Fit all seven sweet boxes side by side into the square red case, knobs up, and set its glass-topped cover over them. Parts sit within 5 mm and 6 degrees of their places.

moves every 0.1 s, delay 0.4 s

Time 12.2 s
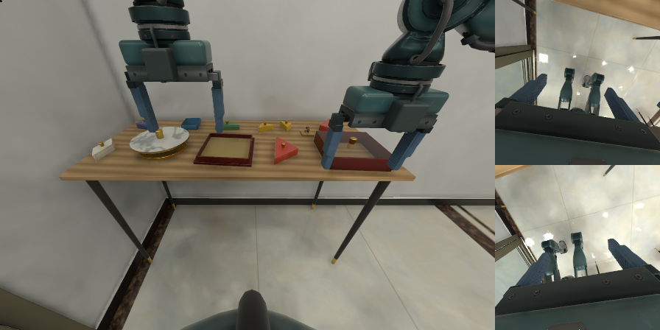C536 R551542312500600500600500498110e613501271 L472530322500600500600500498110e410489284

hold
B503500501
B510500503
B519500506
B530501509
B539501511
B547501513
B554501516
B560501518
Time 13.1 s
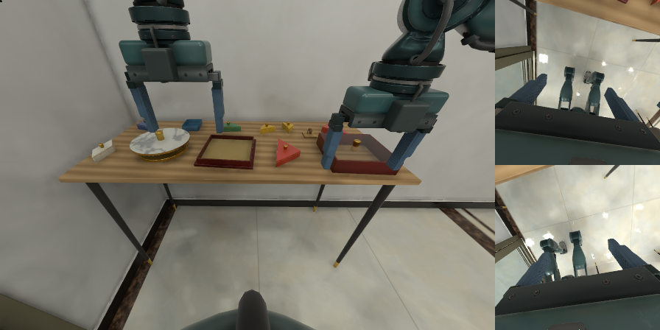C536 R551542312500600501600500498110e613501269 L472530322500600500600500498110e410489283

B564502519
B567502520
B569502520
B569502520
B568502520
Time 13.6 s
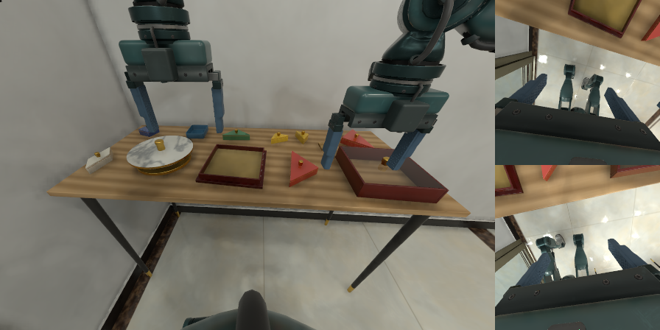C536 R551542312500600501600500498110e613501271 L472530322500600500600500498110e410489284

B565502519
B561502518
B556501517
B550501515
B542501512
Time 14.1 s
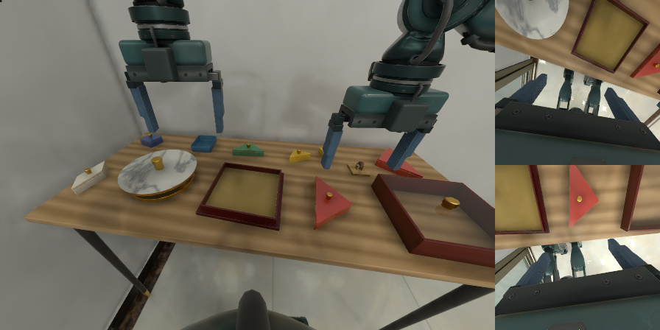C536 R551542312500600500600500498110e613501271 L472530322500600500600500498110e410489284

B533501510
B524500507
B514500504
hold
hold
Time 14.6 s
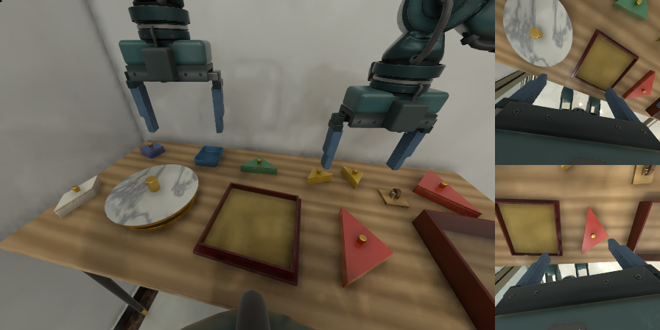C536 R551542312500600500600500498110e613501271 L472530322500600500600500498110e410489284

hold
hold
hold
hold
R503503496500503500460 L495503500500498500500
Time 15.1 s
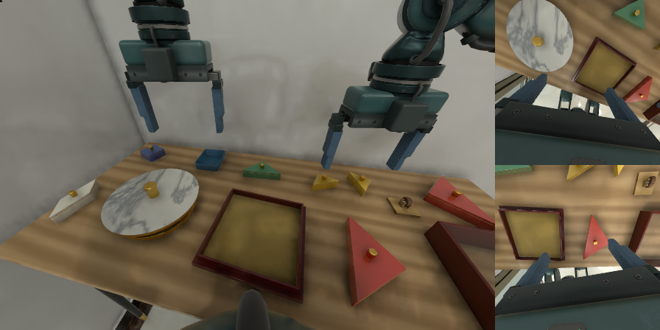C536 R551542312500600500600500498110e613501271 L472530322500600500600500498110e410489284

R506507491500506500460 L489507500500494500500
R512514484500511500460 L478513499500489500500
R517521477500516500460 L468519498500484500500
R521528471499520500460 L457526498500479500500e466515483
R522533470499521500460 L449532498500475500500e461519478
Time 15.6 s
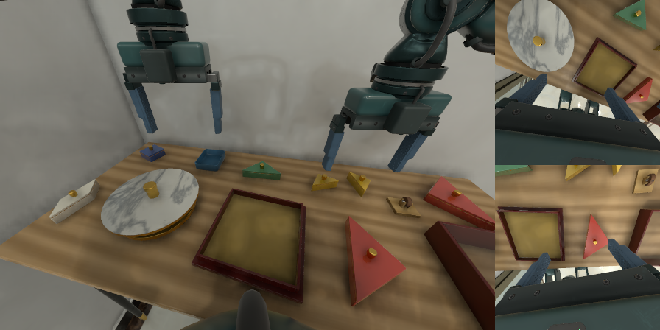C536 R552544311500600501600500493100e614502270 L470531322500600500600500502110e408490283

R518537475500517500460 L444534498500472500500e460524476
R512538482500512500468 L443534498500471500500e462527474
R506537490499507500500 L442531498500472500500e466529473
R502535496 L442527497500472501500e470530473
R501530499 L443520497499472501500e474529473
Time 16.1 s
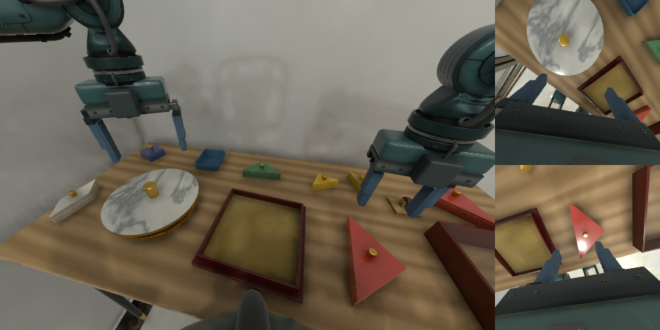C536 R562559297500600501592501461055e626513258 L447546321500600500591500541110e389499274

R500524499 L443514498500472500500
R500516499 L443507498500472500500
R500510500 L445503498500473501500
L453500499500477501500
R500501500 L462500499500481501500
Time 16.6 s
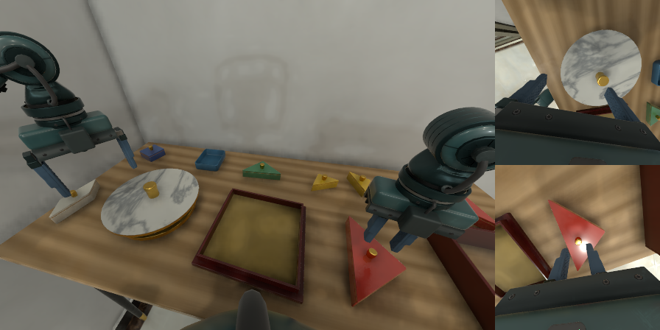C536 R564577295500600500590500455032e629520256 L416559320501600500558500581110e373515259

L474500499500487501500
L485499499500492500500
L493499500
hold
L500500500500500501500
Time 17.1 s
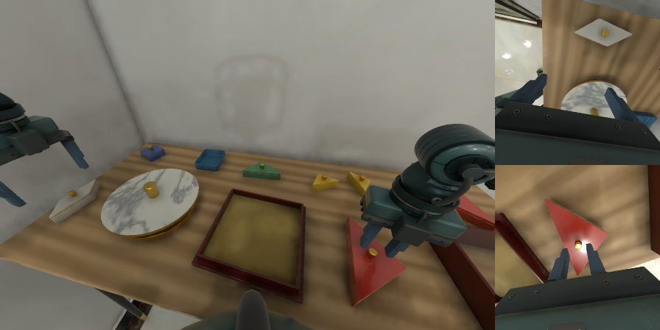C536 R564580295500600500590500456032e629521257 L394560319500600500523500597110e368525251

hold
hold
R501504501
R503509501
R502512500
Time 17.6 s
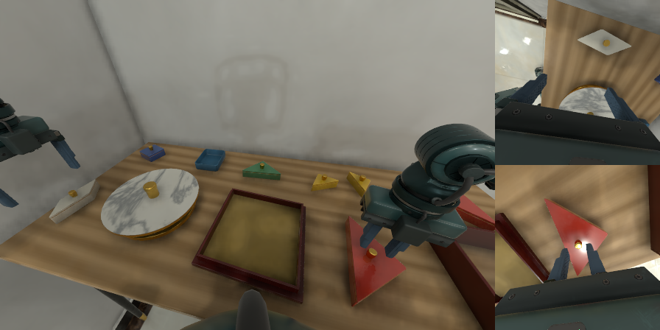C536 R564580295500600500590500456032e629521257 L392560319500600500519500598110e368526251

R500513499
R500511500
R500508500500500500475
R500505500
hold
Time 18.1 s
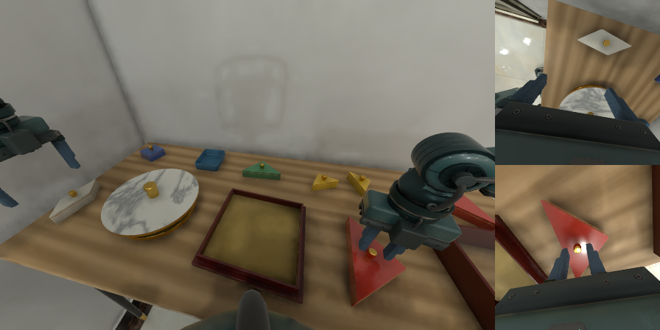C536 R565584295500600500590500455032e629523257 L392560319500600500520500598110e368526251

R500501500
hold
hold
R500496500
R499489500e498492499
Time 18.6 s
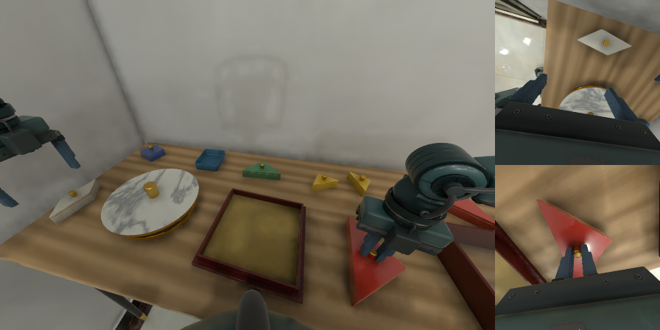C536 R565586295500600500589500455015e630524257 L392560319500600500520500598110e368526251

R492477503
R484469505
R473467509500499499500
R462470511500498499500
R451479514500498500500e461465540
R445489516500498500500e454469542
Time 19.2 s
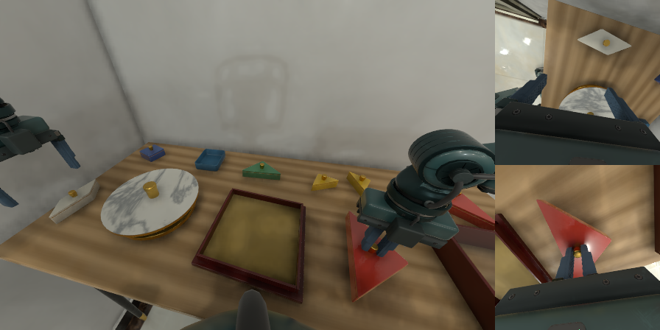C536 R561578296500600500590500456015e627518259 L392560319500600500520500598110e368526251

R442495517501498500500e449477542
R441499518501498501500e447484539
R441500518500498501500e445488535
R442500518500498500500e444493530
R442500517501498500500e444497525
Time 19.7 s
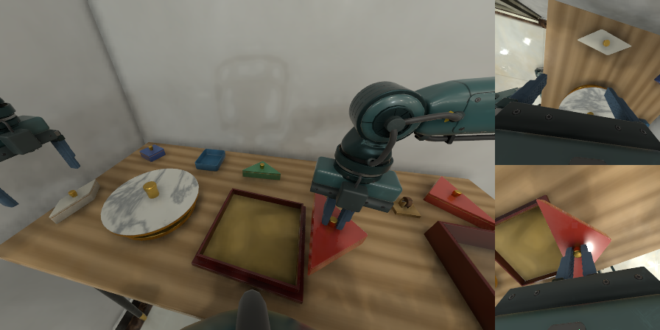C536 R536568303501600500591499459015e606502280 L392560319500600500520500598110e368526251

R444501517501498500500e446501521
R451502516500498501500e452504516
R460506513500498501500
R472512509
R483517507
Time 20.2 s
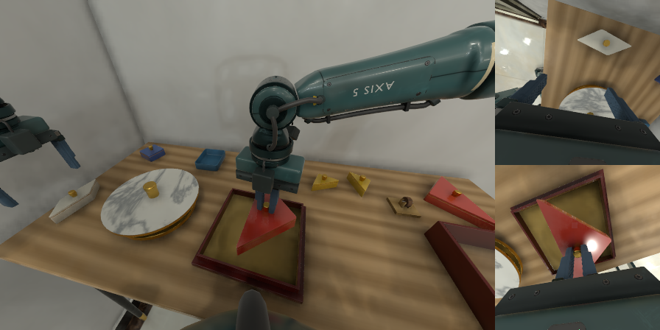C536 R504569312501600500593499463015e575499296 L392560319500600500520500598110e368526251

R493516504
R498511502
R500505500 L500500500
hold
hold
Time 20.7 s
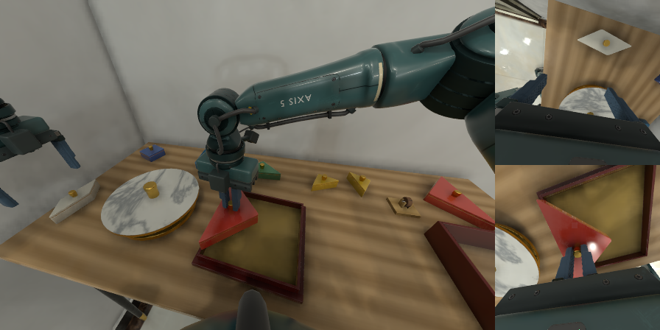C536 R490575316500600499593499464015e562503301 L392560319500600500520500598110e368526251

hold
R501500501
R502502502
R502504502500500501500
R501504501
R500504500
R499504500
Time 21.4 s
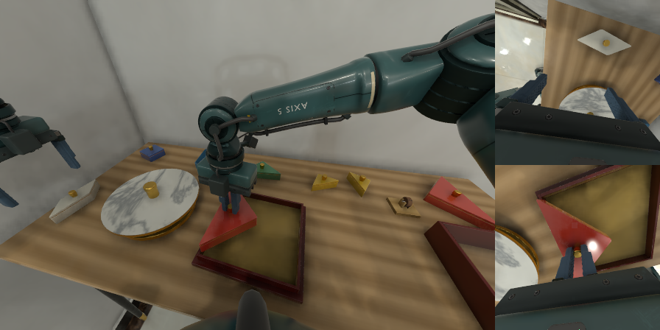C536 R490577317500600499593500464015e562504301 L392560319500600500520500598110e368526251

R499505500
R499505500
R499504500
R499504500
R500504500
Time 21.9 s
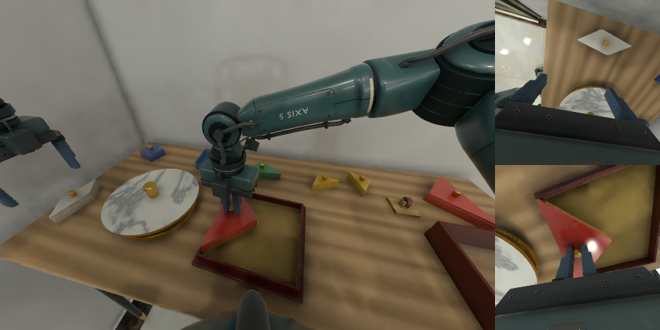C536 R490580317499600499593500464015e562506302 L392560319500600500520500598110e368526251

R500504500
R500503500
R500502500
hold
hold
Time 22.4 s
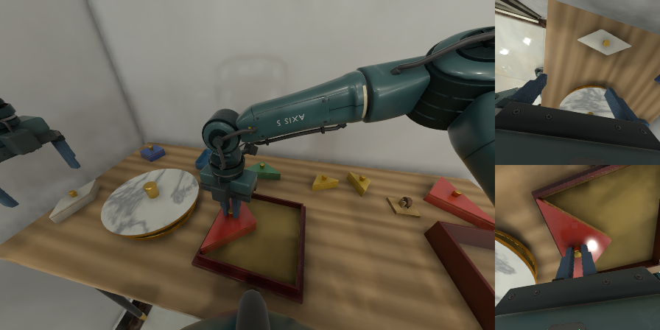C536 R490583317499600500593500464015e561507303 L392560319500600500520500598110e368526251

R500501500500500500517
hold
hold
hold
R500498500
R500493500
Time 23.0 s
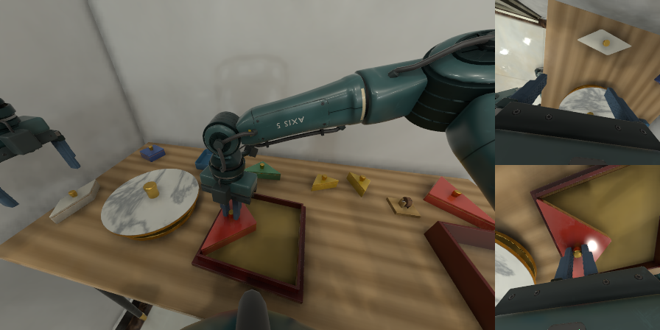C536 R490583317499600500593500464026e561507303 L392560319500600500520500598110e368526251

R501487500500501500500
R505482501
R513483502500502500500e512488493
R525489503500504500500
R538495504500505500500
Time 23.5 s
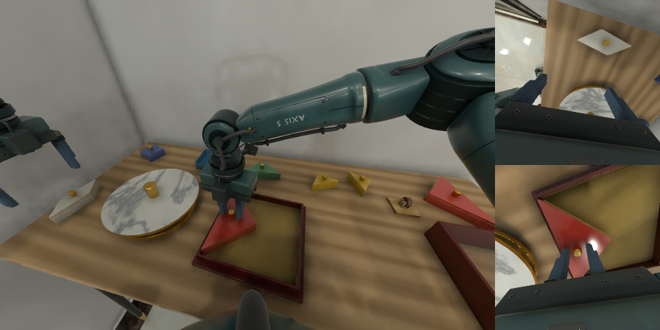C536 R490581317499600499593500464032e562506302 L392560319500600500520500598110e368526251

R550499506500507500500
R557500507500508500500
R561500508500508499500e550502481
R562500508500508499500e549503477
R561500507500509500500e547507475
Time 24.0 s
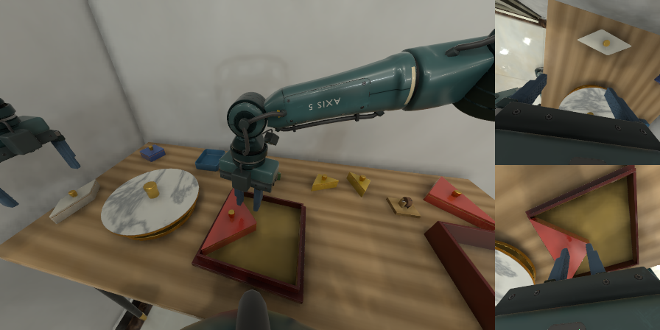C536 R506576319499600500590501456032e577503298 L392560319500600500520500598110e368526251

R561500507500509500500e544509473
R562500508499509499500e540510471
R561500508500509499500e536512471
R561500508500509499500e533514471
R561499508500508500500e529514471
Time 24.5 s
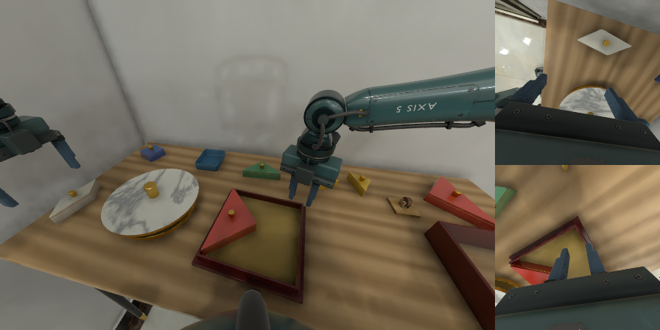C536 R540576323499600500582501443032e603506285 L392560319500600500520500598110e368526251

R562500509500508499500e525514472
R561500509500509499500
R561500509500509499500e519521478
R562500509500509499500
R562500509500509499500
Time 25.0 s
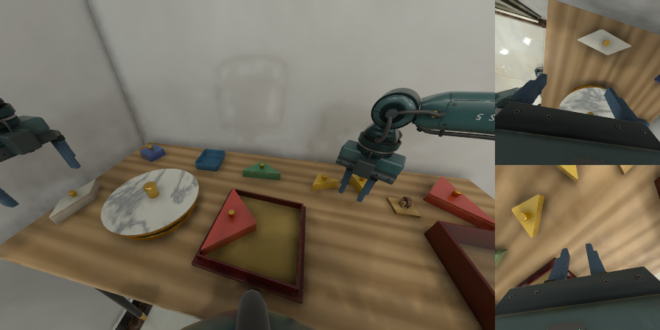C536 R576576328500600500570500429032e621514269 L392560319500600500520500598110e368526251

R562499509500509499500
R562499508500508499500
R562500508501508499500
R562500509501509499500e500501501
R561500509500509499500e497498507
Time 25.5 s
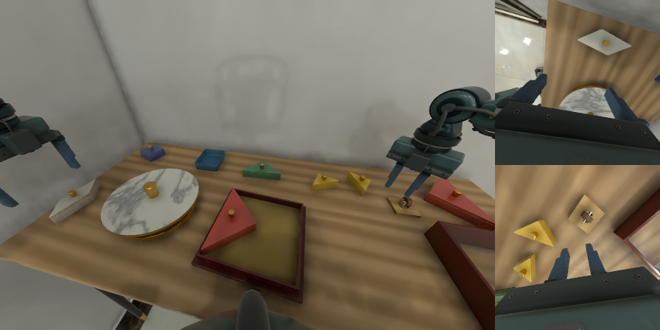C536 R606575332499600500559500419032e628522260 L392560319500600500520500598110e368526251

R557499509500508499500e494496513
R550501508500506499500e493499515
R538504506501505499500
R525507505501504499500
R512509504
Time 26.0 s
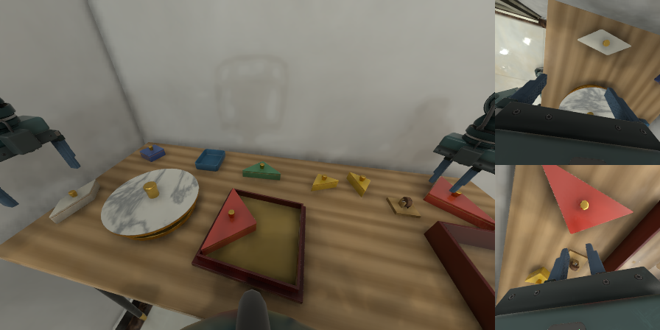C536 R639576335499600500545500411032e628523261 L392560319500600500520500598110e368526251

R504508503
hold
hold
hold
hold
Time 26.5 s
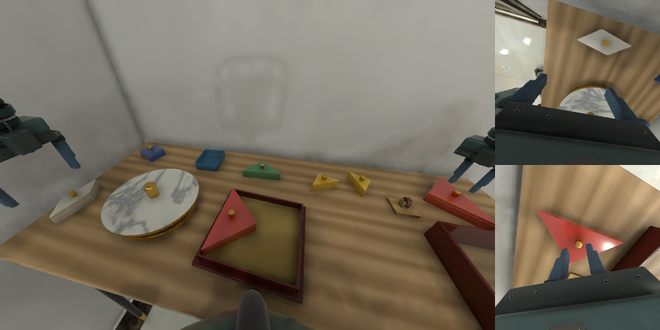C536 R651579337500600500540500408032e626525266 L392560319500600500520500598110e368526251

R501505498
R502509497
R502513498499500500500
R500513500
R499511500e501507499
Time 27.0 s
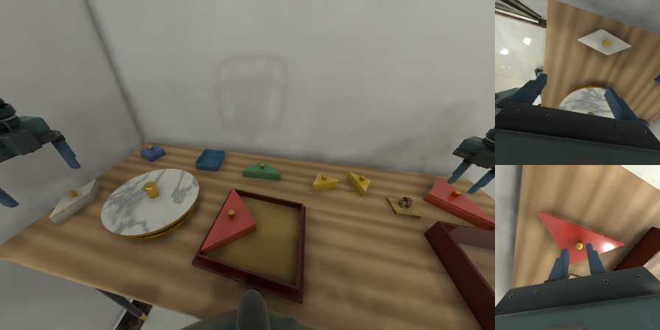C536 R651580337500600501540500409032e626525266 L392560319500600500520500598110e368526251

R500508500500500500476
R501505500
R500502501
hold
hold
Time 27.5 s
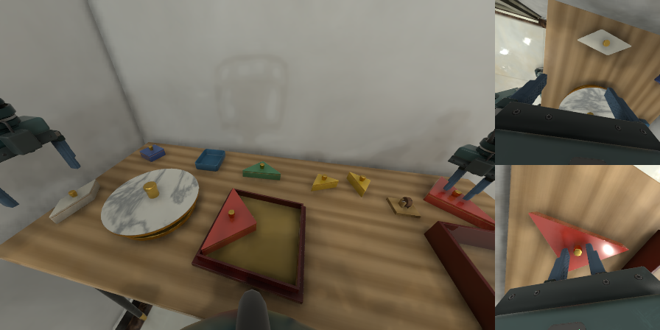C536 R652586336500600500540499408029e627528266 L392560319500600500520500598110e368526251

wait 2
R499496500
R498489500
R492477499501498500500
R484468499501495500500
R472464498500492500500
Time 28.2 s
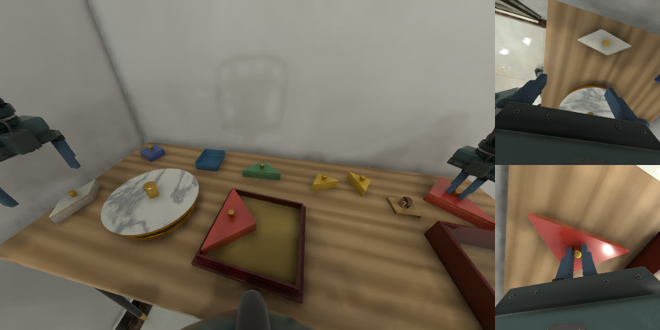C536 R652586336500600499540499408015e627528266 L392560319500600500520500598110e368526251

R461467498499489500500
R450476497500485501500
R443485496500483501500
R440493495500483501500
R439498496500482501500e498494502
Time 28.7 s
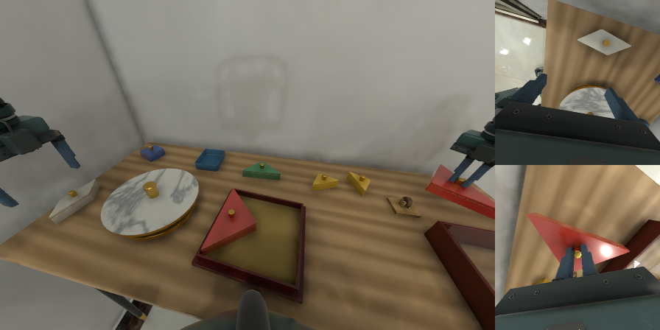C536 R640571336501600500551499414015e627524262 L392560319500600500520500598110e368526251

R439500496500482501500e496492505
R439499496499482500500e493492511
R439499495499482500500e491492515
R440500495500482501500e489490517
R440500496500483501500e486489520
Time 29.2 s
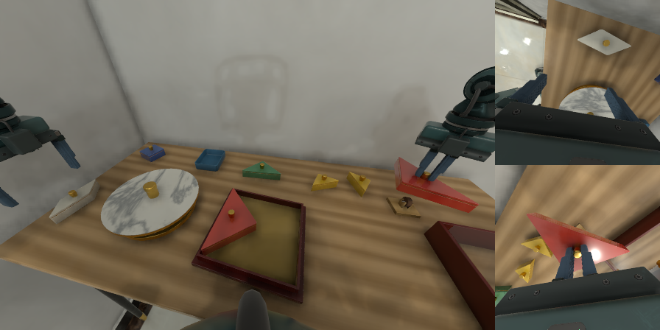C536 R609567334500600500575500434015e627521261 L392560319500600500520500598110e368526251

R440499496500483500500e482487523
R439499496500482500500
R440499496500482501500
R440500496500482501500
R440499496500482500500e469488528
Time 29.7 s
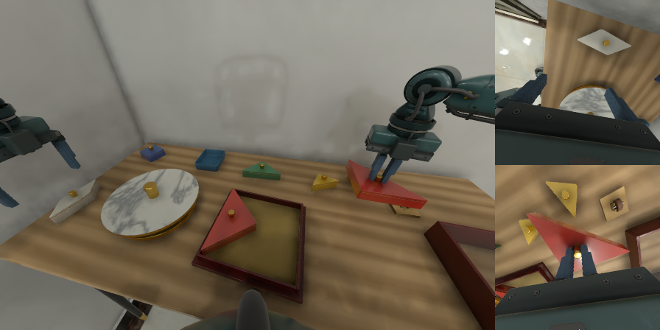C536 R576567332501600500593499462015e620516271 L392560319500600500520500598110e368526251

R440499496500482500500e465488528
R441498497500483500500e462490527
R441499497500483501500e460493526
R443499497500483501500e458495524
R450501497500485500500e462497519
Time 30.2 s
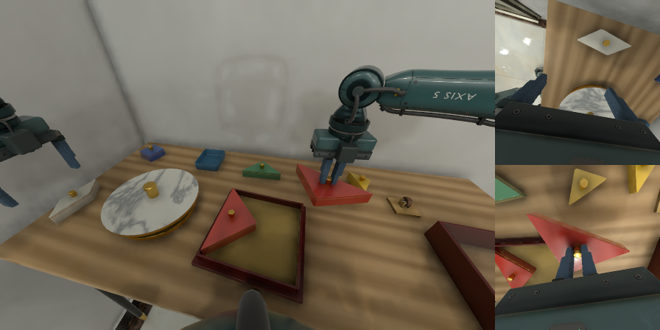C536 R544567330501600501600499495015e605510286 L392560319500600500520500598110e368526251

R459503497500488500500e467500515
R472509498500492500500e477503511
R483514499500495500500e486506508
R493514500e494506505
R498510500500499501500e499504502
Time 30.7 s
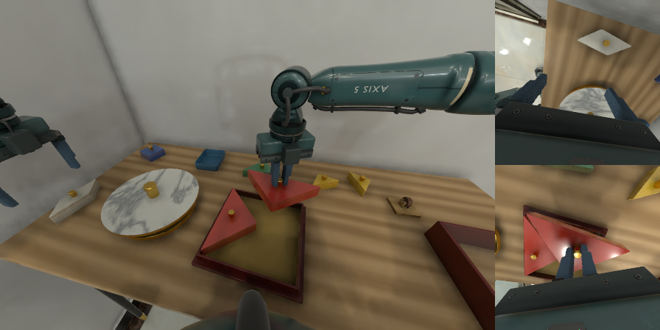C536 R516568328501600500597499524015e584508298 L392560319500600500520500598110e368526251

R500504500
hold
hold
hold
R501501500
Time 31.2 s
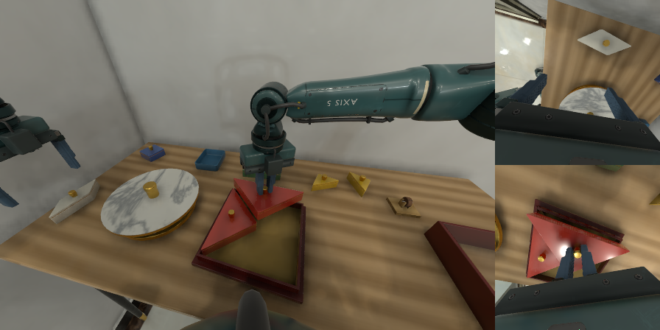C536 R511574328500600500596500529015e581510300 L392560319500600500520500598110e368526251

R502503500
R501505500
R500505500
R500504500
R500504500
R500504500
R500504499
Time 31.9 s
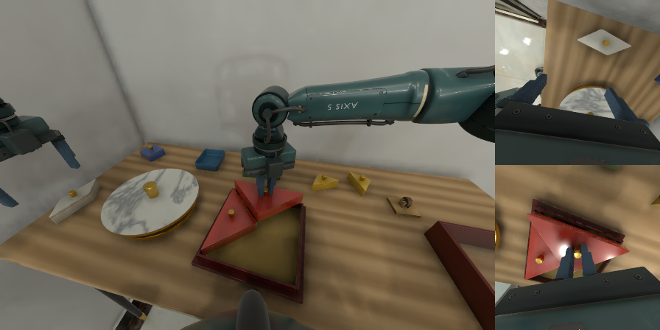C536 R511576328500600500596500529015e581511301 L392560319500600500520500598110e368526251

R500504499
R500504500
R500504500
R499504500
R499504500
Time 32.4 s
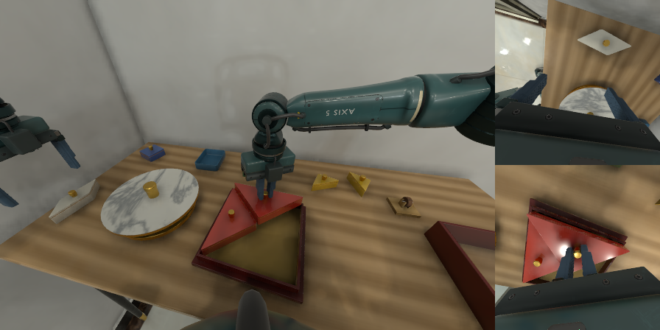C536 R512578328500600500596500529015e581512301 L392560319500600500520500598110e368526251

R500504500
R500505500
R500505501
R500504501
R500503500
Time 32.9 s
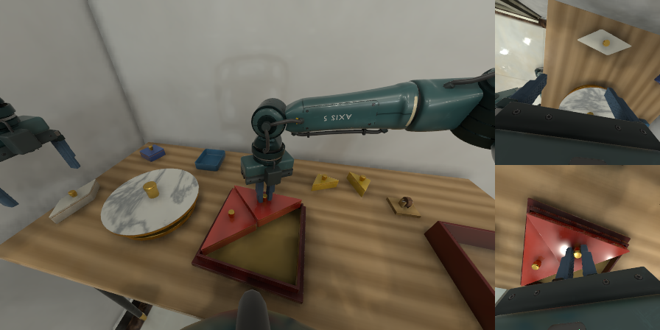C536 R511581328500600500596500529015e581513302 L392560319500600500520500598110e368526251

hold
hold
hold
R500500500500500500517
hold
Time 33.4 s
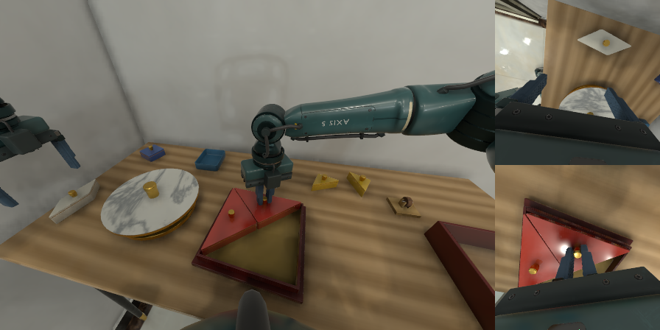C536 R511583328500600500596500529015e581515302 L392560319500600500520500598110e368526251

hold
hold
R500498500 L498500502500500500460
R500493500 L494501506500500500460
R502485501500501500500 L488506512500500500460
R505475502500503500500 L480513520500500500460
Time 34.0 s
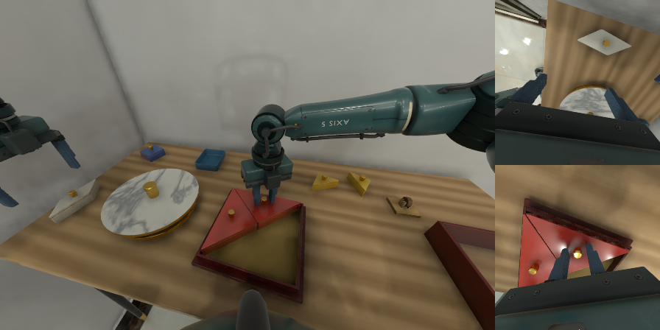C536 R511583328500600500596500529032e581515302 L392560319500600500520500598110e368526251

R513469505500506500500 L474521526500500500460
R524468509500511500500 L470528530500500500460
R536474514500516500500e523488485 L472531528500500500460e505503519
R546483517500521500500 L479530522e504507516
R552491519499524500500 L487524513e502508511
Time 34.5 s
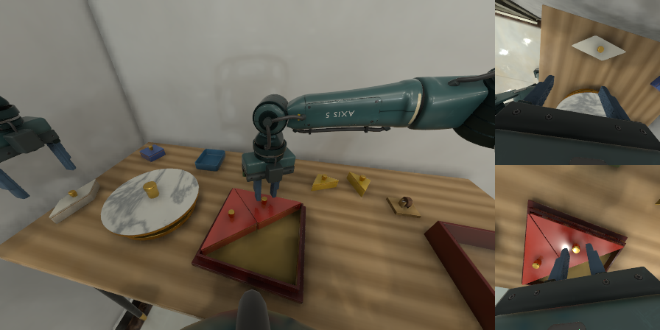C536 R513575329500600500597500526032e583511300 L385564325500600500519500598076e369524255

R554497520499525500500 L495515506
R556499521500526499500 L498508502
R555501520501526499500
R550501518500523500500 L500501500
R542500516500519500500e513502490
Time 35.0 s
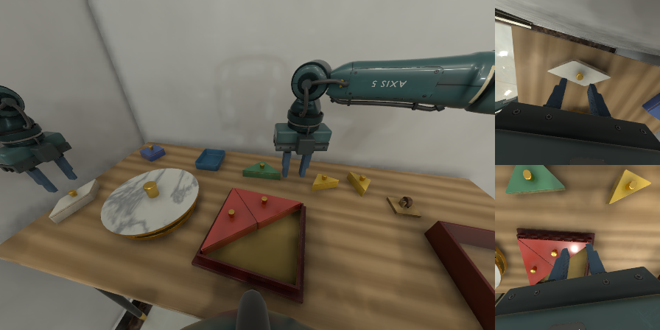C536 R535565337500600500600500491032e597509291 L374578336500600499519501598032e371526262

R532500512500514500500
R520499508501509499500
R511501504500505499500
hold
R501500500
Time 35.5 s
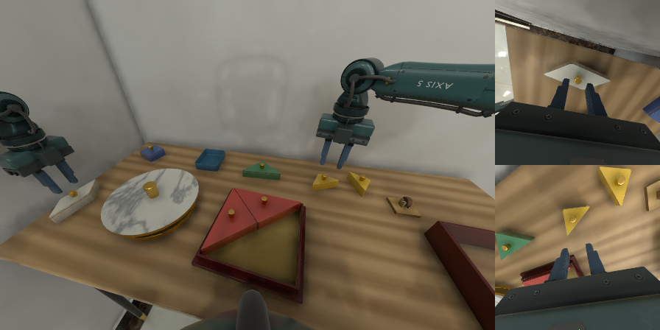C536 R562565346499600500587500451032e607511285 L374579337500600500519500598031e371527262

R500500500500500500500
hold
L500502500
L499507500
L499512500501500500500
L499515501
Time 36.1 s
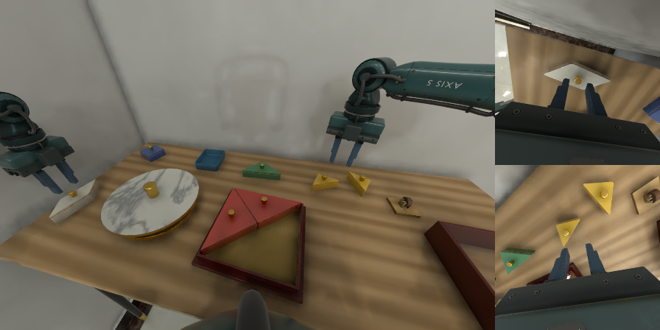C536 R566565348500600500583500445032e607512285 L374580337500600500519500598031e371527262

L500513500
L500510500
L500507500500500500476
hold
L500501500
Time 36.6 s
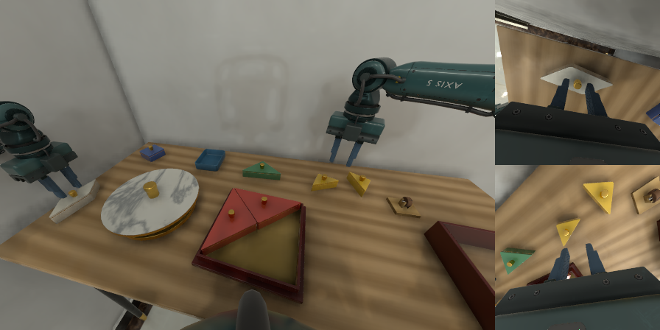C536 R566565348500600500584500445032e607512285 L374585337500600501519499598031e371528262

hold
hold
hold
hold
L500496500
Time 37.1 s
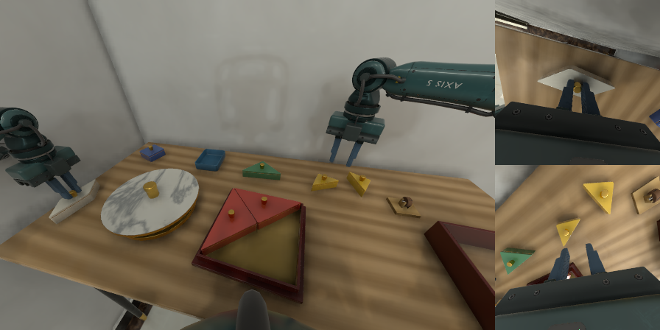C536 R566565348500600500584500445032e607512285 L374587337500600501519499598015e371529262

L501489499500501500500
L507477498500503500500
L515468495500505500500
L527459491500509500500
L538455488500513500500
L548458485500517500500
L555466482499519500500e503486500
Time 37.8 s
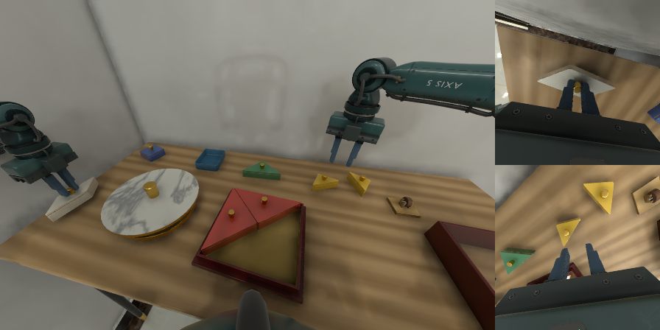C536 R566565348500600500584500445032e607512285 L376581336500600500522500597015e371527261

L557478480499520500500e504486503
L558487480499520500500e505488506
L558495481500520499500e507488509
L558498481500520499500
L559500480499520499500
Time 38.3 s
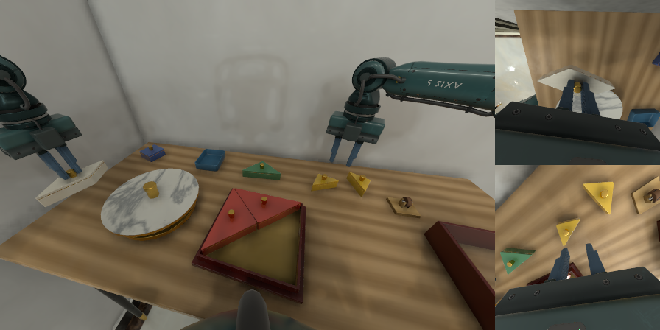C536 R566565348500600500584500445032e607512285 L399560328500600501548500588015e372521260

L559501481499520499500
L559501481499520499500
L559500480500520499500e523479524
L559500480500520499500e527477525
L559500480500521499500e532478528
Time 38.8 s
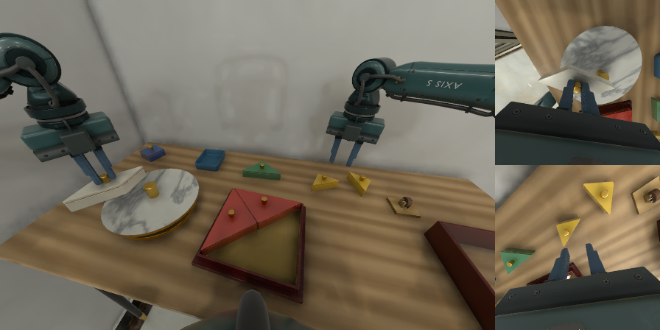C536 R566565348500600500584500445032e607512285 L429558318500600500577500564015e377514268

L559501481499521499500e537479529
L559501481499520499500
L559505480499520499500
L557510481500519499500
L551519483500517499500e546494525
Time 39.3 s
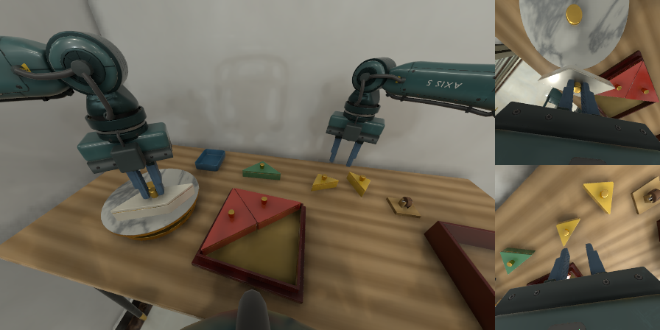C536 R566565348500600500584500445032e607512285 L460558308500600501595500531015e392503282

L542526486499514499500e541499521
L529528491499510499500
L518526494500506499500
L509520497
L503513499
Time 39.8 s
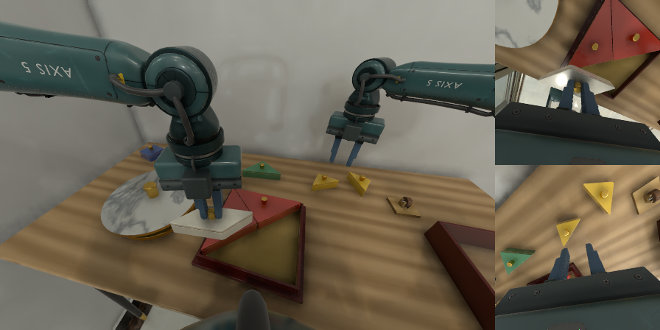C536 R566565348500600500584500445032e607512285 L488564298500600500600500498015e416498295

hold
L500501500
hold
hold
L500501501
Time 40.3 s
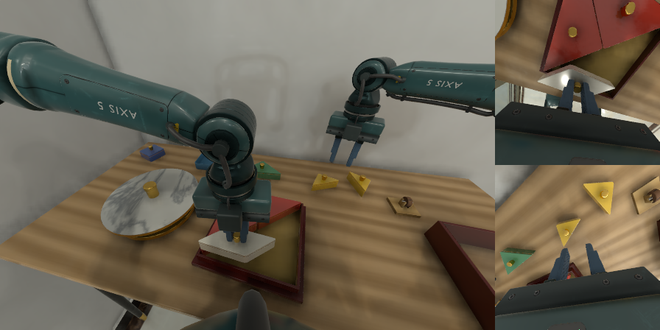C536 R566565348500600500584500445032e607512285 L495574296501600500600499490015e422501300

L500503502500501500500
L500505502
L500505501
L500505500
L500504500
L500504500
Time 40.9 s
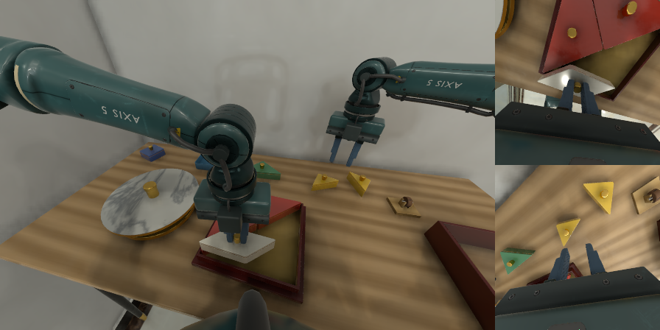C536 R566565348500600500584500445032e607512285 L495576297501600500599499490015e422502300

L500505499
L500505499
L500505500
L500505501
L500505500
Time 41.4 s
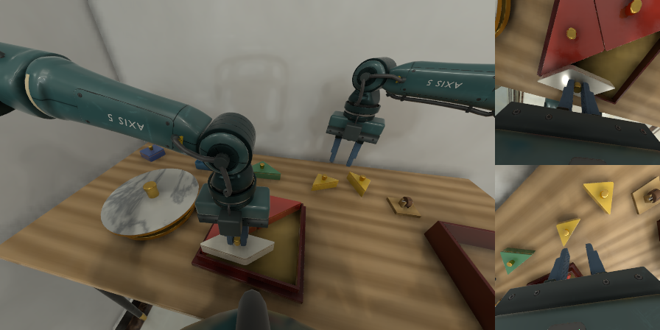C536 R566565348500600500584500445032e607512285 L495578296501600500599499489015e422503301

L499504500
L499504500
L499504500
L499505499
L499505500
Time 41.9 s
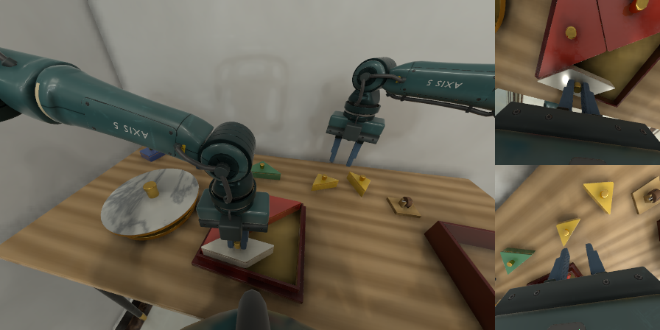C536 R566565348500600500584500445032e607512285 L495581297501600500599499490015e423504302

L499505500
L499503500
hold
hold
L499502500500500500517
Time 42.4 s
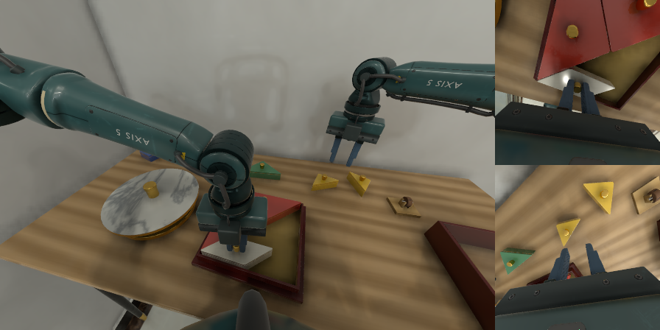C536 R566565348500600500584500445032e607512285 L494584296501600500599499490015e423506302

hold
L500501500
hold
R498501502 L501497500
R496505506 L500492500e498494497
R493511512 L497484501e494491494
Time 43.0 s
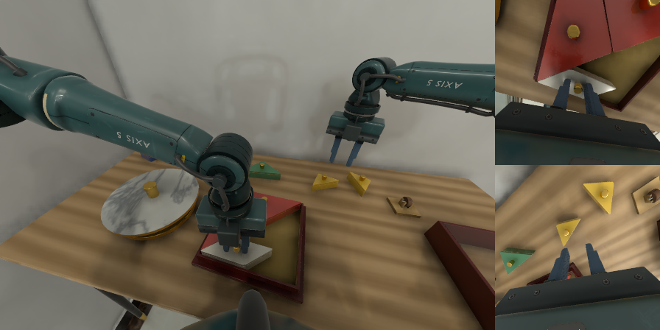C536 R566565348500600500584500445032e607512285 L494584296501600500599499490032e423506302

R491519517 L493474503e487489490
R491524516501500500500 L485466506e478490486
R494525510 L474463509500499500500e467492481
R497521504 L462467511500497500500e458497476
R499515501 L451477513499497500500e452505473
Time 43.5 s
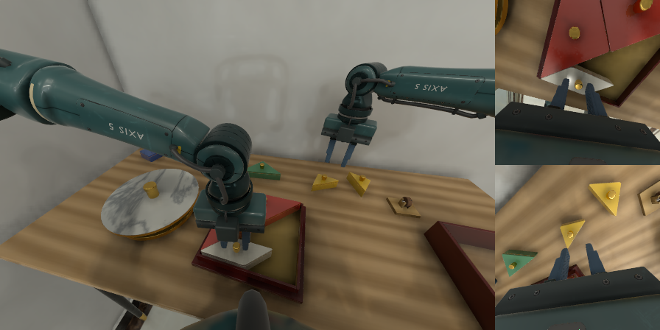C536 R563570353500600499584500445032e603514289 L493578297501600500599499490032e420503300

R500507500 L444487513499497500500e450513471
L441495511500497501500e451518468
L440500508500497501500e454523465
R500500500 L440501506500496501500e458525463
L439501504500496501500e462527460
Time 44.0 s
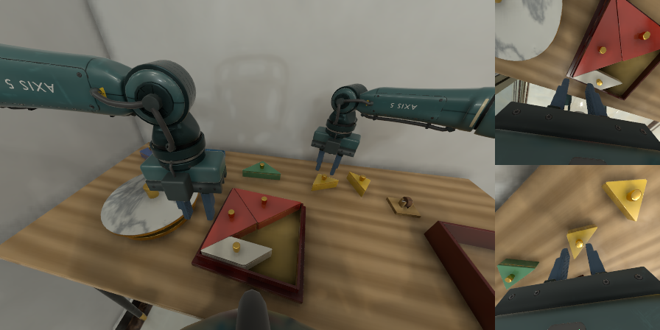C536 R561580355500600500584500445032e602517292 L471563303502600499600498494032e397504287

L439501501500497502500e467528459
L439501498500497502500
L440500496500496501500
L444501494500496501500
L453501493
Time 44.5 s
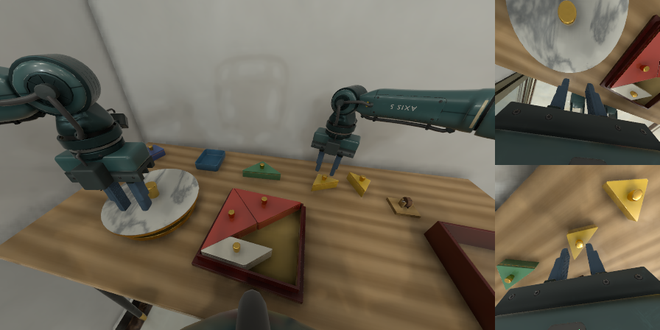C536 R562580355500600500584500445032e602517292 L439563305501600499600499500032e375518266

L464501494500498501500
L476500496
L487500498500499501500
hold
hold
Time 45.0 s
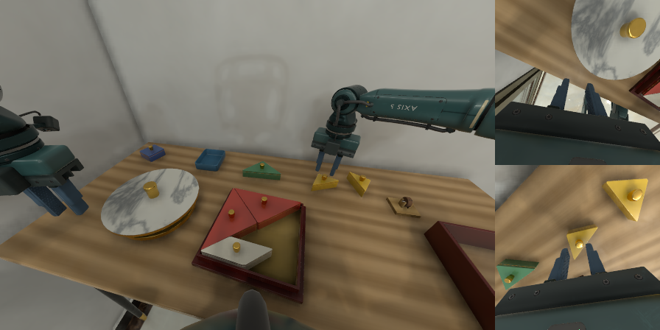C536 R562579355500600500584500445032e602517292 L413563302501600499600499505032e367533248

hold
R503504500
R505509500
R504512500 L500500500
R501512500
R500510500
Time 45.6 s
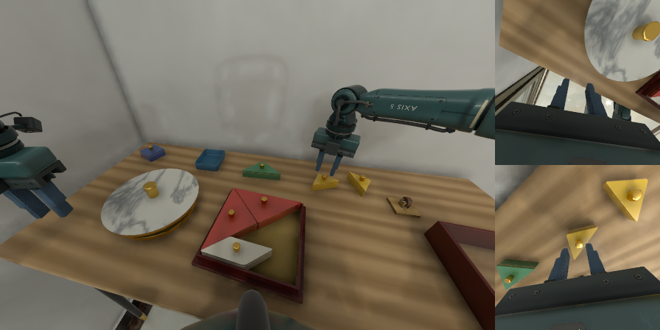C536 R562580355500600500584500445032e602518292 L409563302501600499600499506032e366534246

R500508500499500500476
R500505500
hold
R500501500
hold
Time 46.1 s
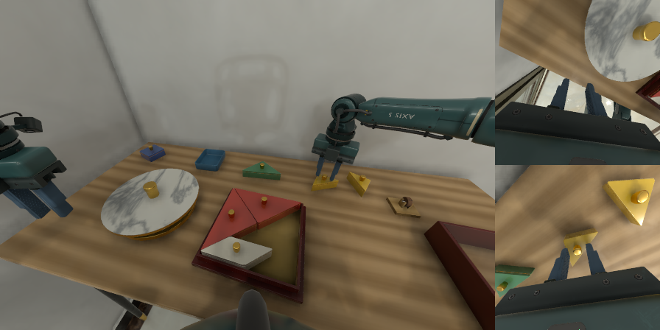C536 R563585355500600500583500445032e603520292 L409563302501600499600499506032e366534246

hold
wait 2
R500495500
R499489499500499500500
R494477494501495500500
R488469488500490500500
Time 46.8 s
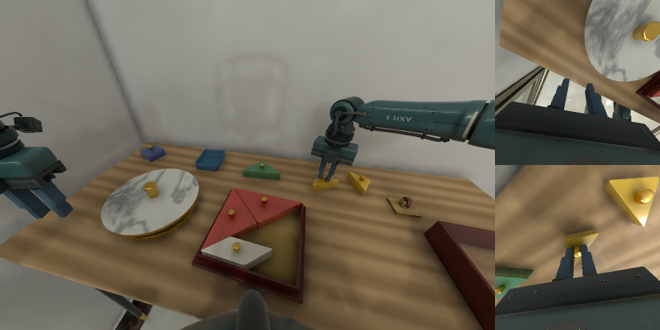C536 R563586355500600500584500445015e603520293 L409563302501600499600499506032e366534246

R480467478500483500500
R472472470500476500500e500483493
R465481462500470500500e499485494
R460490457499465500500e497490498
R459497456499464500500e494494502
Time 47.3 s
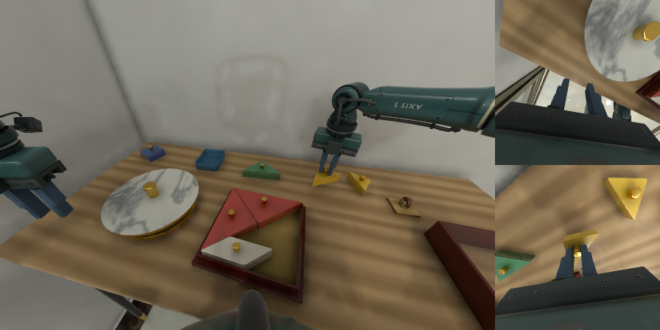C536 R558574350500600500591500458015e603515290 L409563302501600499600499506032e366534246

R460499457499465500500e491495504
R464500461499469500500e489496506
R471502469499475500500e489498507
R480507478499483501500e492501506 L500500500
R488512487500489501500
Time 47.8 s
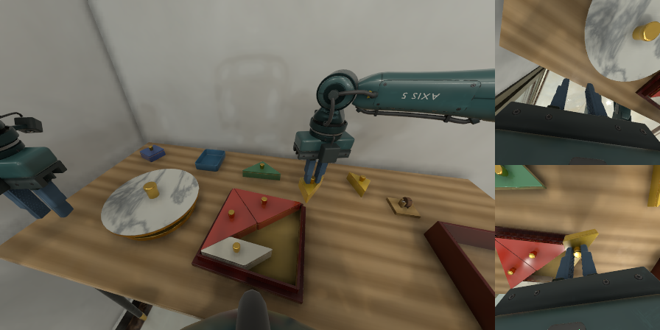C536 R537569328501600500598499519015e601510289 L409563302501600499600499506032e366534246

R495512494
R498510498
R500506500
hold
hold
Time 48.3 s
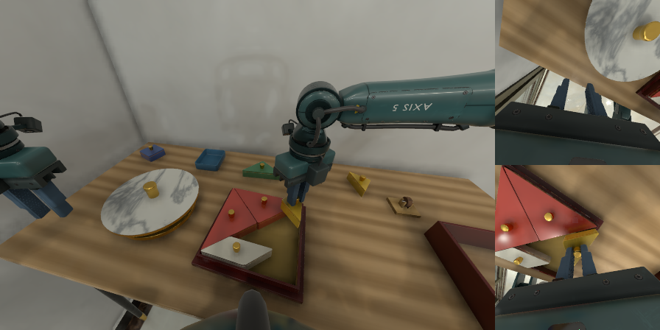C536 R528573318500600500589499546015e598510292 L409563302501600499600499506032e366534246

hold
R501500501
R501502502499499500500
R501504502499499501500
R501505501
R501505500
R500506500
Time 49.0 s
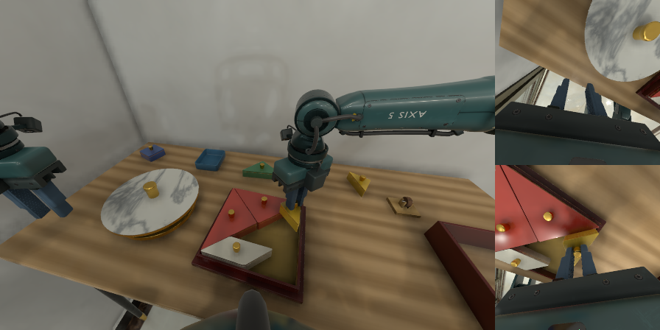C536 R528575318500600500589499546015e598511292 L409563302501600499600499506032e366534246

R500500500
hold
hold
hold
hold
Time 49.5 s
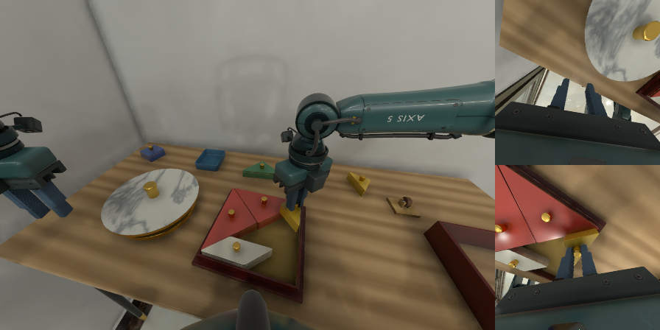C536 R528576318500600500588500547015e599512293 L409563302501600500600499506032e366534246

hold
R500499500
R500498499
R500498499501501500500
R500500499
R500503499
R500505500
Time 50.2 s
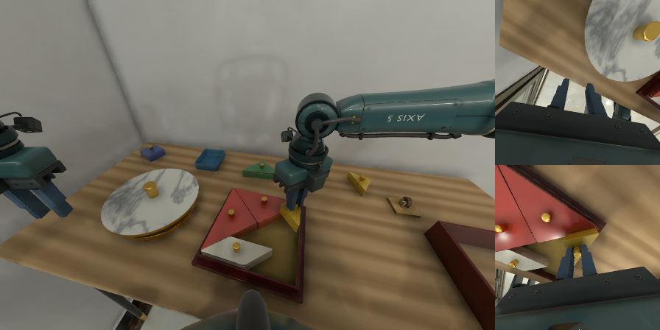C536 R528576318500600500588501547015e599512292 L409563302501600499600499506032e366534246

R500505500
R500500500
hold
hold
hold
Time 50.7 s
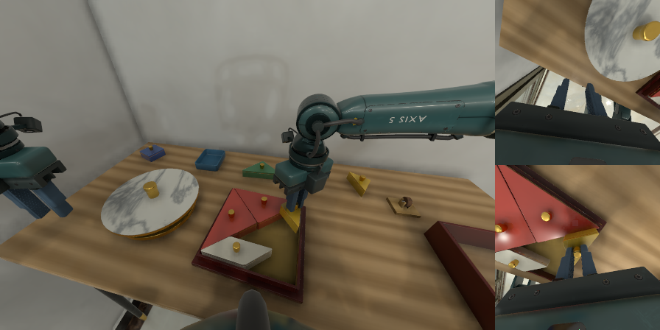C536 R528576318499600501589500546015e599512292 L409563302501600500600499506032e366534246

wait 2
R501499500
R501498501
hold
R500501500
R500504500
R500505500
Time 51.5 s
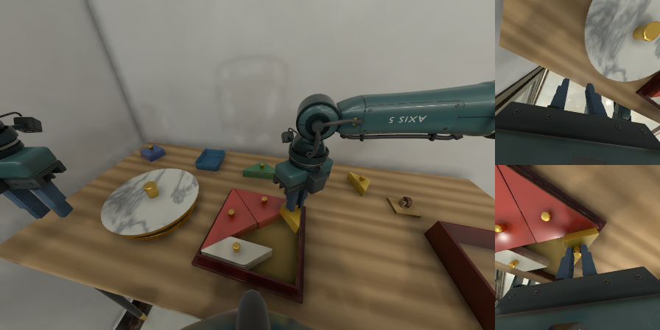C536 R528576318500600500589500546015e599512292 L409563302501600499600499506032e366534246

R500500500
hold
hold
hold
hold
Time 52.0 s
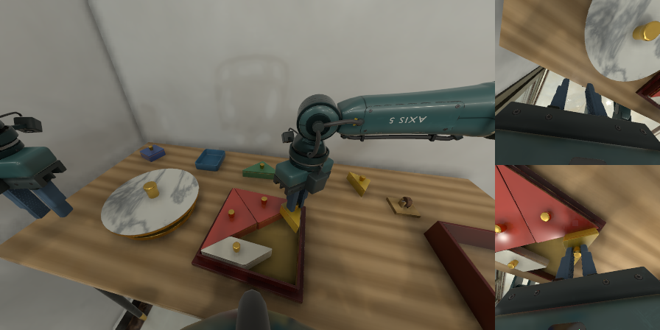C536 R528576318500600501589500546015e599513292 L409563302501600500600499506032e366534246

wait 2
R500499500501500501500
R500498500
R501500500
R500503500
R500505500
R500505500
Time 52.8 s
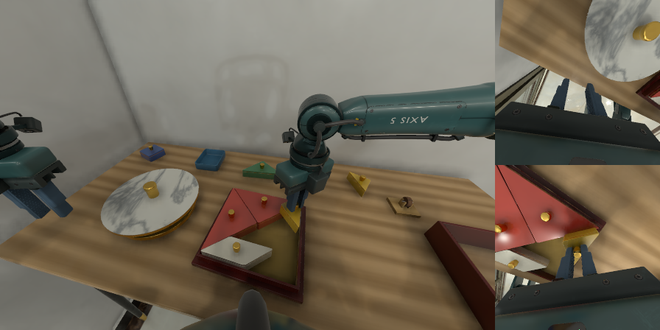C536 R528576318499600501589500546015e599513292 L409563302501600499600499506032e366534246

R500500500
hold
hold
hold
hold
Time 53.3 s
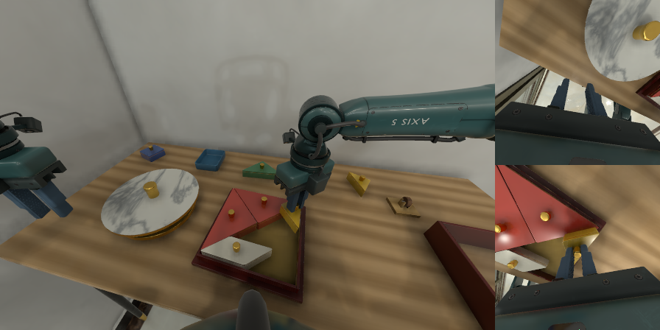C536 R529576318499600501589500546015e600513292 L409563302501600500600499506032e366534246

hold
R501497499498500498500
R501495499496500497500
R500495499495500496500
R500496498494499496500
R501497499494499496500
R500499499495500496500
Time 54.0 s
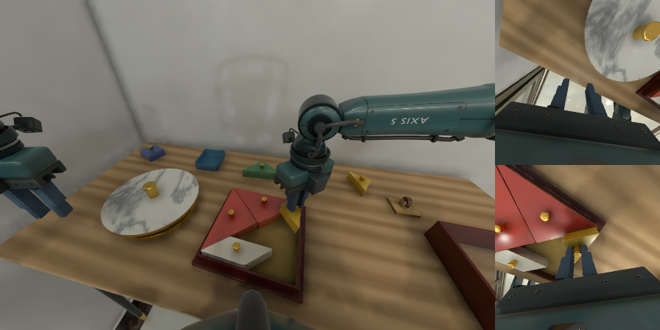C536 R529576317500600499589500546015e598512293 L409563302501600499600499506032e366534246

R500500499
R500500499499500499500
hold
hold
hold
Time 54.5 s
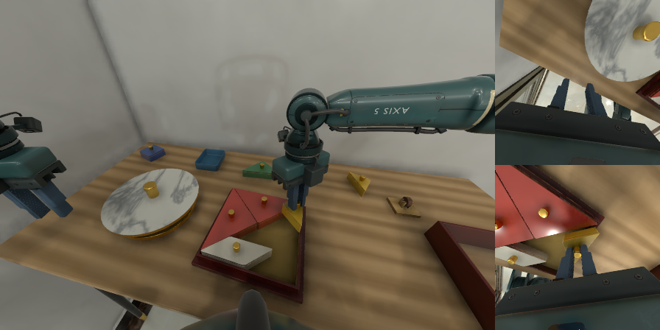C536 R529574317507599489588498547015e594512295 L409563302501600499600499506032e366534246

R500502500
R500504501
R500506501
R500506500
R500505499
R500505500
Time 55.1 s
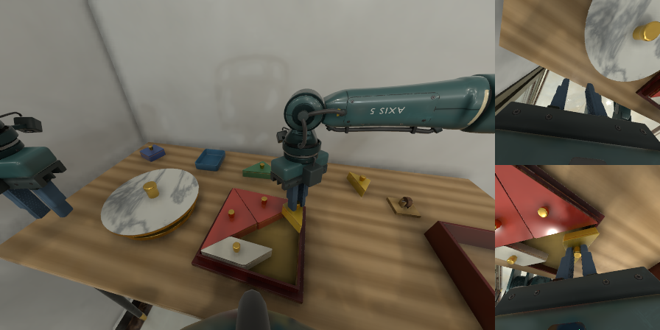C536 R529575317508599489588498547015e594512295 L409563302501600499600499506032e366534246

R500505500
R500505500
R500505500
R501505501
R501505502
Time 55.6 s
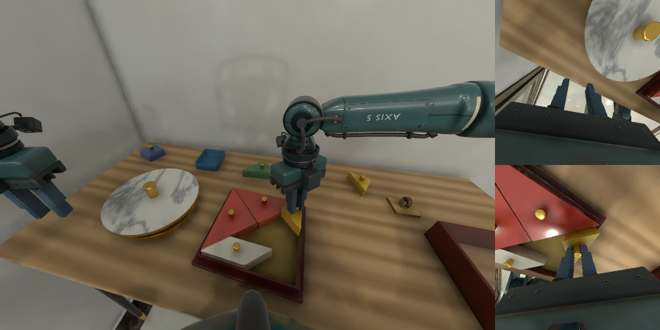C536 R529578317508599489588498547015e594514296 L409563302501600499600499506032e366534246

R501505502
R502505502
R502505502
R501505502
R500505501
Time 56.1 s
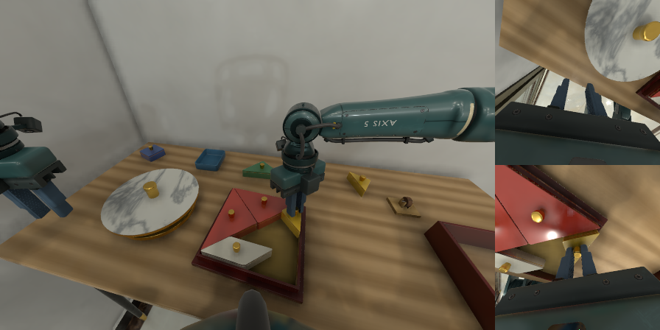C536 R529581317508599489588498547015e594515296 L409563302501600499600499506032e366534246

R500503500
R500500500
hold
hold
hold
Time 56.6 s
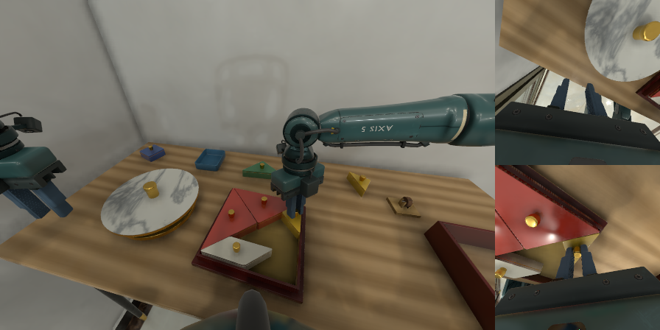C536 R530583318508599489588498547015e595517297 L409563302501600500600499506032e366534246

hold
hold
R500500500500500500517
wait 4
R500496500
R500491500
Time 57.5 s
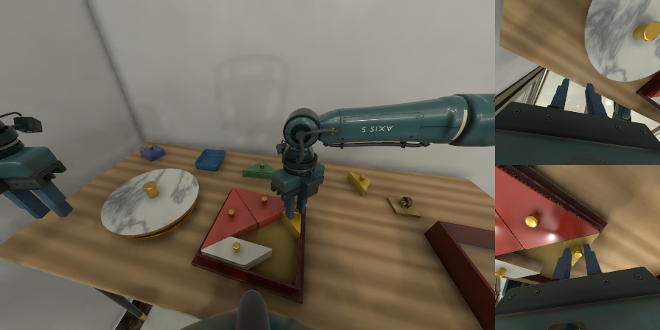C536 R530583318508599489588498547032e595517297 L409563302501600499600499506032e366534246

R502484502501501500500
R506480504501503500500
R514484508501507500500
R523491513501512500500
R533497520502517501500
R541500525502520501500
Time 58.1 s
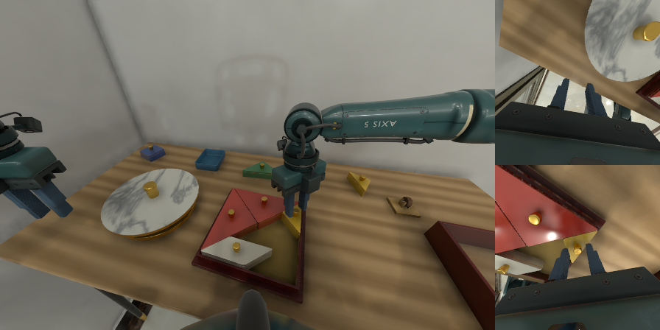C536 R530578319508599490589498546032e596514295 L409563302501600499600499506032e366534246

R547500528503522501500e524504482
R549500529503524501500e521504483
R550500530504524500500e518505485
R550500530503524500500e514506488
R550499530504524500500e510505492
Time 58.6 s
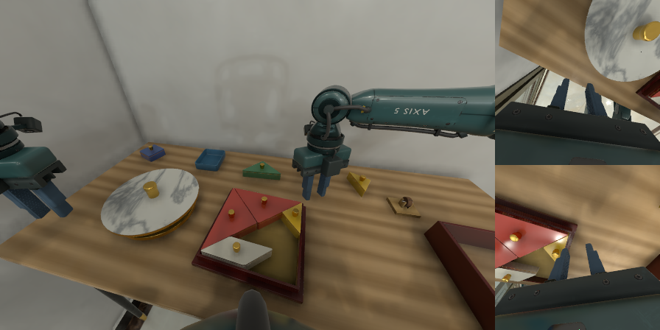C536 R547575328503600491598498519032e607516288 L409563302501600499600499506032e366534246

R550500529504524499500e507504494
R546500527503522499500
R540501525503519499500
R531505519502515499500
R522509513502511499500
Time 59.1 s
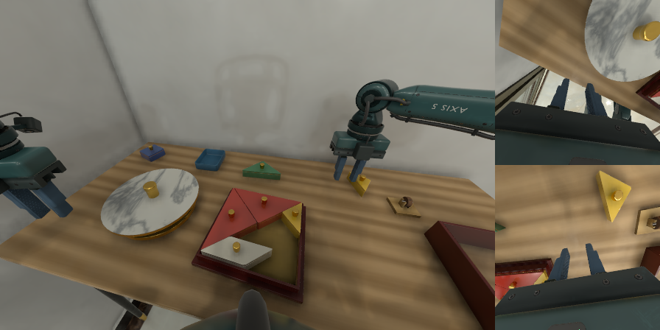C536 R574575344499600496597500474032e614519281 L409563302501600500600499506032e366534246

R512510508501506499500
R505509503
hold
hold
R499500500501500500500
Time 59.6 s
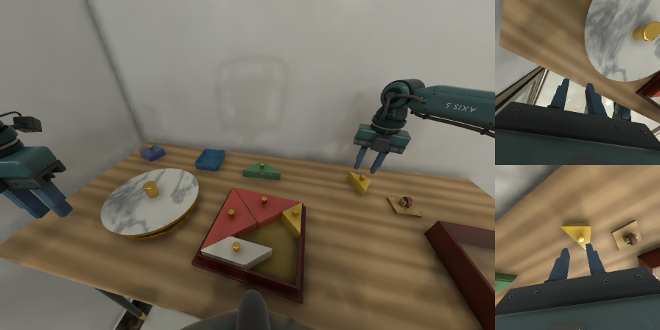C536 R592577354500600500585500447032e614521282 L409563302501600500600499506032e366534246

hold
hold
R502504499
R504509498499500500500
R504513499
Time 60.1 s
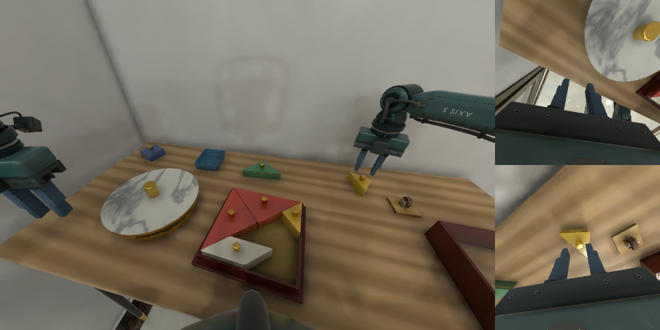C536 R592579354500600501585500447032e614522282 L409563302501600499600499506032e366534246

R502514500
R500512500
R500508500500500501476
R500505500
R500503500500500500500
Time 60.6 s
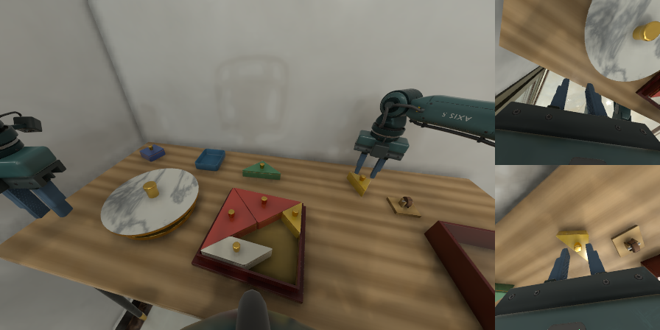C536 R593583354500600500585500447032e615524282 L409563302501600499600499506032e366534246

hold
hold
hold
hold
hold
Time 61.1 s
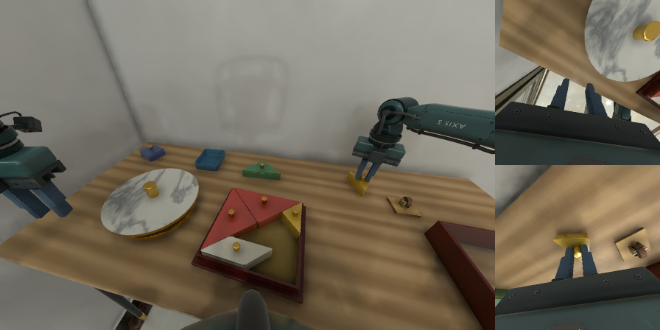C536 R593586354500600500585500447015e615525282 L409563302501600499600499506032e366534246

R500496499
R499489499
R494478497500497500500
R486469493500494500500e499485496
R475465486500490500500e499482495
R465467480500487500500e499484495
R457476476500483500500e498488497
R451485472499480500500e496490500
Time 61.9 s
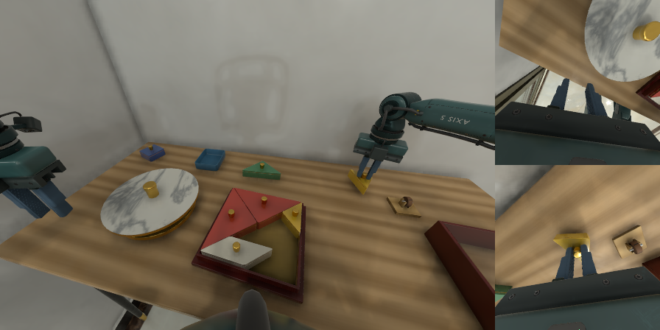C536 R592580353500600500586500449014e615521281 L409563301501600499600499506032e366534246

R448493471499479500500e494492503
R448498470500479501500e492493506
R448500470500479501500e489494509
R448500471499480501500e485493512
R447501470499479500500e480492515
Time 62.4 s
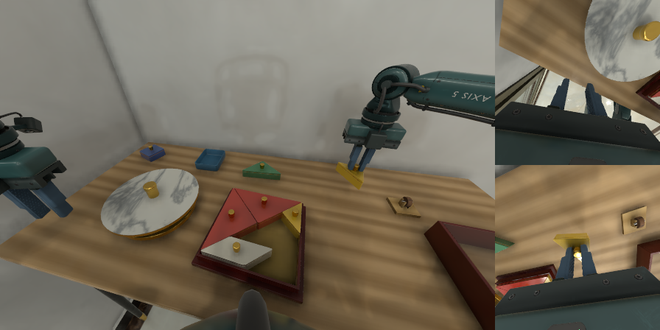C536 R570567341501600500597499477014e613515280 L409563301501600499600499506032e366534246

R448500471500479500500e477491516
R448499471500479501500e474491517
R448499471499479501500e469491519
R449500471499479500500e465491519
R450501472500480500500e463493518
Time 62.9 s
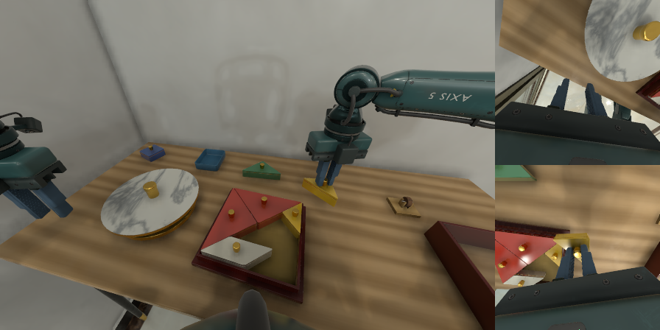C536 R542567325501600500599499516014e604511287 L409563301501600499600499506032e366534246

R456502475500483501500e465496515
R465505480500486501500e470498512
R476511486500490501500e478501509
R485516492500494500500
R493515496500497500500
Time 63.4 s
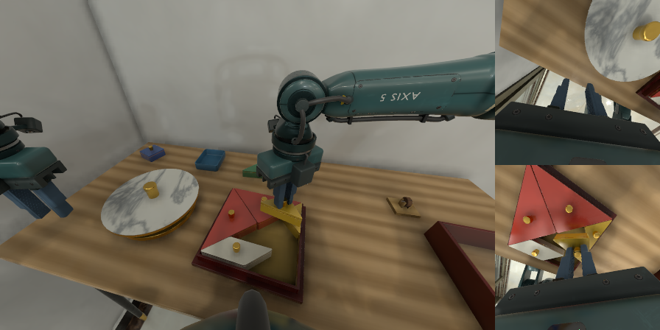C536 R514567310501600500586499551014e586506297 L409563301501600499600499506032e366534246

R498510499
R500505500
hold
hold
hold
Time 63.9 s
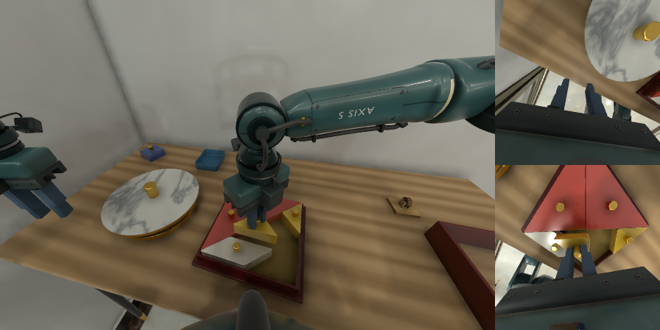C536 R504574304500600500578499563014e579508300 L409563301501600499600499506032e366534246

R500501501
R499503501499500500500
R499505501
R499505500
R500505500
R500505500
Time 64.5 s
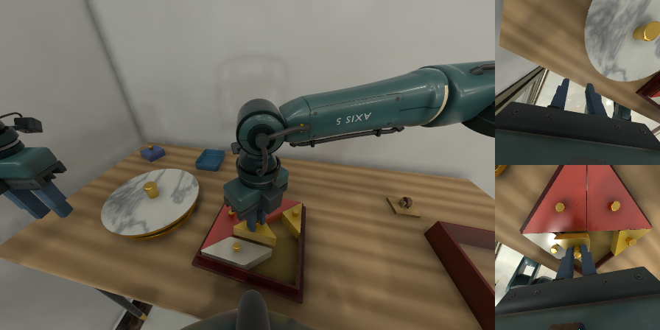C536 R504575305500600500578500562014e578509301 L409563302501600499600499506032e366534246

R500505500
R500505499
R500505499
R500505500
R499505500
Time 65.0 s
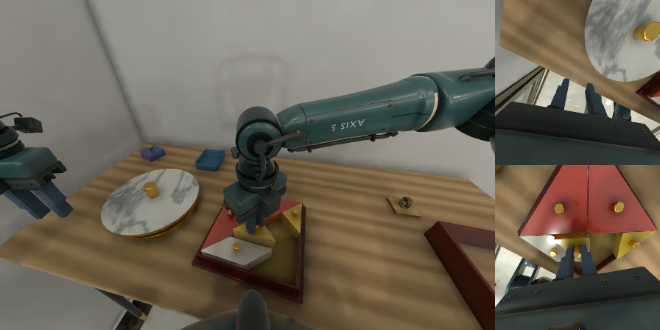C536 R504578305500600500578500562014e578511301 L409563302501600499600499506032e366534246

R498505500
R498505500
R499505500
R499505500
R499505500
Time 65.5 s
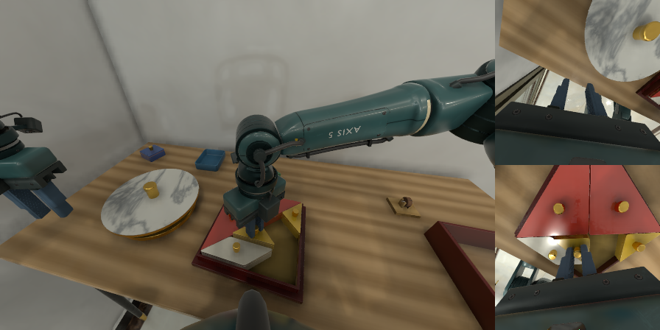C536 R504581305500600500578500563014e577512302 L409563302501600499600499506032e366534246

R500503500
R500501500
hold
hold
R500501500500500500518
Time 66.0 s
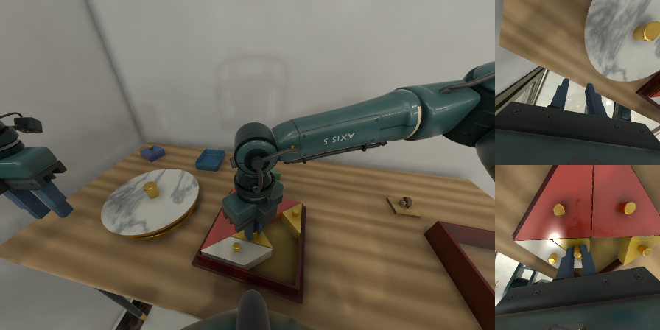C536 R503583305500600500578500562014e577513303 L409563302501600499600499506032e366534246

hold
hold
hold
hold
hold
R500497500
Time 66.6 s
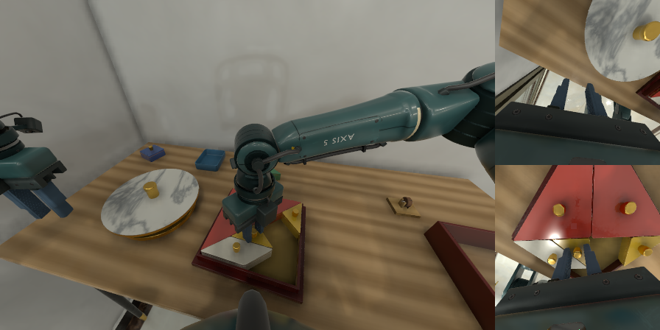C536 R503584305500600500578500562032e577513303 L409563302501600499600499506032e366534246

R500491500
R503482500
R508471500500502500500e511484490
R518465501500505500500
R530464501500508500500
R544471500500511500500
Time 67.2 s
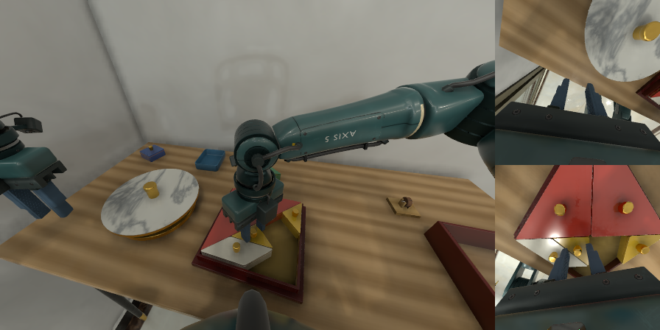C536 R504580305500600500578500562032e578512302 L409563302501600499600499506032e366534246

R555481499500513500500e552498470
R561491498500514500500e555505465
R562497497499515500500e553512462
R563500496499516499500e550517459
R563501495500516499500e546521455
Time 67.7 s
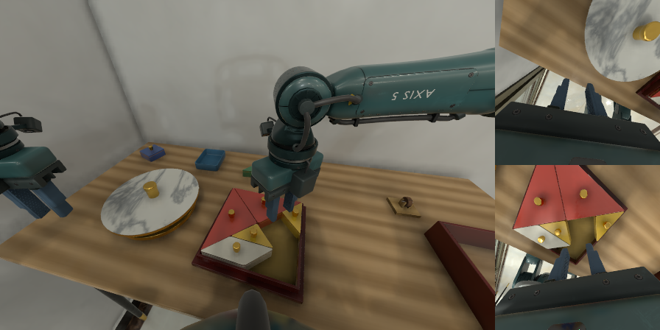C536 R522563305499600500587500549032e597506290 L409563302501600499600499506032e366534246

R563501494500516499500e542525452
R563501494500515499500e537528450
R563501493500515499500e530528449
R563501492500515499500
R557500492499514499500
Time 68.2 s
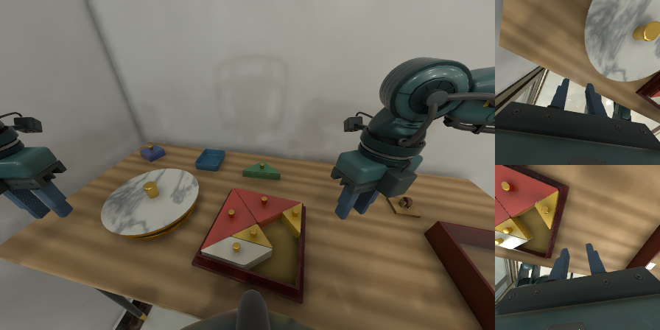C536 R556563302499600500598501522032e623516267 L409563302501600499600499506032e366534246

R550500493499513499500
R538500495500510499500
R526501496500506499500
R514501498500503499500
R506501499
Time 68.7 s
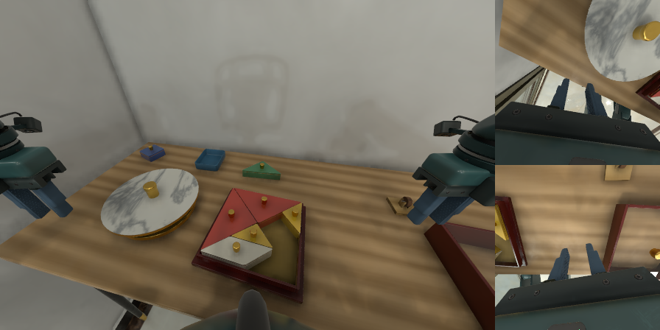C536 R587563298499600500600501496032e634531243 L409563302501600499600499506032e366534246

R501500500
hold
hold
hold
B500500499
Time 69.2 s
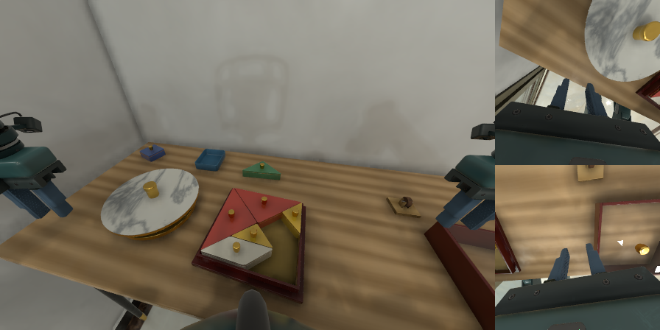C536 R595563296499600500599501490032e635535238 L409563302501600499600499506032e366534246

B500502492
B499505480
B498509465
B498512452
B498515441
B498517433
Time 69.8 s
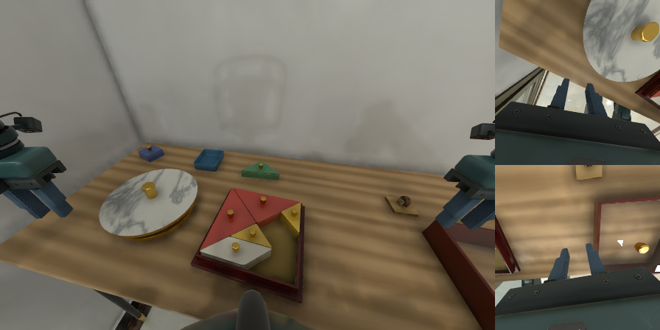C536 R594563296500600500600500490032e635534238 L409563301501600499600499506032e366534246

B498519428
B498519427
B498518428
B498516433
B498515441
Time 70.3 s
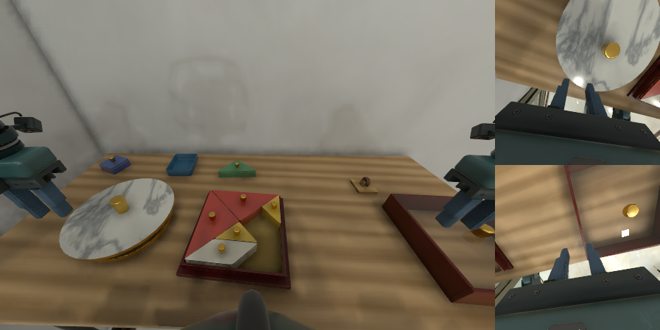C536 R594563296500600500600500490032e635535238 L409563302501600499600499506032e366534246

B498512451
B499509464
B499505478
hold
hold
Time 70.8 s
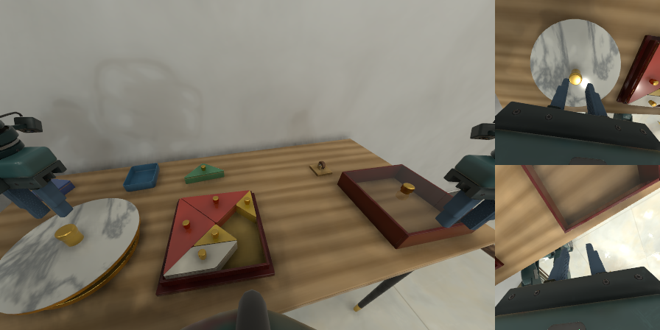C536 R595563296500600500600500490032e635535238 L409563302501600499600499506032e366534246

hold
hold
hold
L495501502500498500500
L489503505500495500500
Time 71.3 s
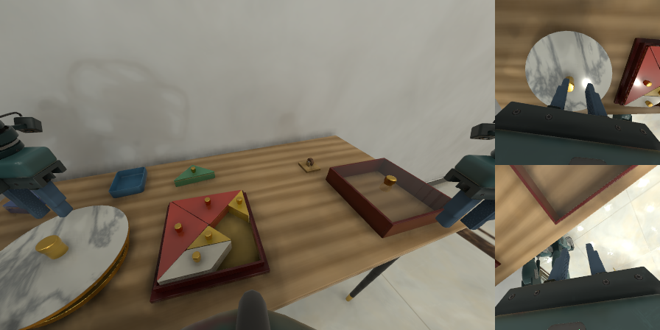C536 R594563296500600500600500490032e635534238 L409563301501600499600499506032e366534246

L479505510500490500500
L470507515500486500500
L460510520500481500500
L452512523500477500500
L448513525500475501500
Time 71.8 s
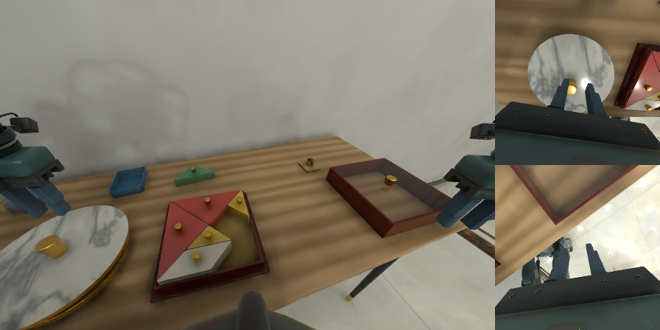C536 R594563296500600500600500490032e635535239 L405564304501600500599499514032e366535245

L447512526501475501500
L447510527501475501500
L446508526500475501500
L446506527500475501500
L447503526501475501500e507485526
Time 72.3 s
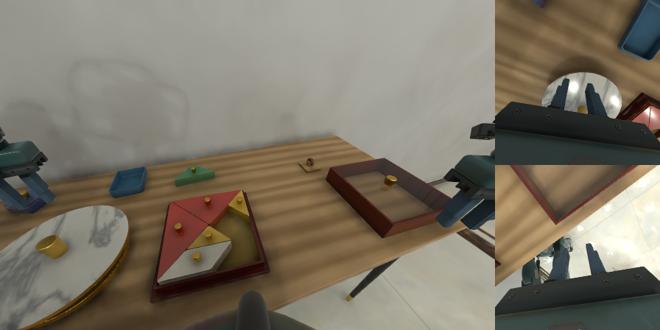C536 R594563296500600500600500490032e635535238 L380570316501600500585499552032e366536245

L451503524501476501500
L457504522501479501500
L468511518501484501500
L477516513501489501500
L487514507
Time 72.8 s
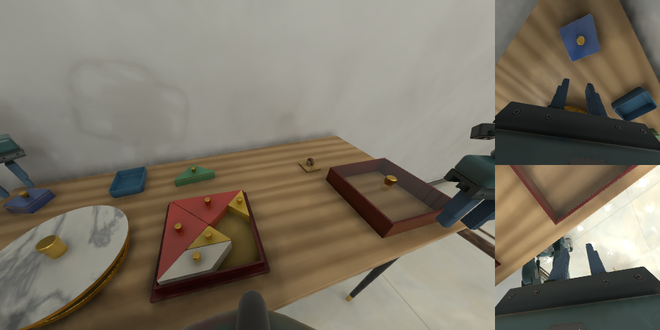C536 R594563296500600500600500490032e635534238 L351573329501600500553500585032e369530258

L495510504500498500500
L499505502
hold
hold
hold
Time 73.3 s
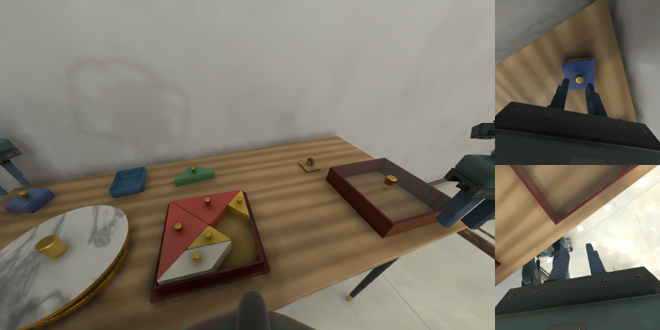C536 R594563296500600500600500490032e635534239 L340580335500600500537500593032e373529267

L500504501500500501500
L500509501
L499512501
L500513500
L500511500
L500507500501500500476
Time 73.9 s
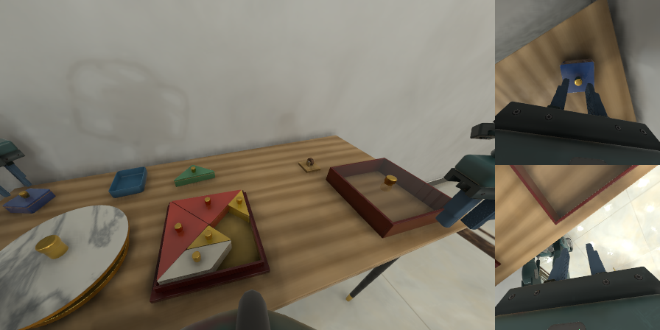C536 R594563296500600500600500490032e635534239 L340582335499600500537500593032e373530268

L500504500
L500502500
L500501501
hold
hold
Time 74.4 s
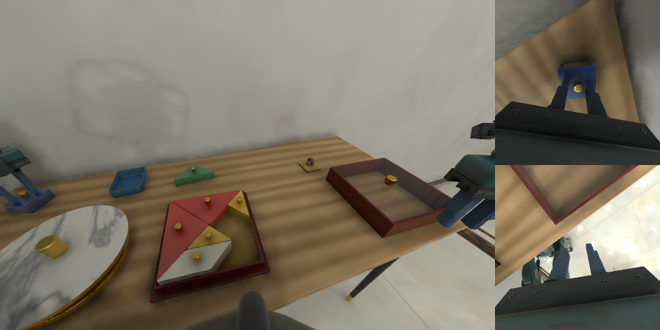C536 R594563296500600500600500490032e635534239 L340587335500600501537500593022e373532267

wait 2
L500495500
L502488500
L509476499500501500500
L519465497500502500500
L532460496500503500500
L544462493499504500500
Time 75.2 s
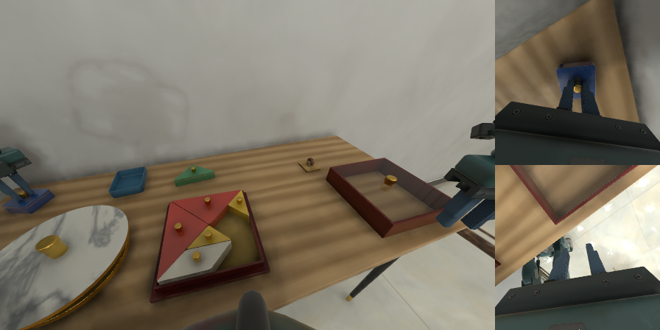C536 R594563296500600500600500490032e635534238 L340586335500600501537500593015e373531267

L554471492499505500500e496493485
L560481491500506499500
L563491491500506499500
L563498490499506499500
L564500490499507499500
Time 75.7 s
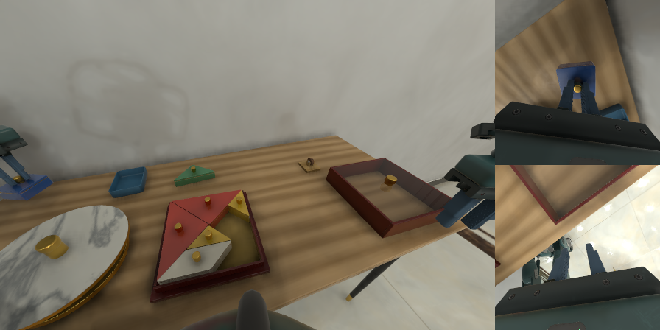C536 R594563296500600500600500490032e635534239 L356568333499600501542500591015e370527260

L564500491500507499500
L565501491500506499500
L564501491499506499500e507487514
L564501491499506499500
L564500491500506499500
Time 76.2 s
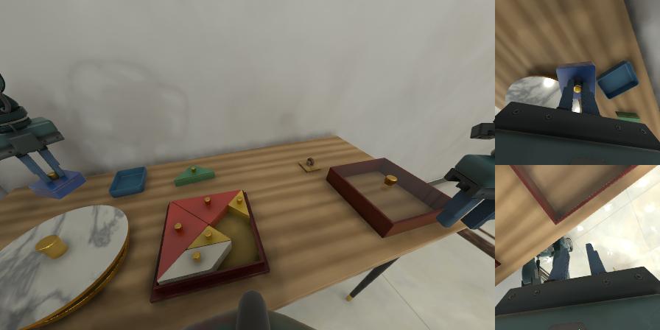C536 R594563296500600500600500490032e635534239 L389564328499600501552500585015e370527258

L565501490500506499500
L565500490499506499500
L565500491499507499500e525480532
L564501491499507499500e530479533
L564500491500506499500e535480534
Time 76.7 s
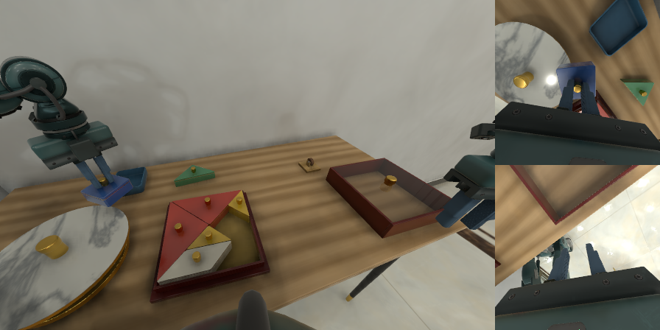C536 R594563296500600500600500490032e635534239 L423565323499600501561500579015e376521269

L565500491500506499500e539482534
L565500491499506499500e543484533
L563501491499506499500e547486531
L556505492500506499500e544491526
L548511493500505499500e539496522
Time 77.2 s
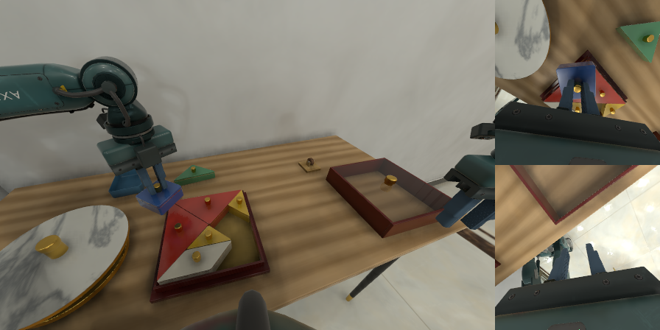C536 R594563296500600500600500490032e635534239 L460564318499600501571500570015e392510286

L535518495499503499500e529501516
L522522497499502499500
L511519498500501499500
L503512499
L500506500
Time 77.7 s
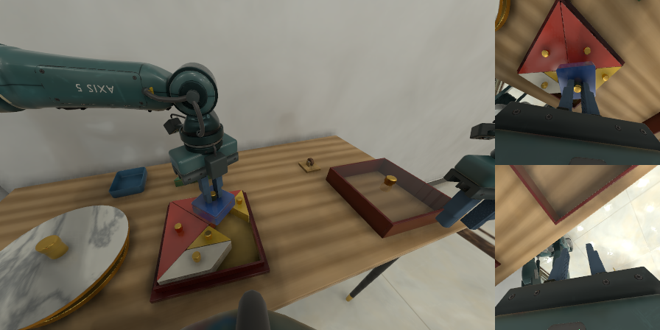C536 R594563296500600500600500490032e635535238 L485568314499600501577500564015e414506299

hold
hold
hold
L500500500
L500503500
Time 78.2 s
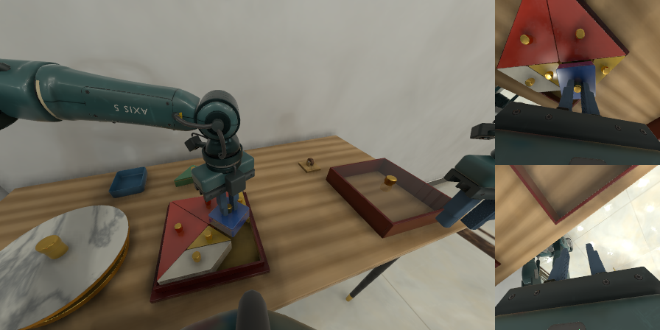C536 R594563296500600500600500490032e635534239 L489575314500600500578500563015e416508301

L500505500
L501505500
L501505500
L500505500
L499505500
L500505500
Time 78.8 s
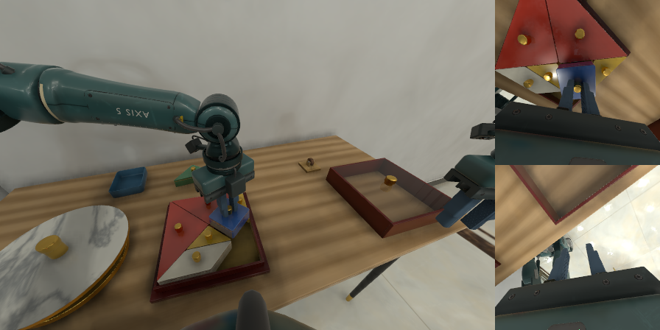C536 R594563296500600500600500490032e635534238 L490577314500600500578500563015e417509302

L500505500
L500505500
L500504500
L500505500
L499505500
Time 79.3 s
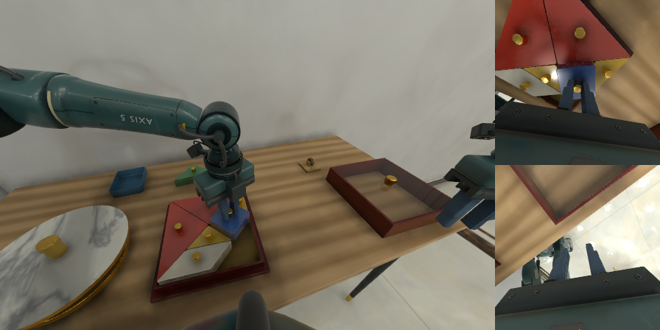C536 R594563296500600500600500490032e635534238 L490580314500600500578500563015e417510302

L499505500
L500504500
L500505500
L500504500
hold
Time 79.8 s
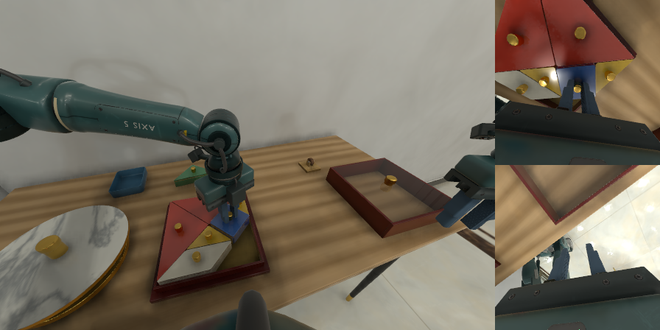C536 R594563296500600500600500490032e635534238 L489582314500600500578500563015e417512303

hold
L500500500500500500517
hold
hold
hold
R500500501
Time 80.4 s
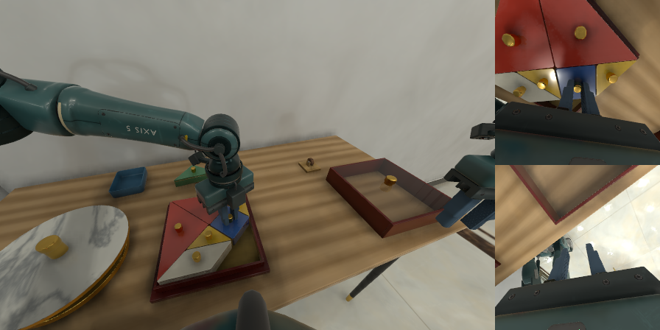C536 R594563296500600500600500490032e635534239 L489584314500600500578500563015e417513303

R501500505500501500500 L500495500
R502500512500503500500 L500490501
R504500523500505500500 L498484503500498500500
R507500535500507500500 L495481507500496500500
R509500546500510500500 L489486515500492500500
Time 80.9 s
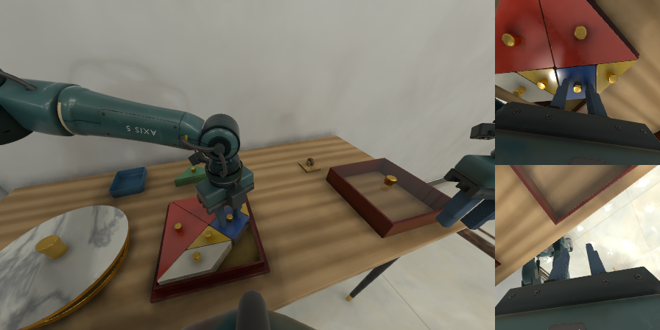C536 R595563297500600500599500490032e635534239 L489584314500600500578500563032e417512303

R510500554500512499500 L483493525500487500500
R511501558501512499500e485480539 L475498535500481500500e487501494
R511500558501512499500 L470500542500477500500e488502495
R510499551501511500500 L467500547500475500500e490504497
R507500541501509500500 L466501548500474500500
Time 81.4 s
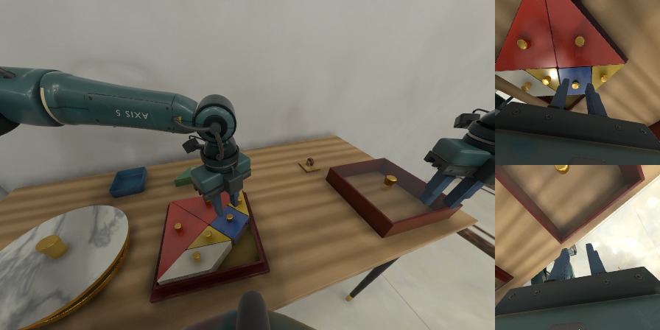C536 R598563314499600499597501477032e631527253 L486576318500600501572499570032e413510301

R506500529501506499500 L466500549500473500500
R504500518501504499500 L466500548500474500500
R502500508 L468500545500476501500
L472501540500479501500
R500500500 L480504531501484500500
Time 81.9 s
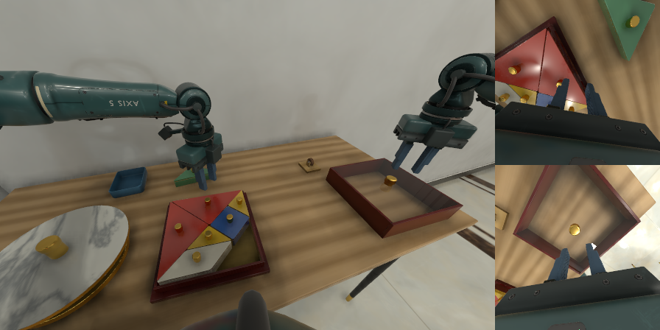C536 R603563340500600499591500459032e623521270 L469576342500600500535500594032e408513299

L486509521501488500500
L492510512501493501500
L497509505
L500505501
hold
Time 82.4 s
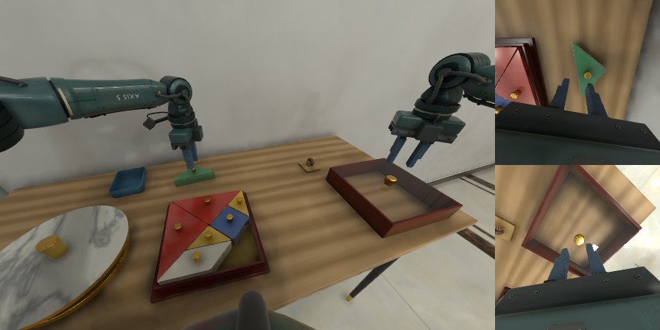C536 R603563343500600500590500456032e622520271 L454578363500600500495500600032e411517302

hold
hold
L500504501500500499500
L500509501
L500512501
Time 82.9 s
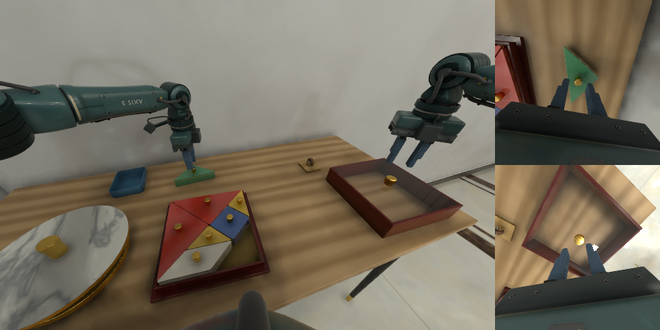C536 R603563343500600500590500457032e622520271 L453580365499600500493500600032e411519303

L500513500
L500510500
L500508500
hold
hold
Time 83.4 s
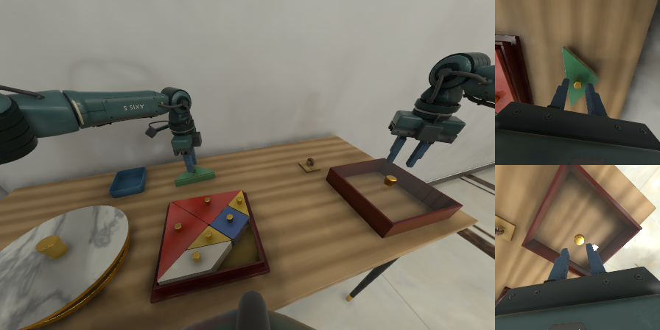C536 R603563343500600500590500456032e622520271 L453585365500600500493500600032e411521304

L500500500500500500476
hold
L500501500
hold
hold
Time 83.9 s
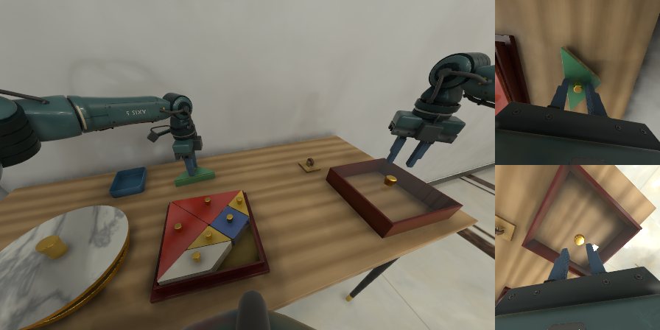C536 R603563343500600500590500456032e622520271 L453587365500600500493500600027e411522304

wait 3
L500496500
L500490499500501500500e501492498
L503478496500505500500
R500499500 L506469491500510500500
L511464484500517500500
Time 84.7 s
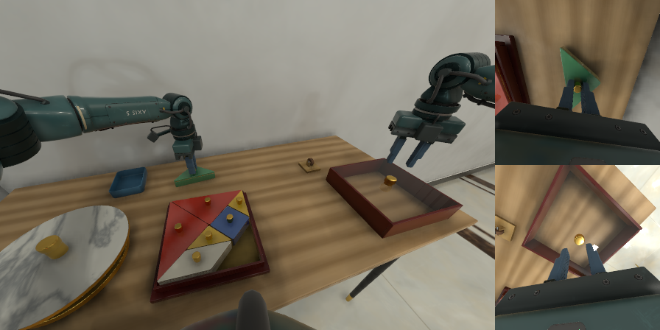C536 R603563343500600500590500457032e622520271 L453587365500600500493500600015e411522304

L514466477500524500500
L519475471500531500500
L521485467500535500500
L523493465499537500500e495494495
L523497465499538500500e498495497
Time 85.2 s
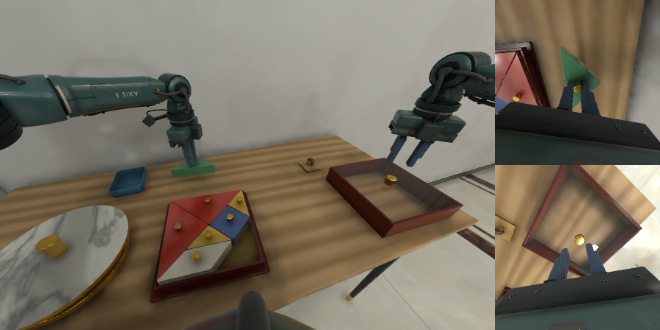C536 R603563343500600500590500456032e622520271 L458571358500600500518500598015e410514301

L523500465500538499500e498498498
L523500465500538499500e499500499
L522499465500537500500e502500501
L523500465499538500500e505499503
L523500465499538500500
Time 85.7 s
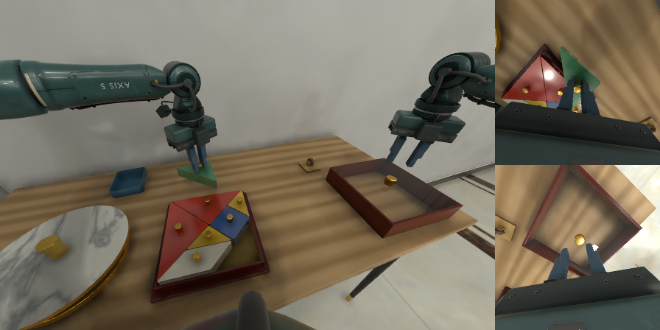C536 R603563343500600500590500457032e622520271 L470568340500600500576500565015e407511298

L523500465500537500500
L523500464500538500500
L523499465500538499500
L522499466499537499500e515499506
L521500467499536500500e518497506
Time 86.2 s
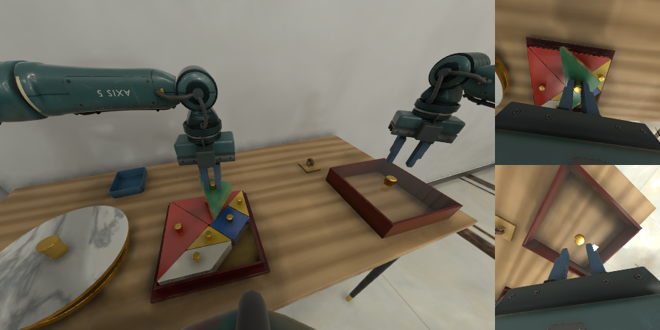C536 R603563343500600500590500457032e622520271 L482568321500600500600500500015e410511300

L519501470500531500500
L516504476500525500500
L511511484500518500500
L506516490500511500500
L503515495500505499500
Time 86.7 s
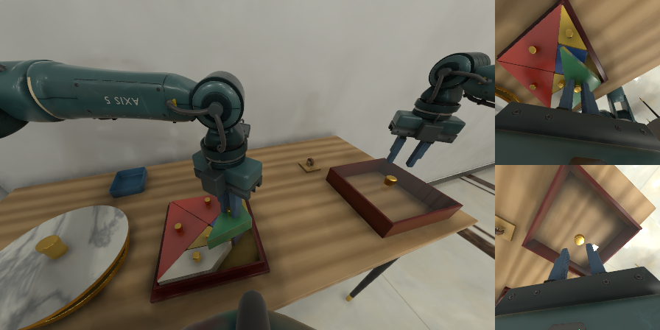C536 R603563343500600500590500456032e622520271 L494568302500600499575500434015e419511303

L501510499
L500505500
hold
hold
hold
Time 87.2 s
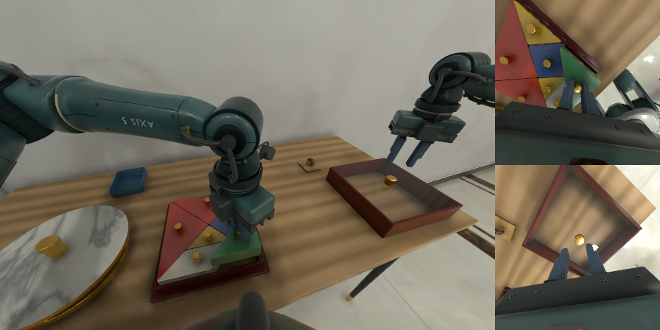C536 R603563343500600500590500457032e622520271 L497575298500600499565499424015e422514306

L500502501500500501500
L501504502
L501505501
L500505500
L500505499
L500505500
L500505500
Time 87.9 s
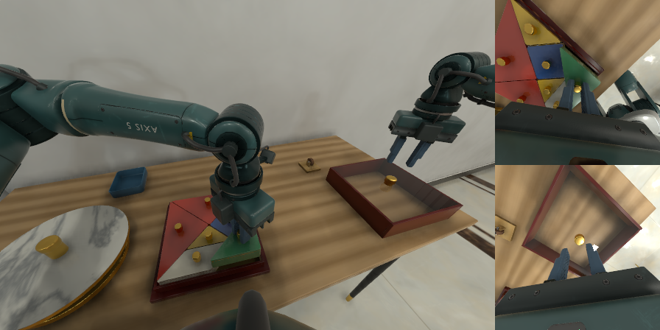C536 R603563343500600500590500457032e622520271 L497576299499600499565500424015e423515306

L500505500
L500505500
L500505500
L500505500e501499500
L500505500
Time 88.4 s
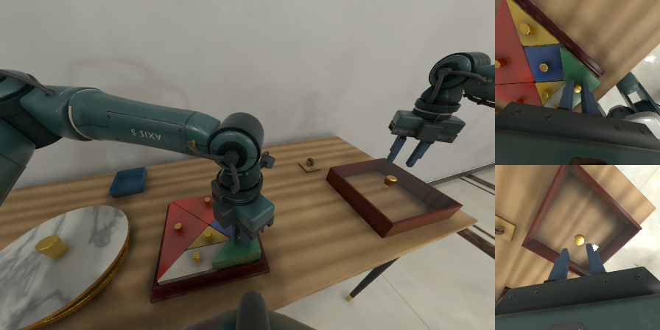C536 R603563343500600500590500457032e622520271 L497579298499600499565500424015e423517307

L500505500
L500505500
L500505500
L500505500
hold
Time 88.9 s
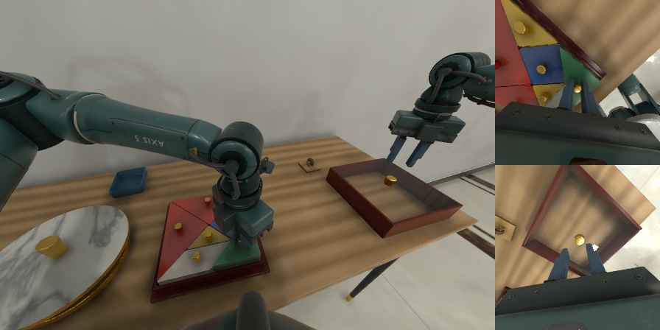C536 R603563343500600500590500457032e622520271 L497582299499600499565500424015e424517307

hold
L500500500
hold
hold
hold
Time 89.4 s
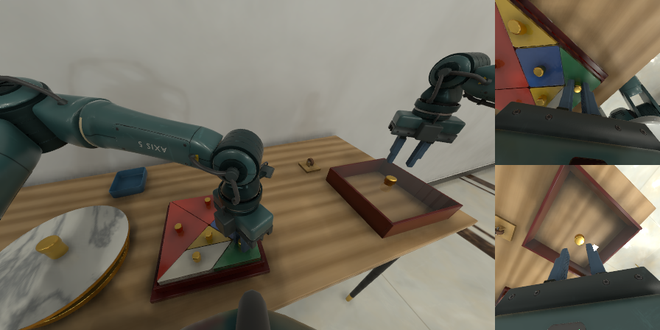C536 R603563343500600500590500456032e622520271 L497584299499600500565500424015e424518308

hold
hold
L500500500500500500517
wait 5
R500502500500500500510 L500497500
R500505500 L500492500
R500511500 L497483501
R500517500 L493473502500498500500
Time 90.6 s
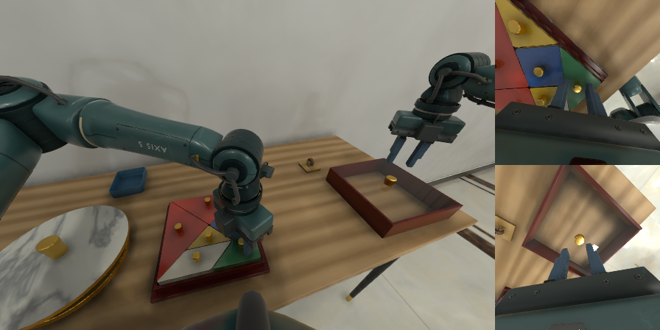C536 R603563343500600500590500457032e622520271 L497584299499600500565500424032e424518308

R500518499 L483466504500495500500
R500514499 L472463507500492500500
R499508500 L459467509500488500500e458489477
L449478510500484500500e451496472
L442488509500482500500e447505467
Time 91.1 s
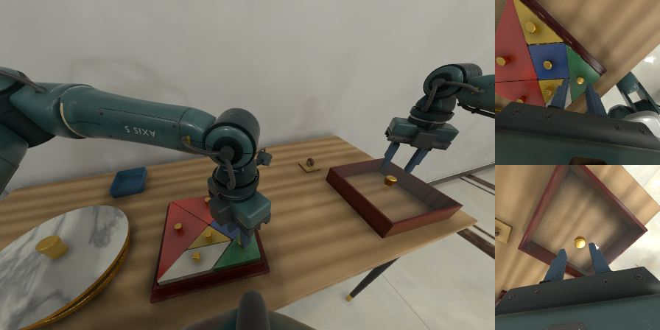C536 R603570343500600500590500456042e623523271 L492571300499600500569500427032e419514305

L439495508500482500500e448513464
L439499506500482501500e451516461
L439501504500482501500e456518458
L438501502500482501500e461520455
L438500500500482501500e466521453
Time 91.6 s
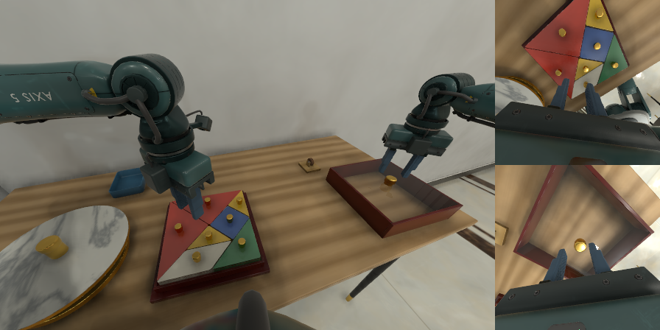C536 R603571343500600500590500456042e623524271 L463562304501600500587499451032e393514289

L438500498500482501500e472522453
L439501497500482501500e476524453
L443501495500483501500e483522458
L451500494500485501500
L463500495500489501500
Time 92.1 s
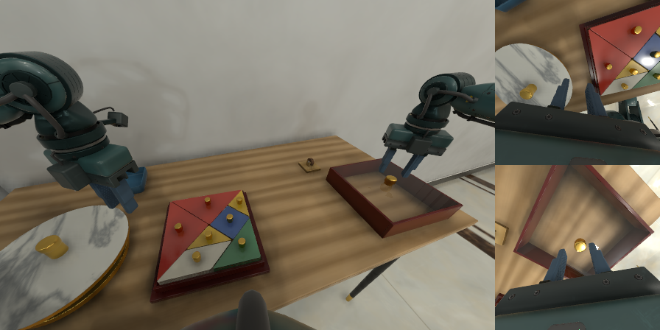C536 R603571343500600500590500456042e623523271 L434562304501600500598499479032e372525264

L476501497500493501500
L487500499500496501500
L495500500
L499500500
hold
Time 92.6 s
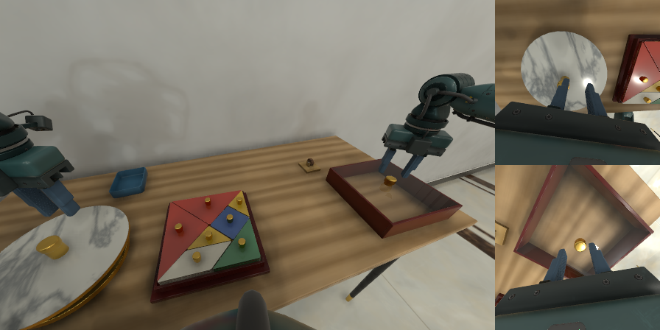C536 R603572343500600500590500456042e623524271 L410563302500600500600500504032e366534247

hold
R502505498
R504511497499500501500
R504515497
R502516499
R500514500
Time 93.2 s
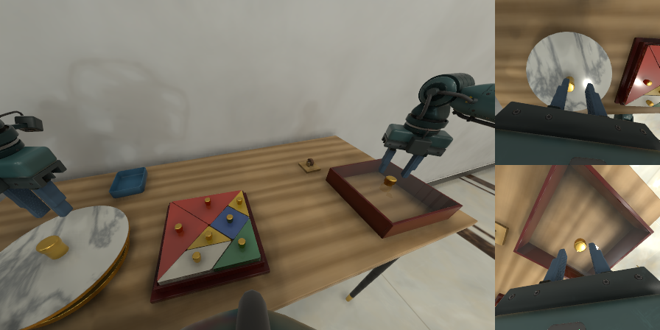C536 R603572343500600500590500456042e623524271 L409563302500600500600500504032e366535247

R499510500500500500472
R500505500
R500502500
R500501500
hold
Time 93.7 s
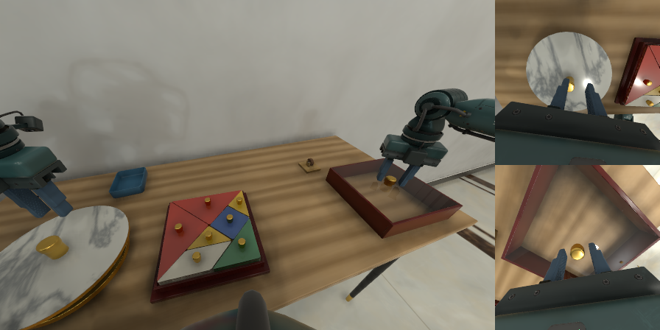C536 R604580342500600499590500456042e624527270 L409563302500600500600500504032e366535247

hold
hold
hold
hold
R500495500
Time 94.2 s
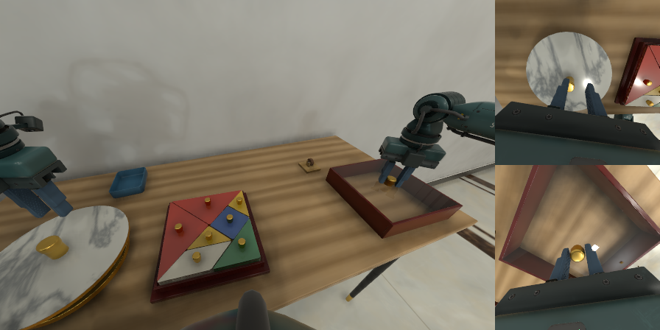C536 R604580342500600499590500456025e624527270 L409563302500600500600500504032e366535247

R498488500
R492476498
R483466496
R470461493
R459465490e492482505
R450475487e491483506
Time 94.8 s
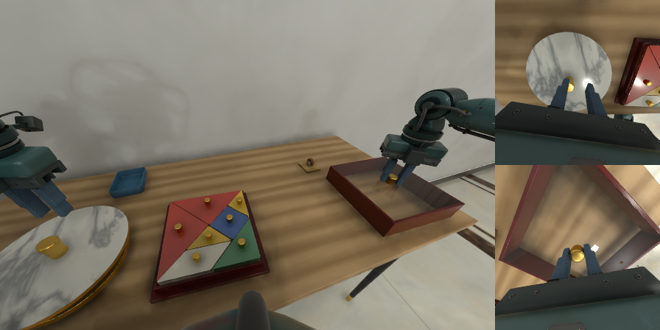C536 R603576342499600499590500456025e624525270 L409563302500600500600500504032e366535247

R444485485500500500500e489487510
R441493485e486488514
R440498485500500500500
R440500484
R441500484
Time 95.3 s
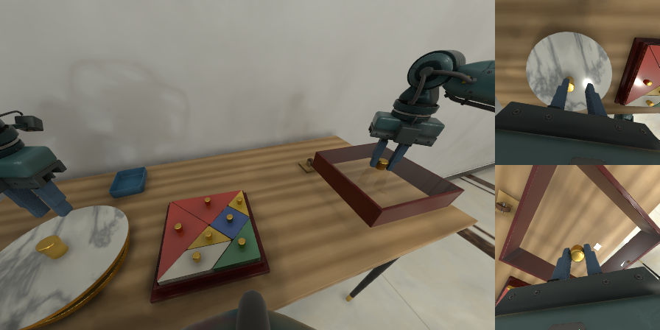C536 R580561336500600500590500456025e620517273 L409563302500600500600500504032e366535247

R440499484500501500500e473487522
R440499485e469485522
R441499485e465486522
R441499486e462488521
R440499486e458489521
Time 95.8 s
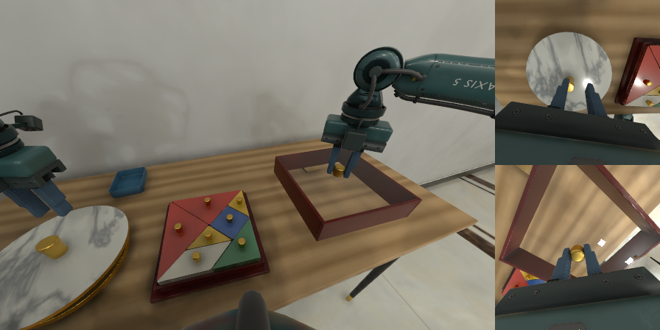C536 R548561328501600500589499455025e608511284 L409563302500600500600500504032e366535247

R441499485e455490519
R441499485e452490516
R441499486e449491513
R441499486500501500500e448493510
R442499486e447496506
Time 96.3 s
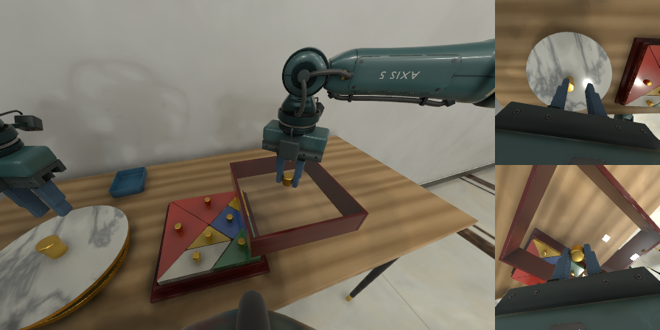C536 R516561320501600500589499455025e587505295 L409563302500600500600500504032e366535247

R449500487e453498503
R458502490e461500501
R471509493
R483515496
R493514499
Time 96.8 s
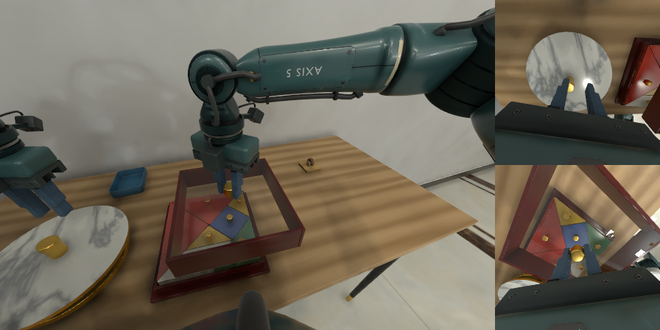C536 R486561312501600499589498454025e559502300 L409563302500600500600500504032e366535247

R498509500
R500504500
hold
hold
hold
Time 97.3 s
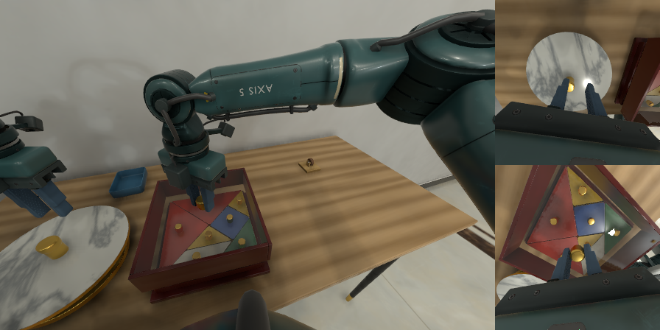C536 R476567310501600499589499454025e550505301 L409563302500600500600500504032e366535247

R501500500
R502502500500500501500
R502503500500500502500
R501503501
R500504500
R500504500
R500504499
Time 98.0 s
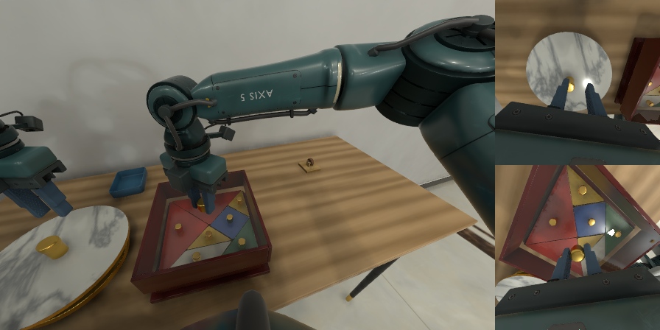C536 R477569311499600499589500454025e552506302 L409563302500600500600500504032e366535247

R500504500
R500504500
R500504500
R500504499
R500504500
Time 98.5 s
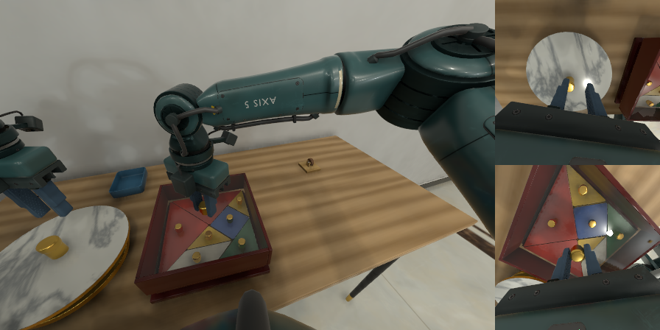C536 R477572311499600499589500454025e552507302 L409563302500600500600500504032e366535247

R500504500
R500504500
R500504499
R500504500
R500503500
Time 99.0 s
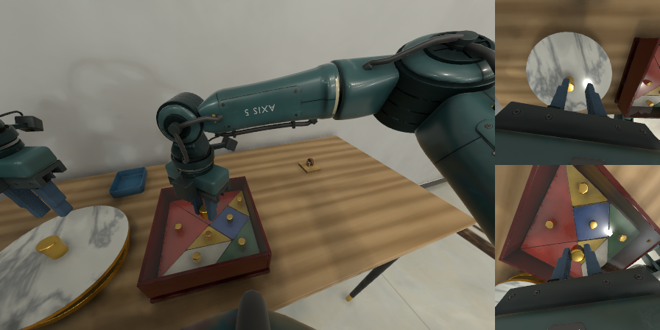C536 R477575311499600499589501454025e551508303 L409563302500600500600500504032e366535247

R500501500
hold
hold
R500500500500500500517
hold
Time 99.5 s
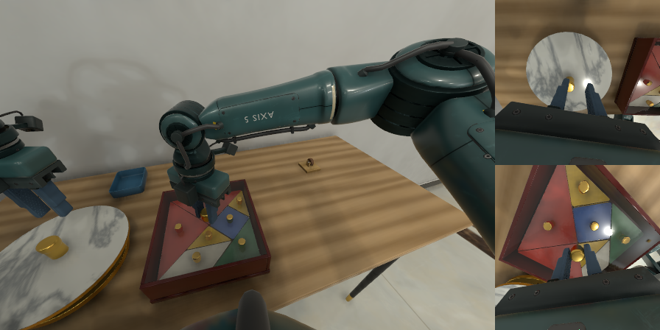C536 R477577311499600499589500454025e551509303 L409563302500600500600500504032e366535247

hold
hold
R500499500
R500494500
R501487500
R503477499
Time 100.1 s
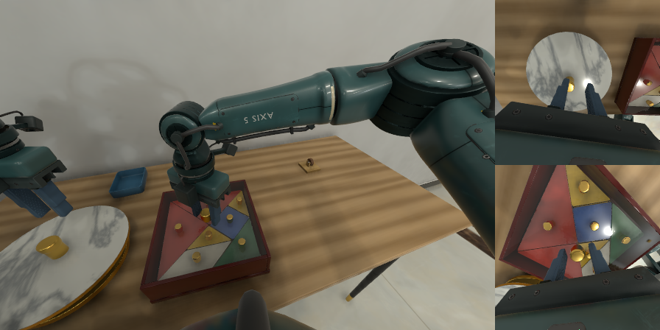C536 R477577311499600499589500454042e551509304 L409563302500600500600500504032e366535247

R508468497
R517462494e518479490
R528464491
R539472487
R548482484
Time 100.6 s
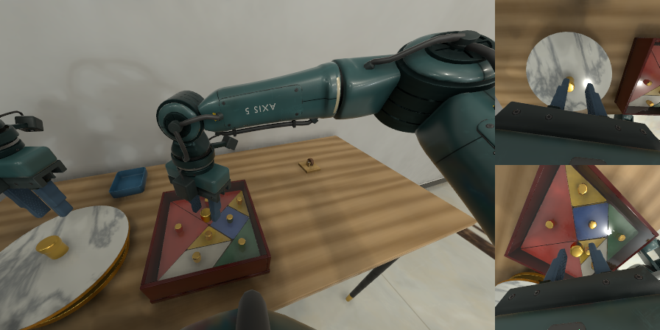C536 R478570310499600499589501454042e553505302 L409563302500600500600500504032e366535247

R553491482
R551497482e550499485
R544500484e543501484
R535501487e533503486
R523501492e522503491
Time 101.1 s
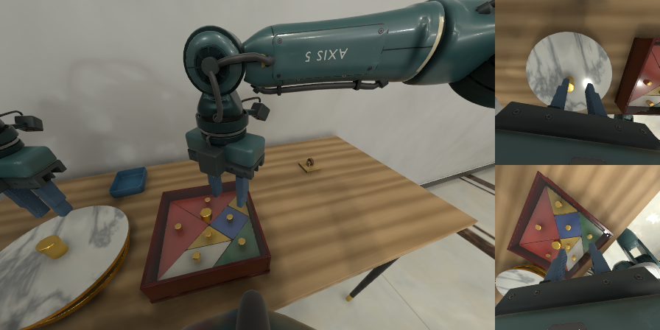C536 R497555304499600500589501454042e576498296 L409563302500600500600500504032e366535247

R513500496
hold
hold
hold
hold
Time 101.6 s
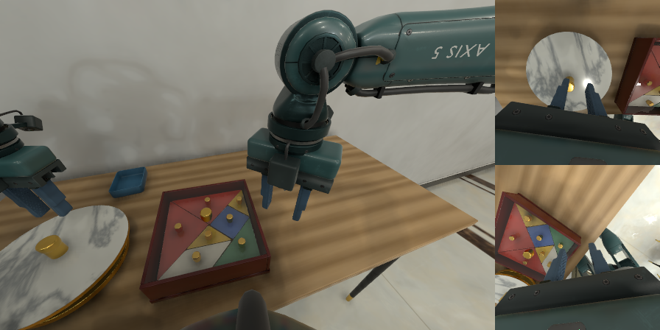C536 R516555297499600500589501454042e592499289 L409563302500600500600500504032e366535247

hold
hold
hold
hold
hold
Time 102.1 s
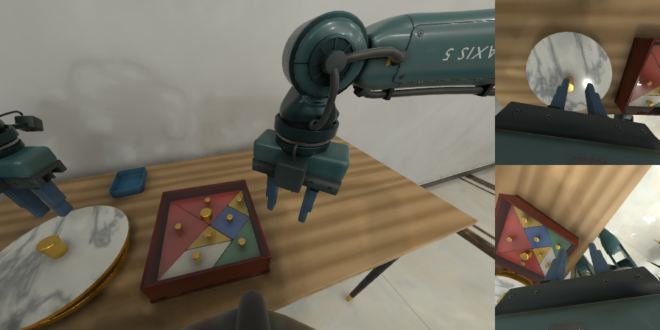C536 R516555297499600500589500454042e592499289 L409563302500600500600500504032e366535247

hold
hold
hold
hold
hold
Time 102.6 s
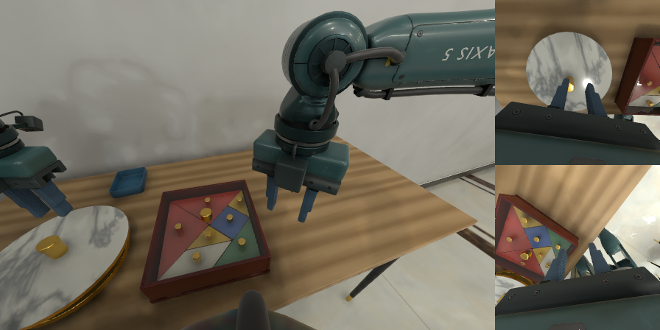C536 R516555297499600500589500454042e592499289 L409563302500600500600500504032e366535247

done
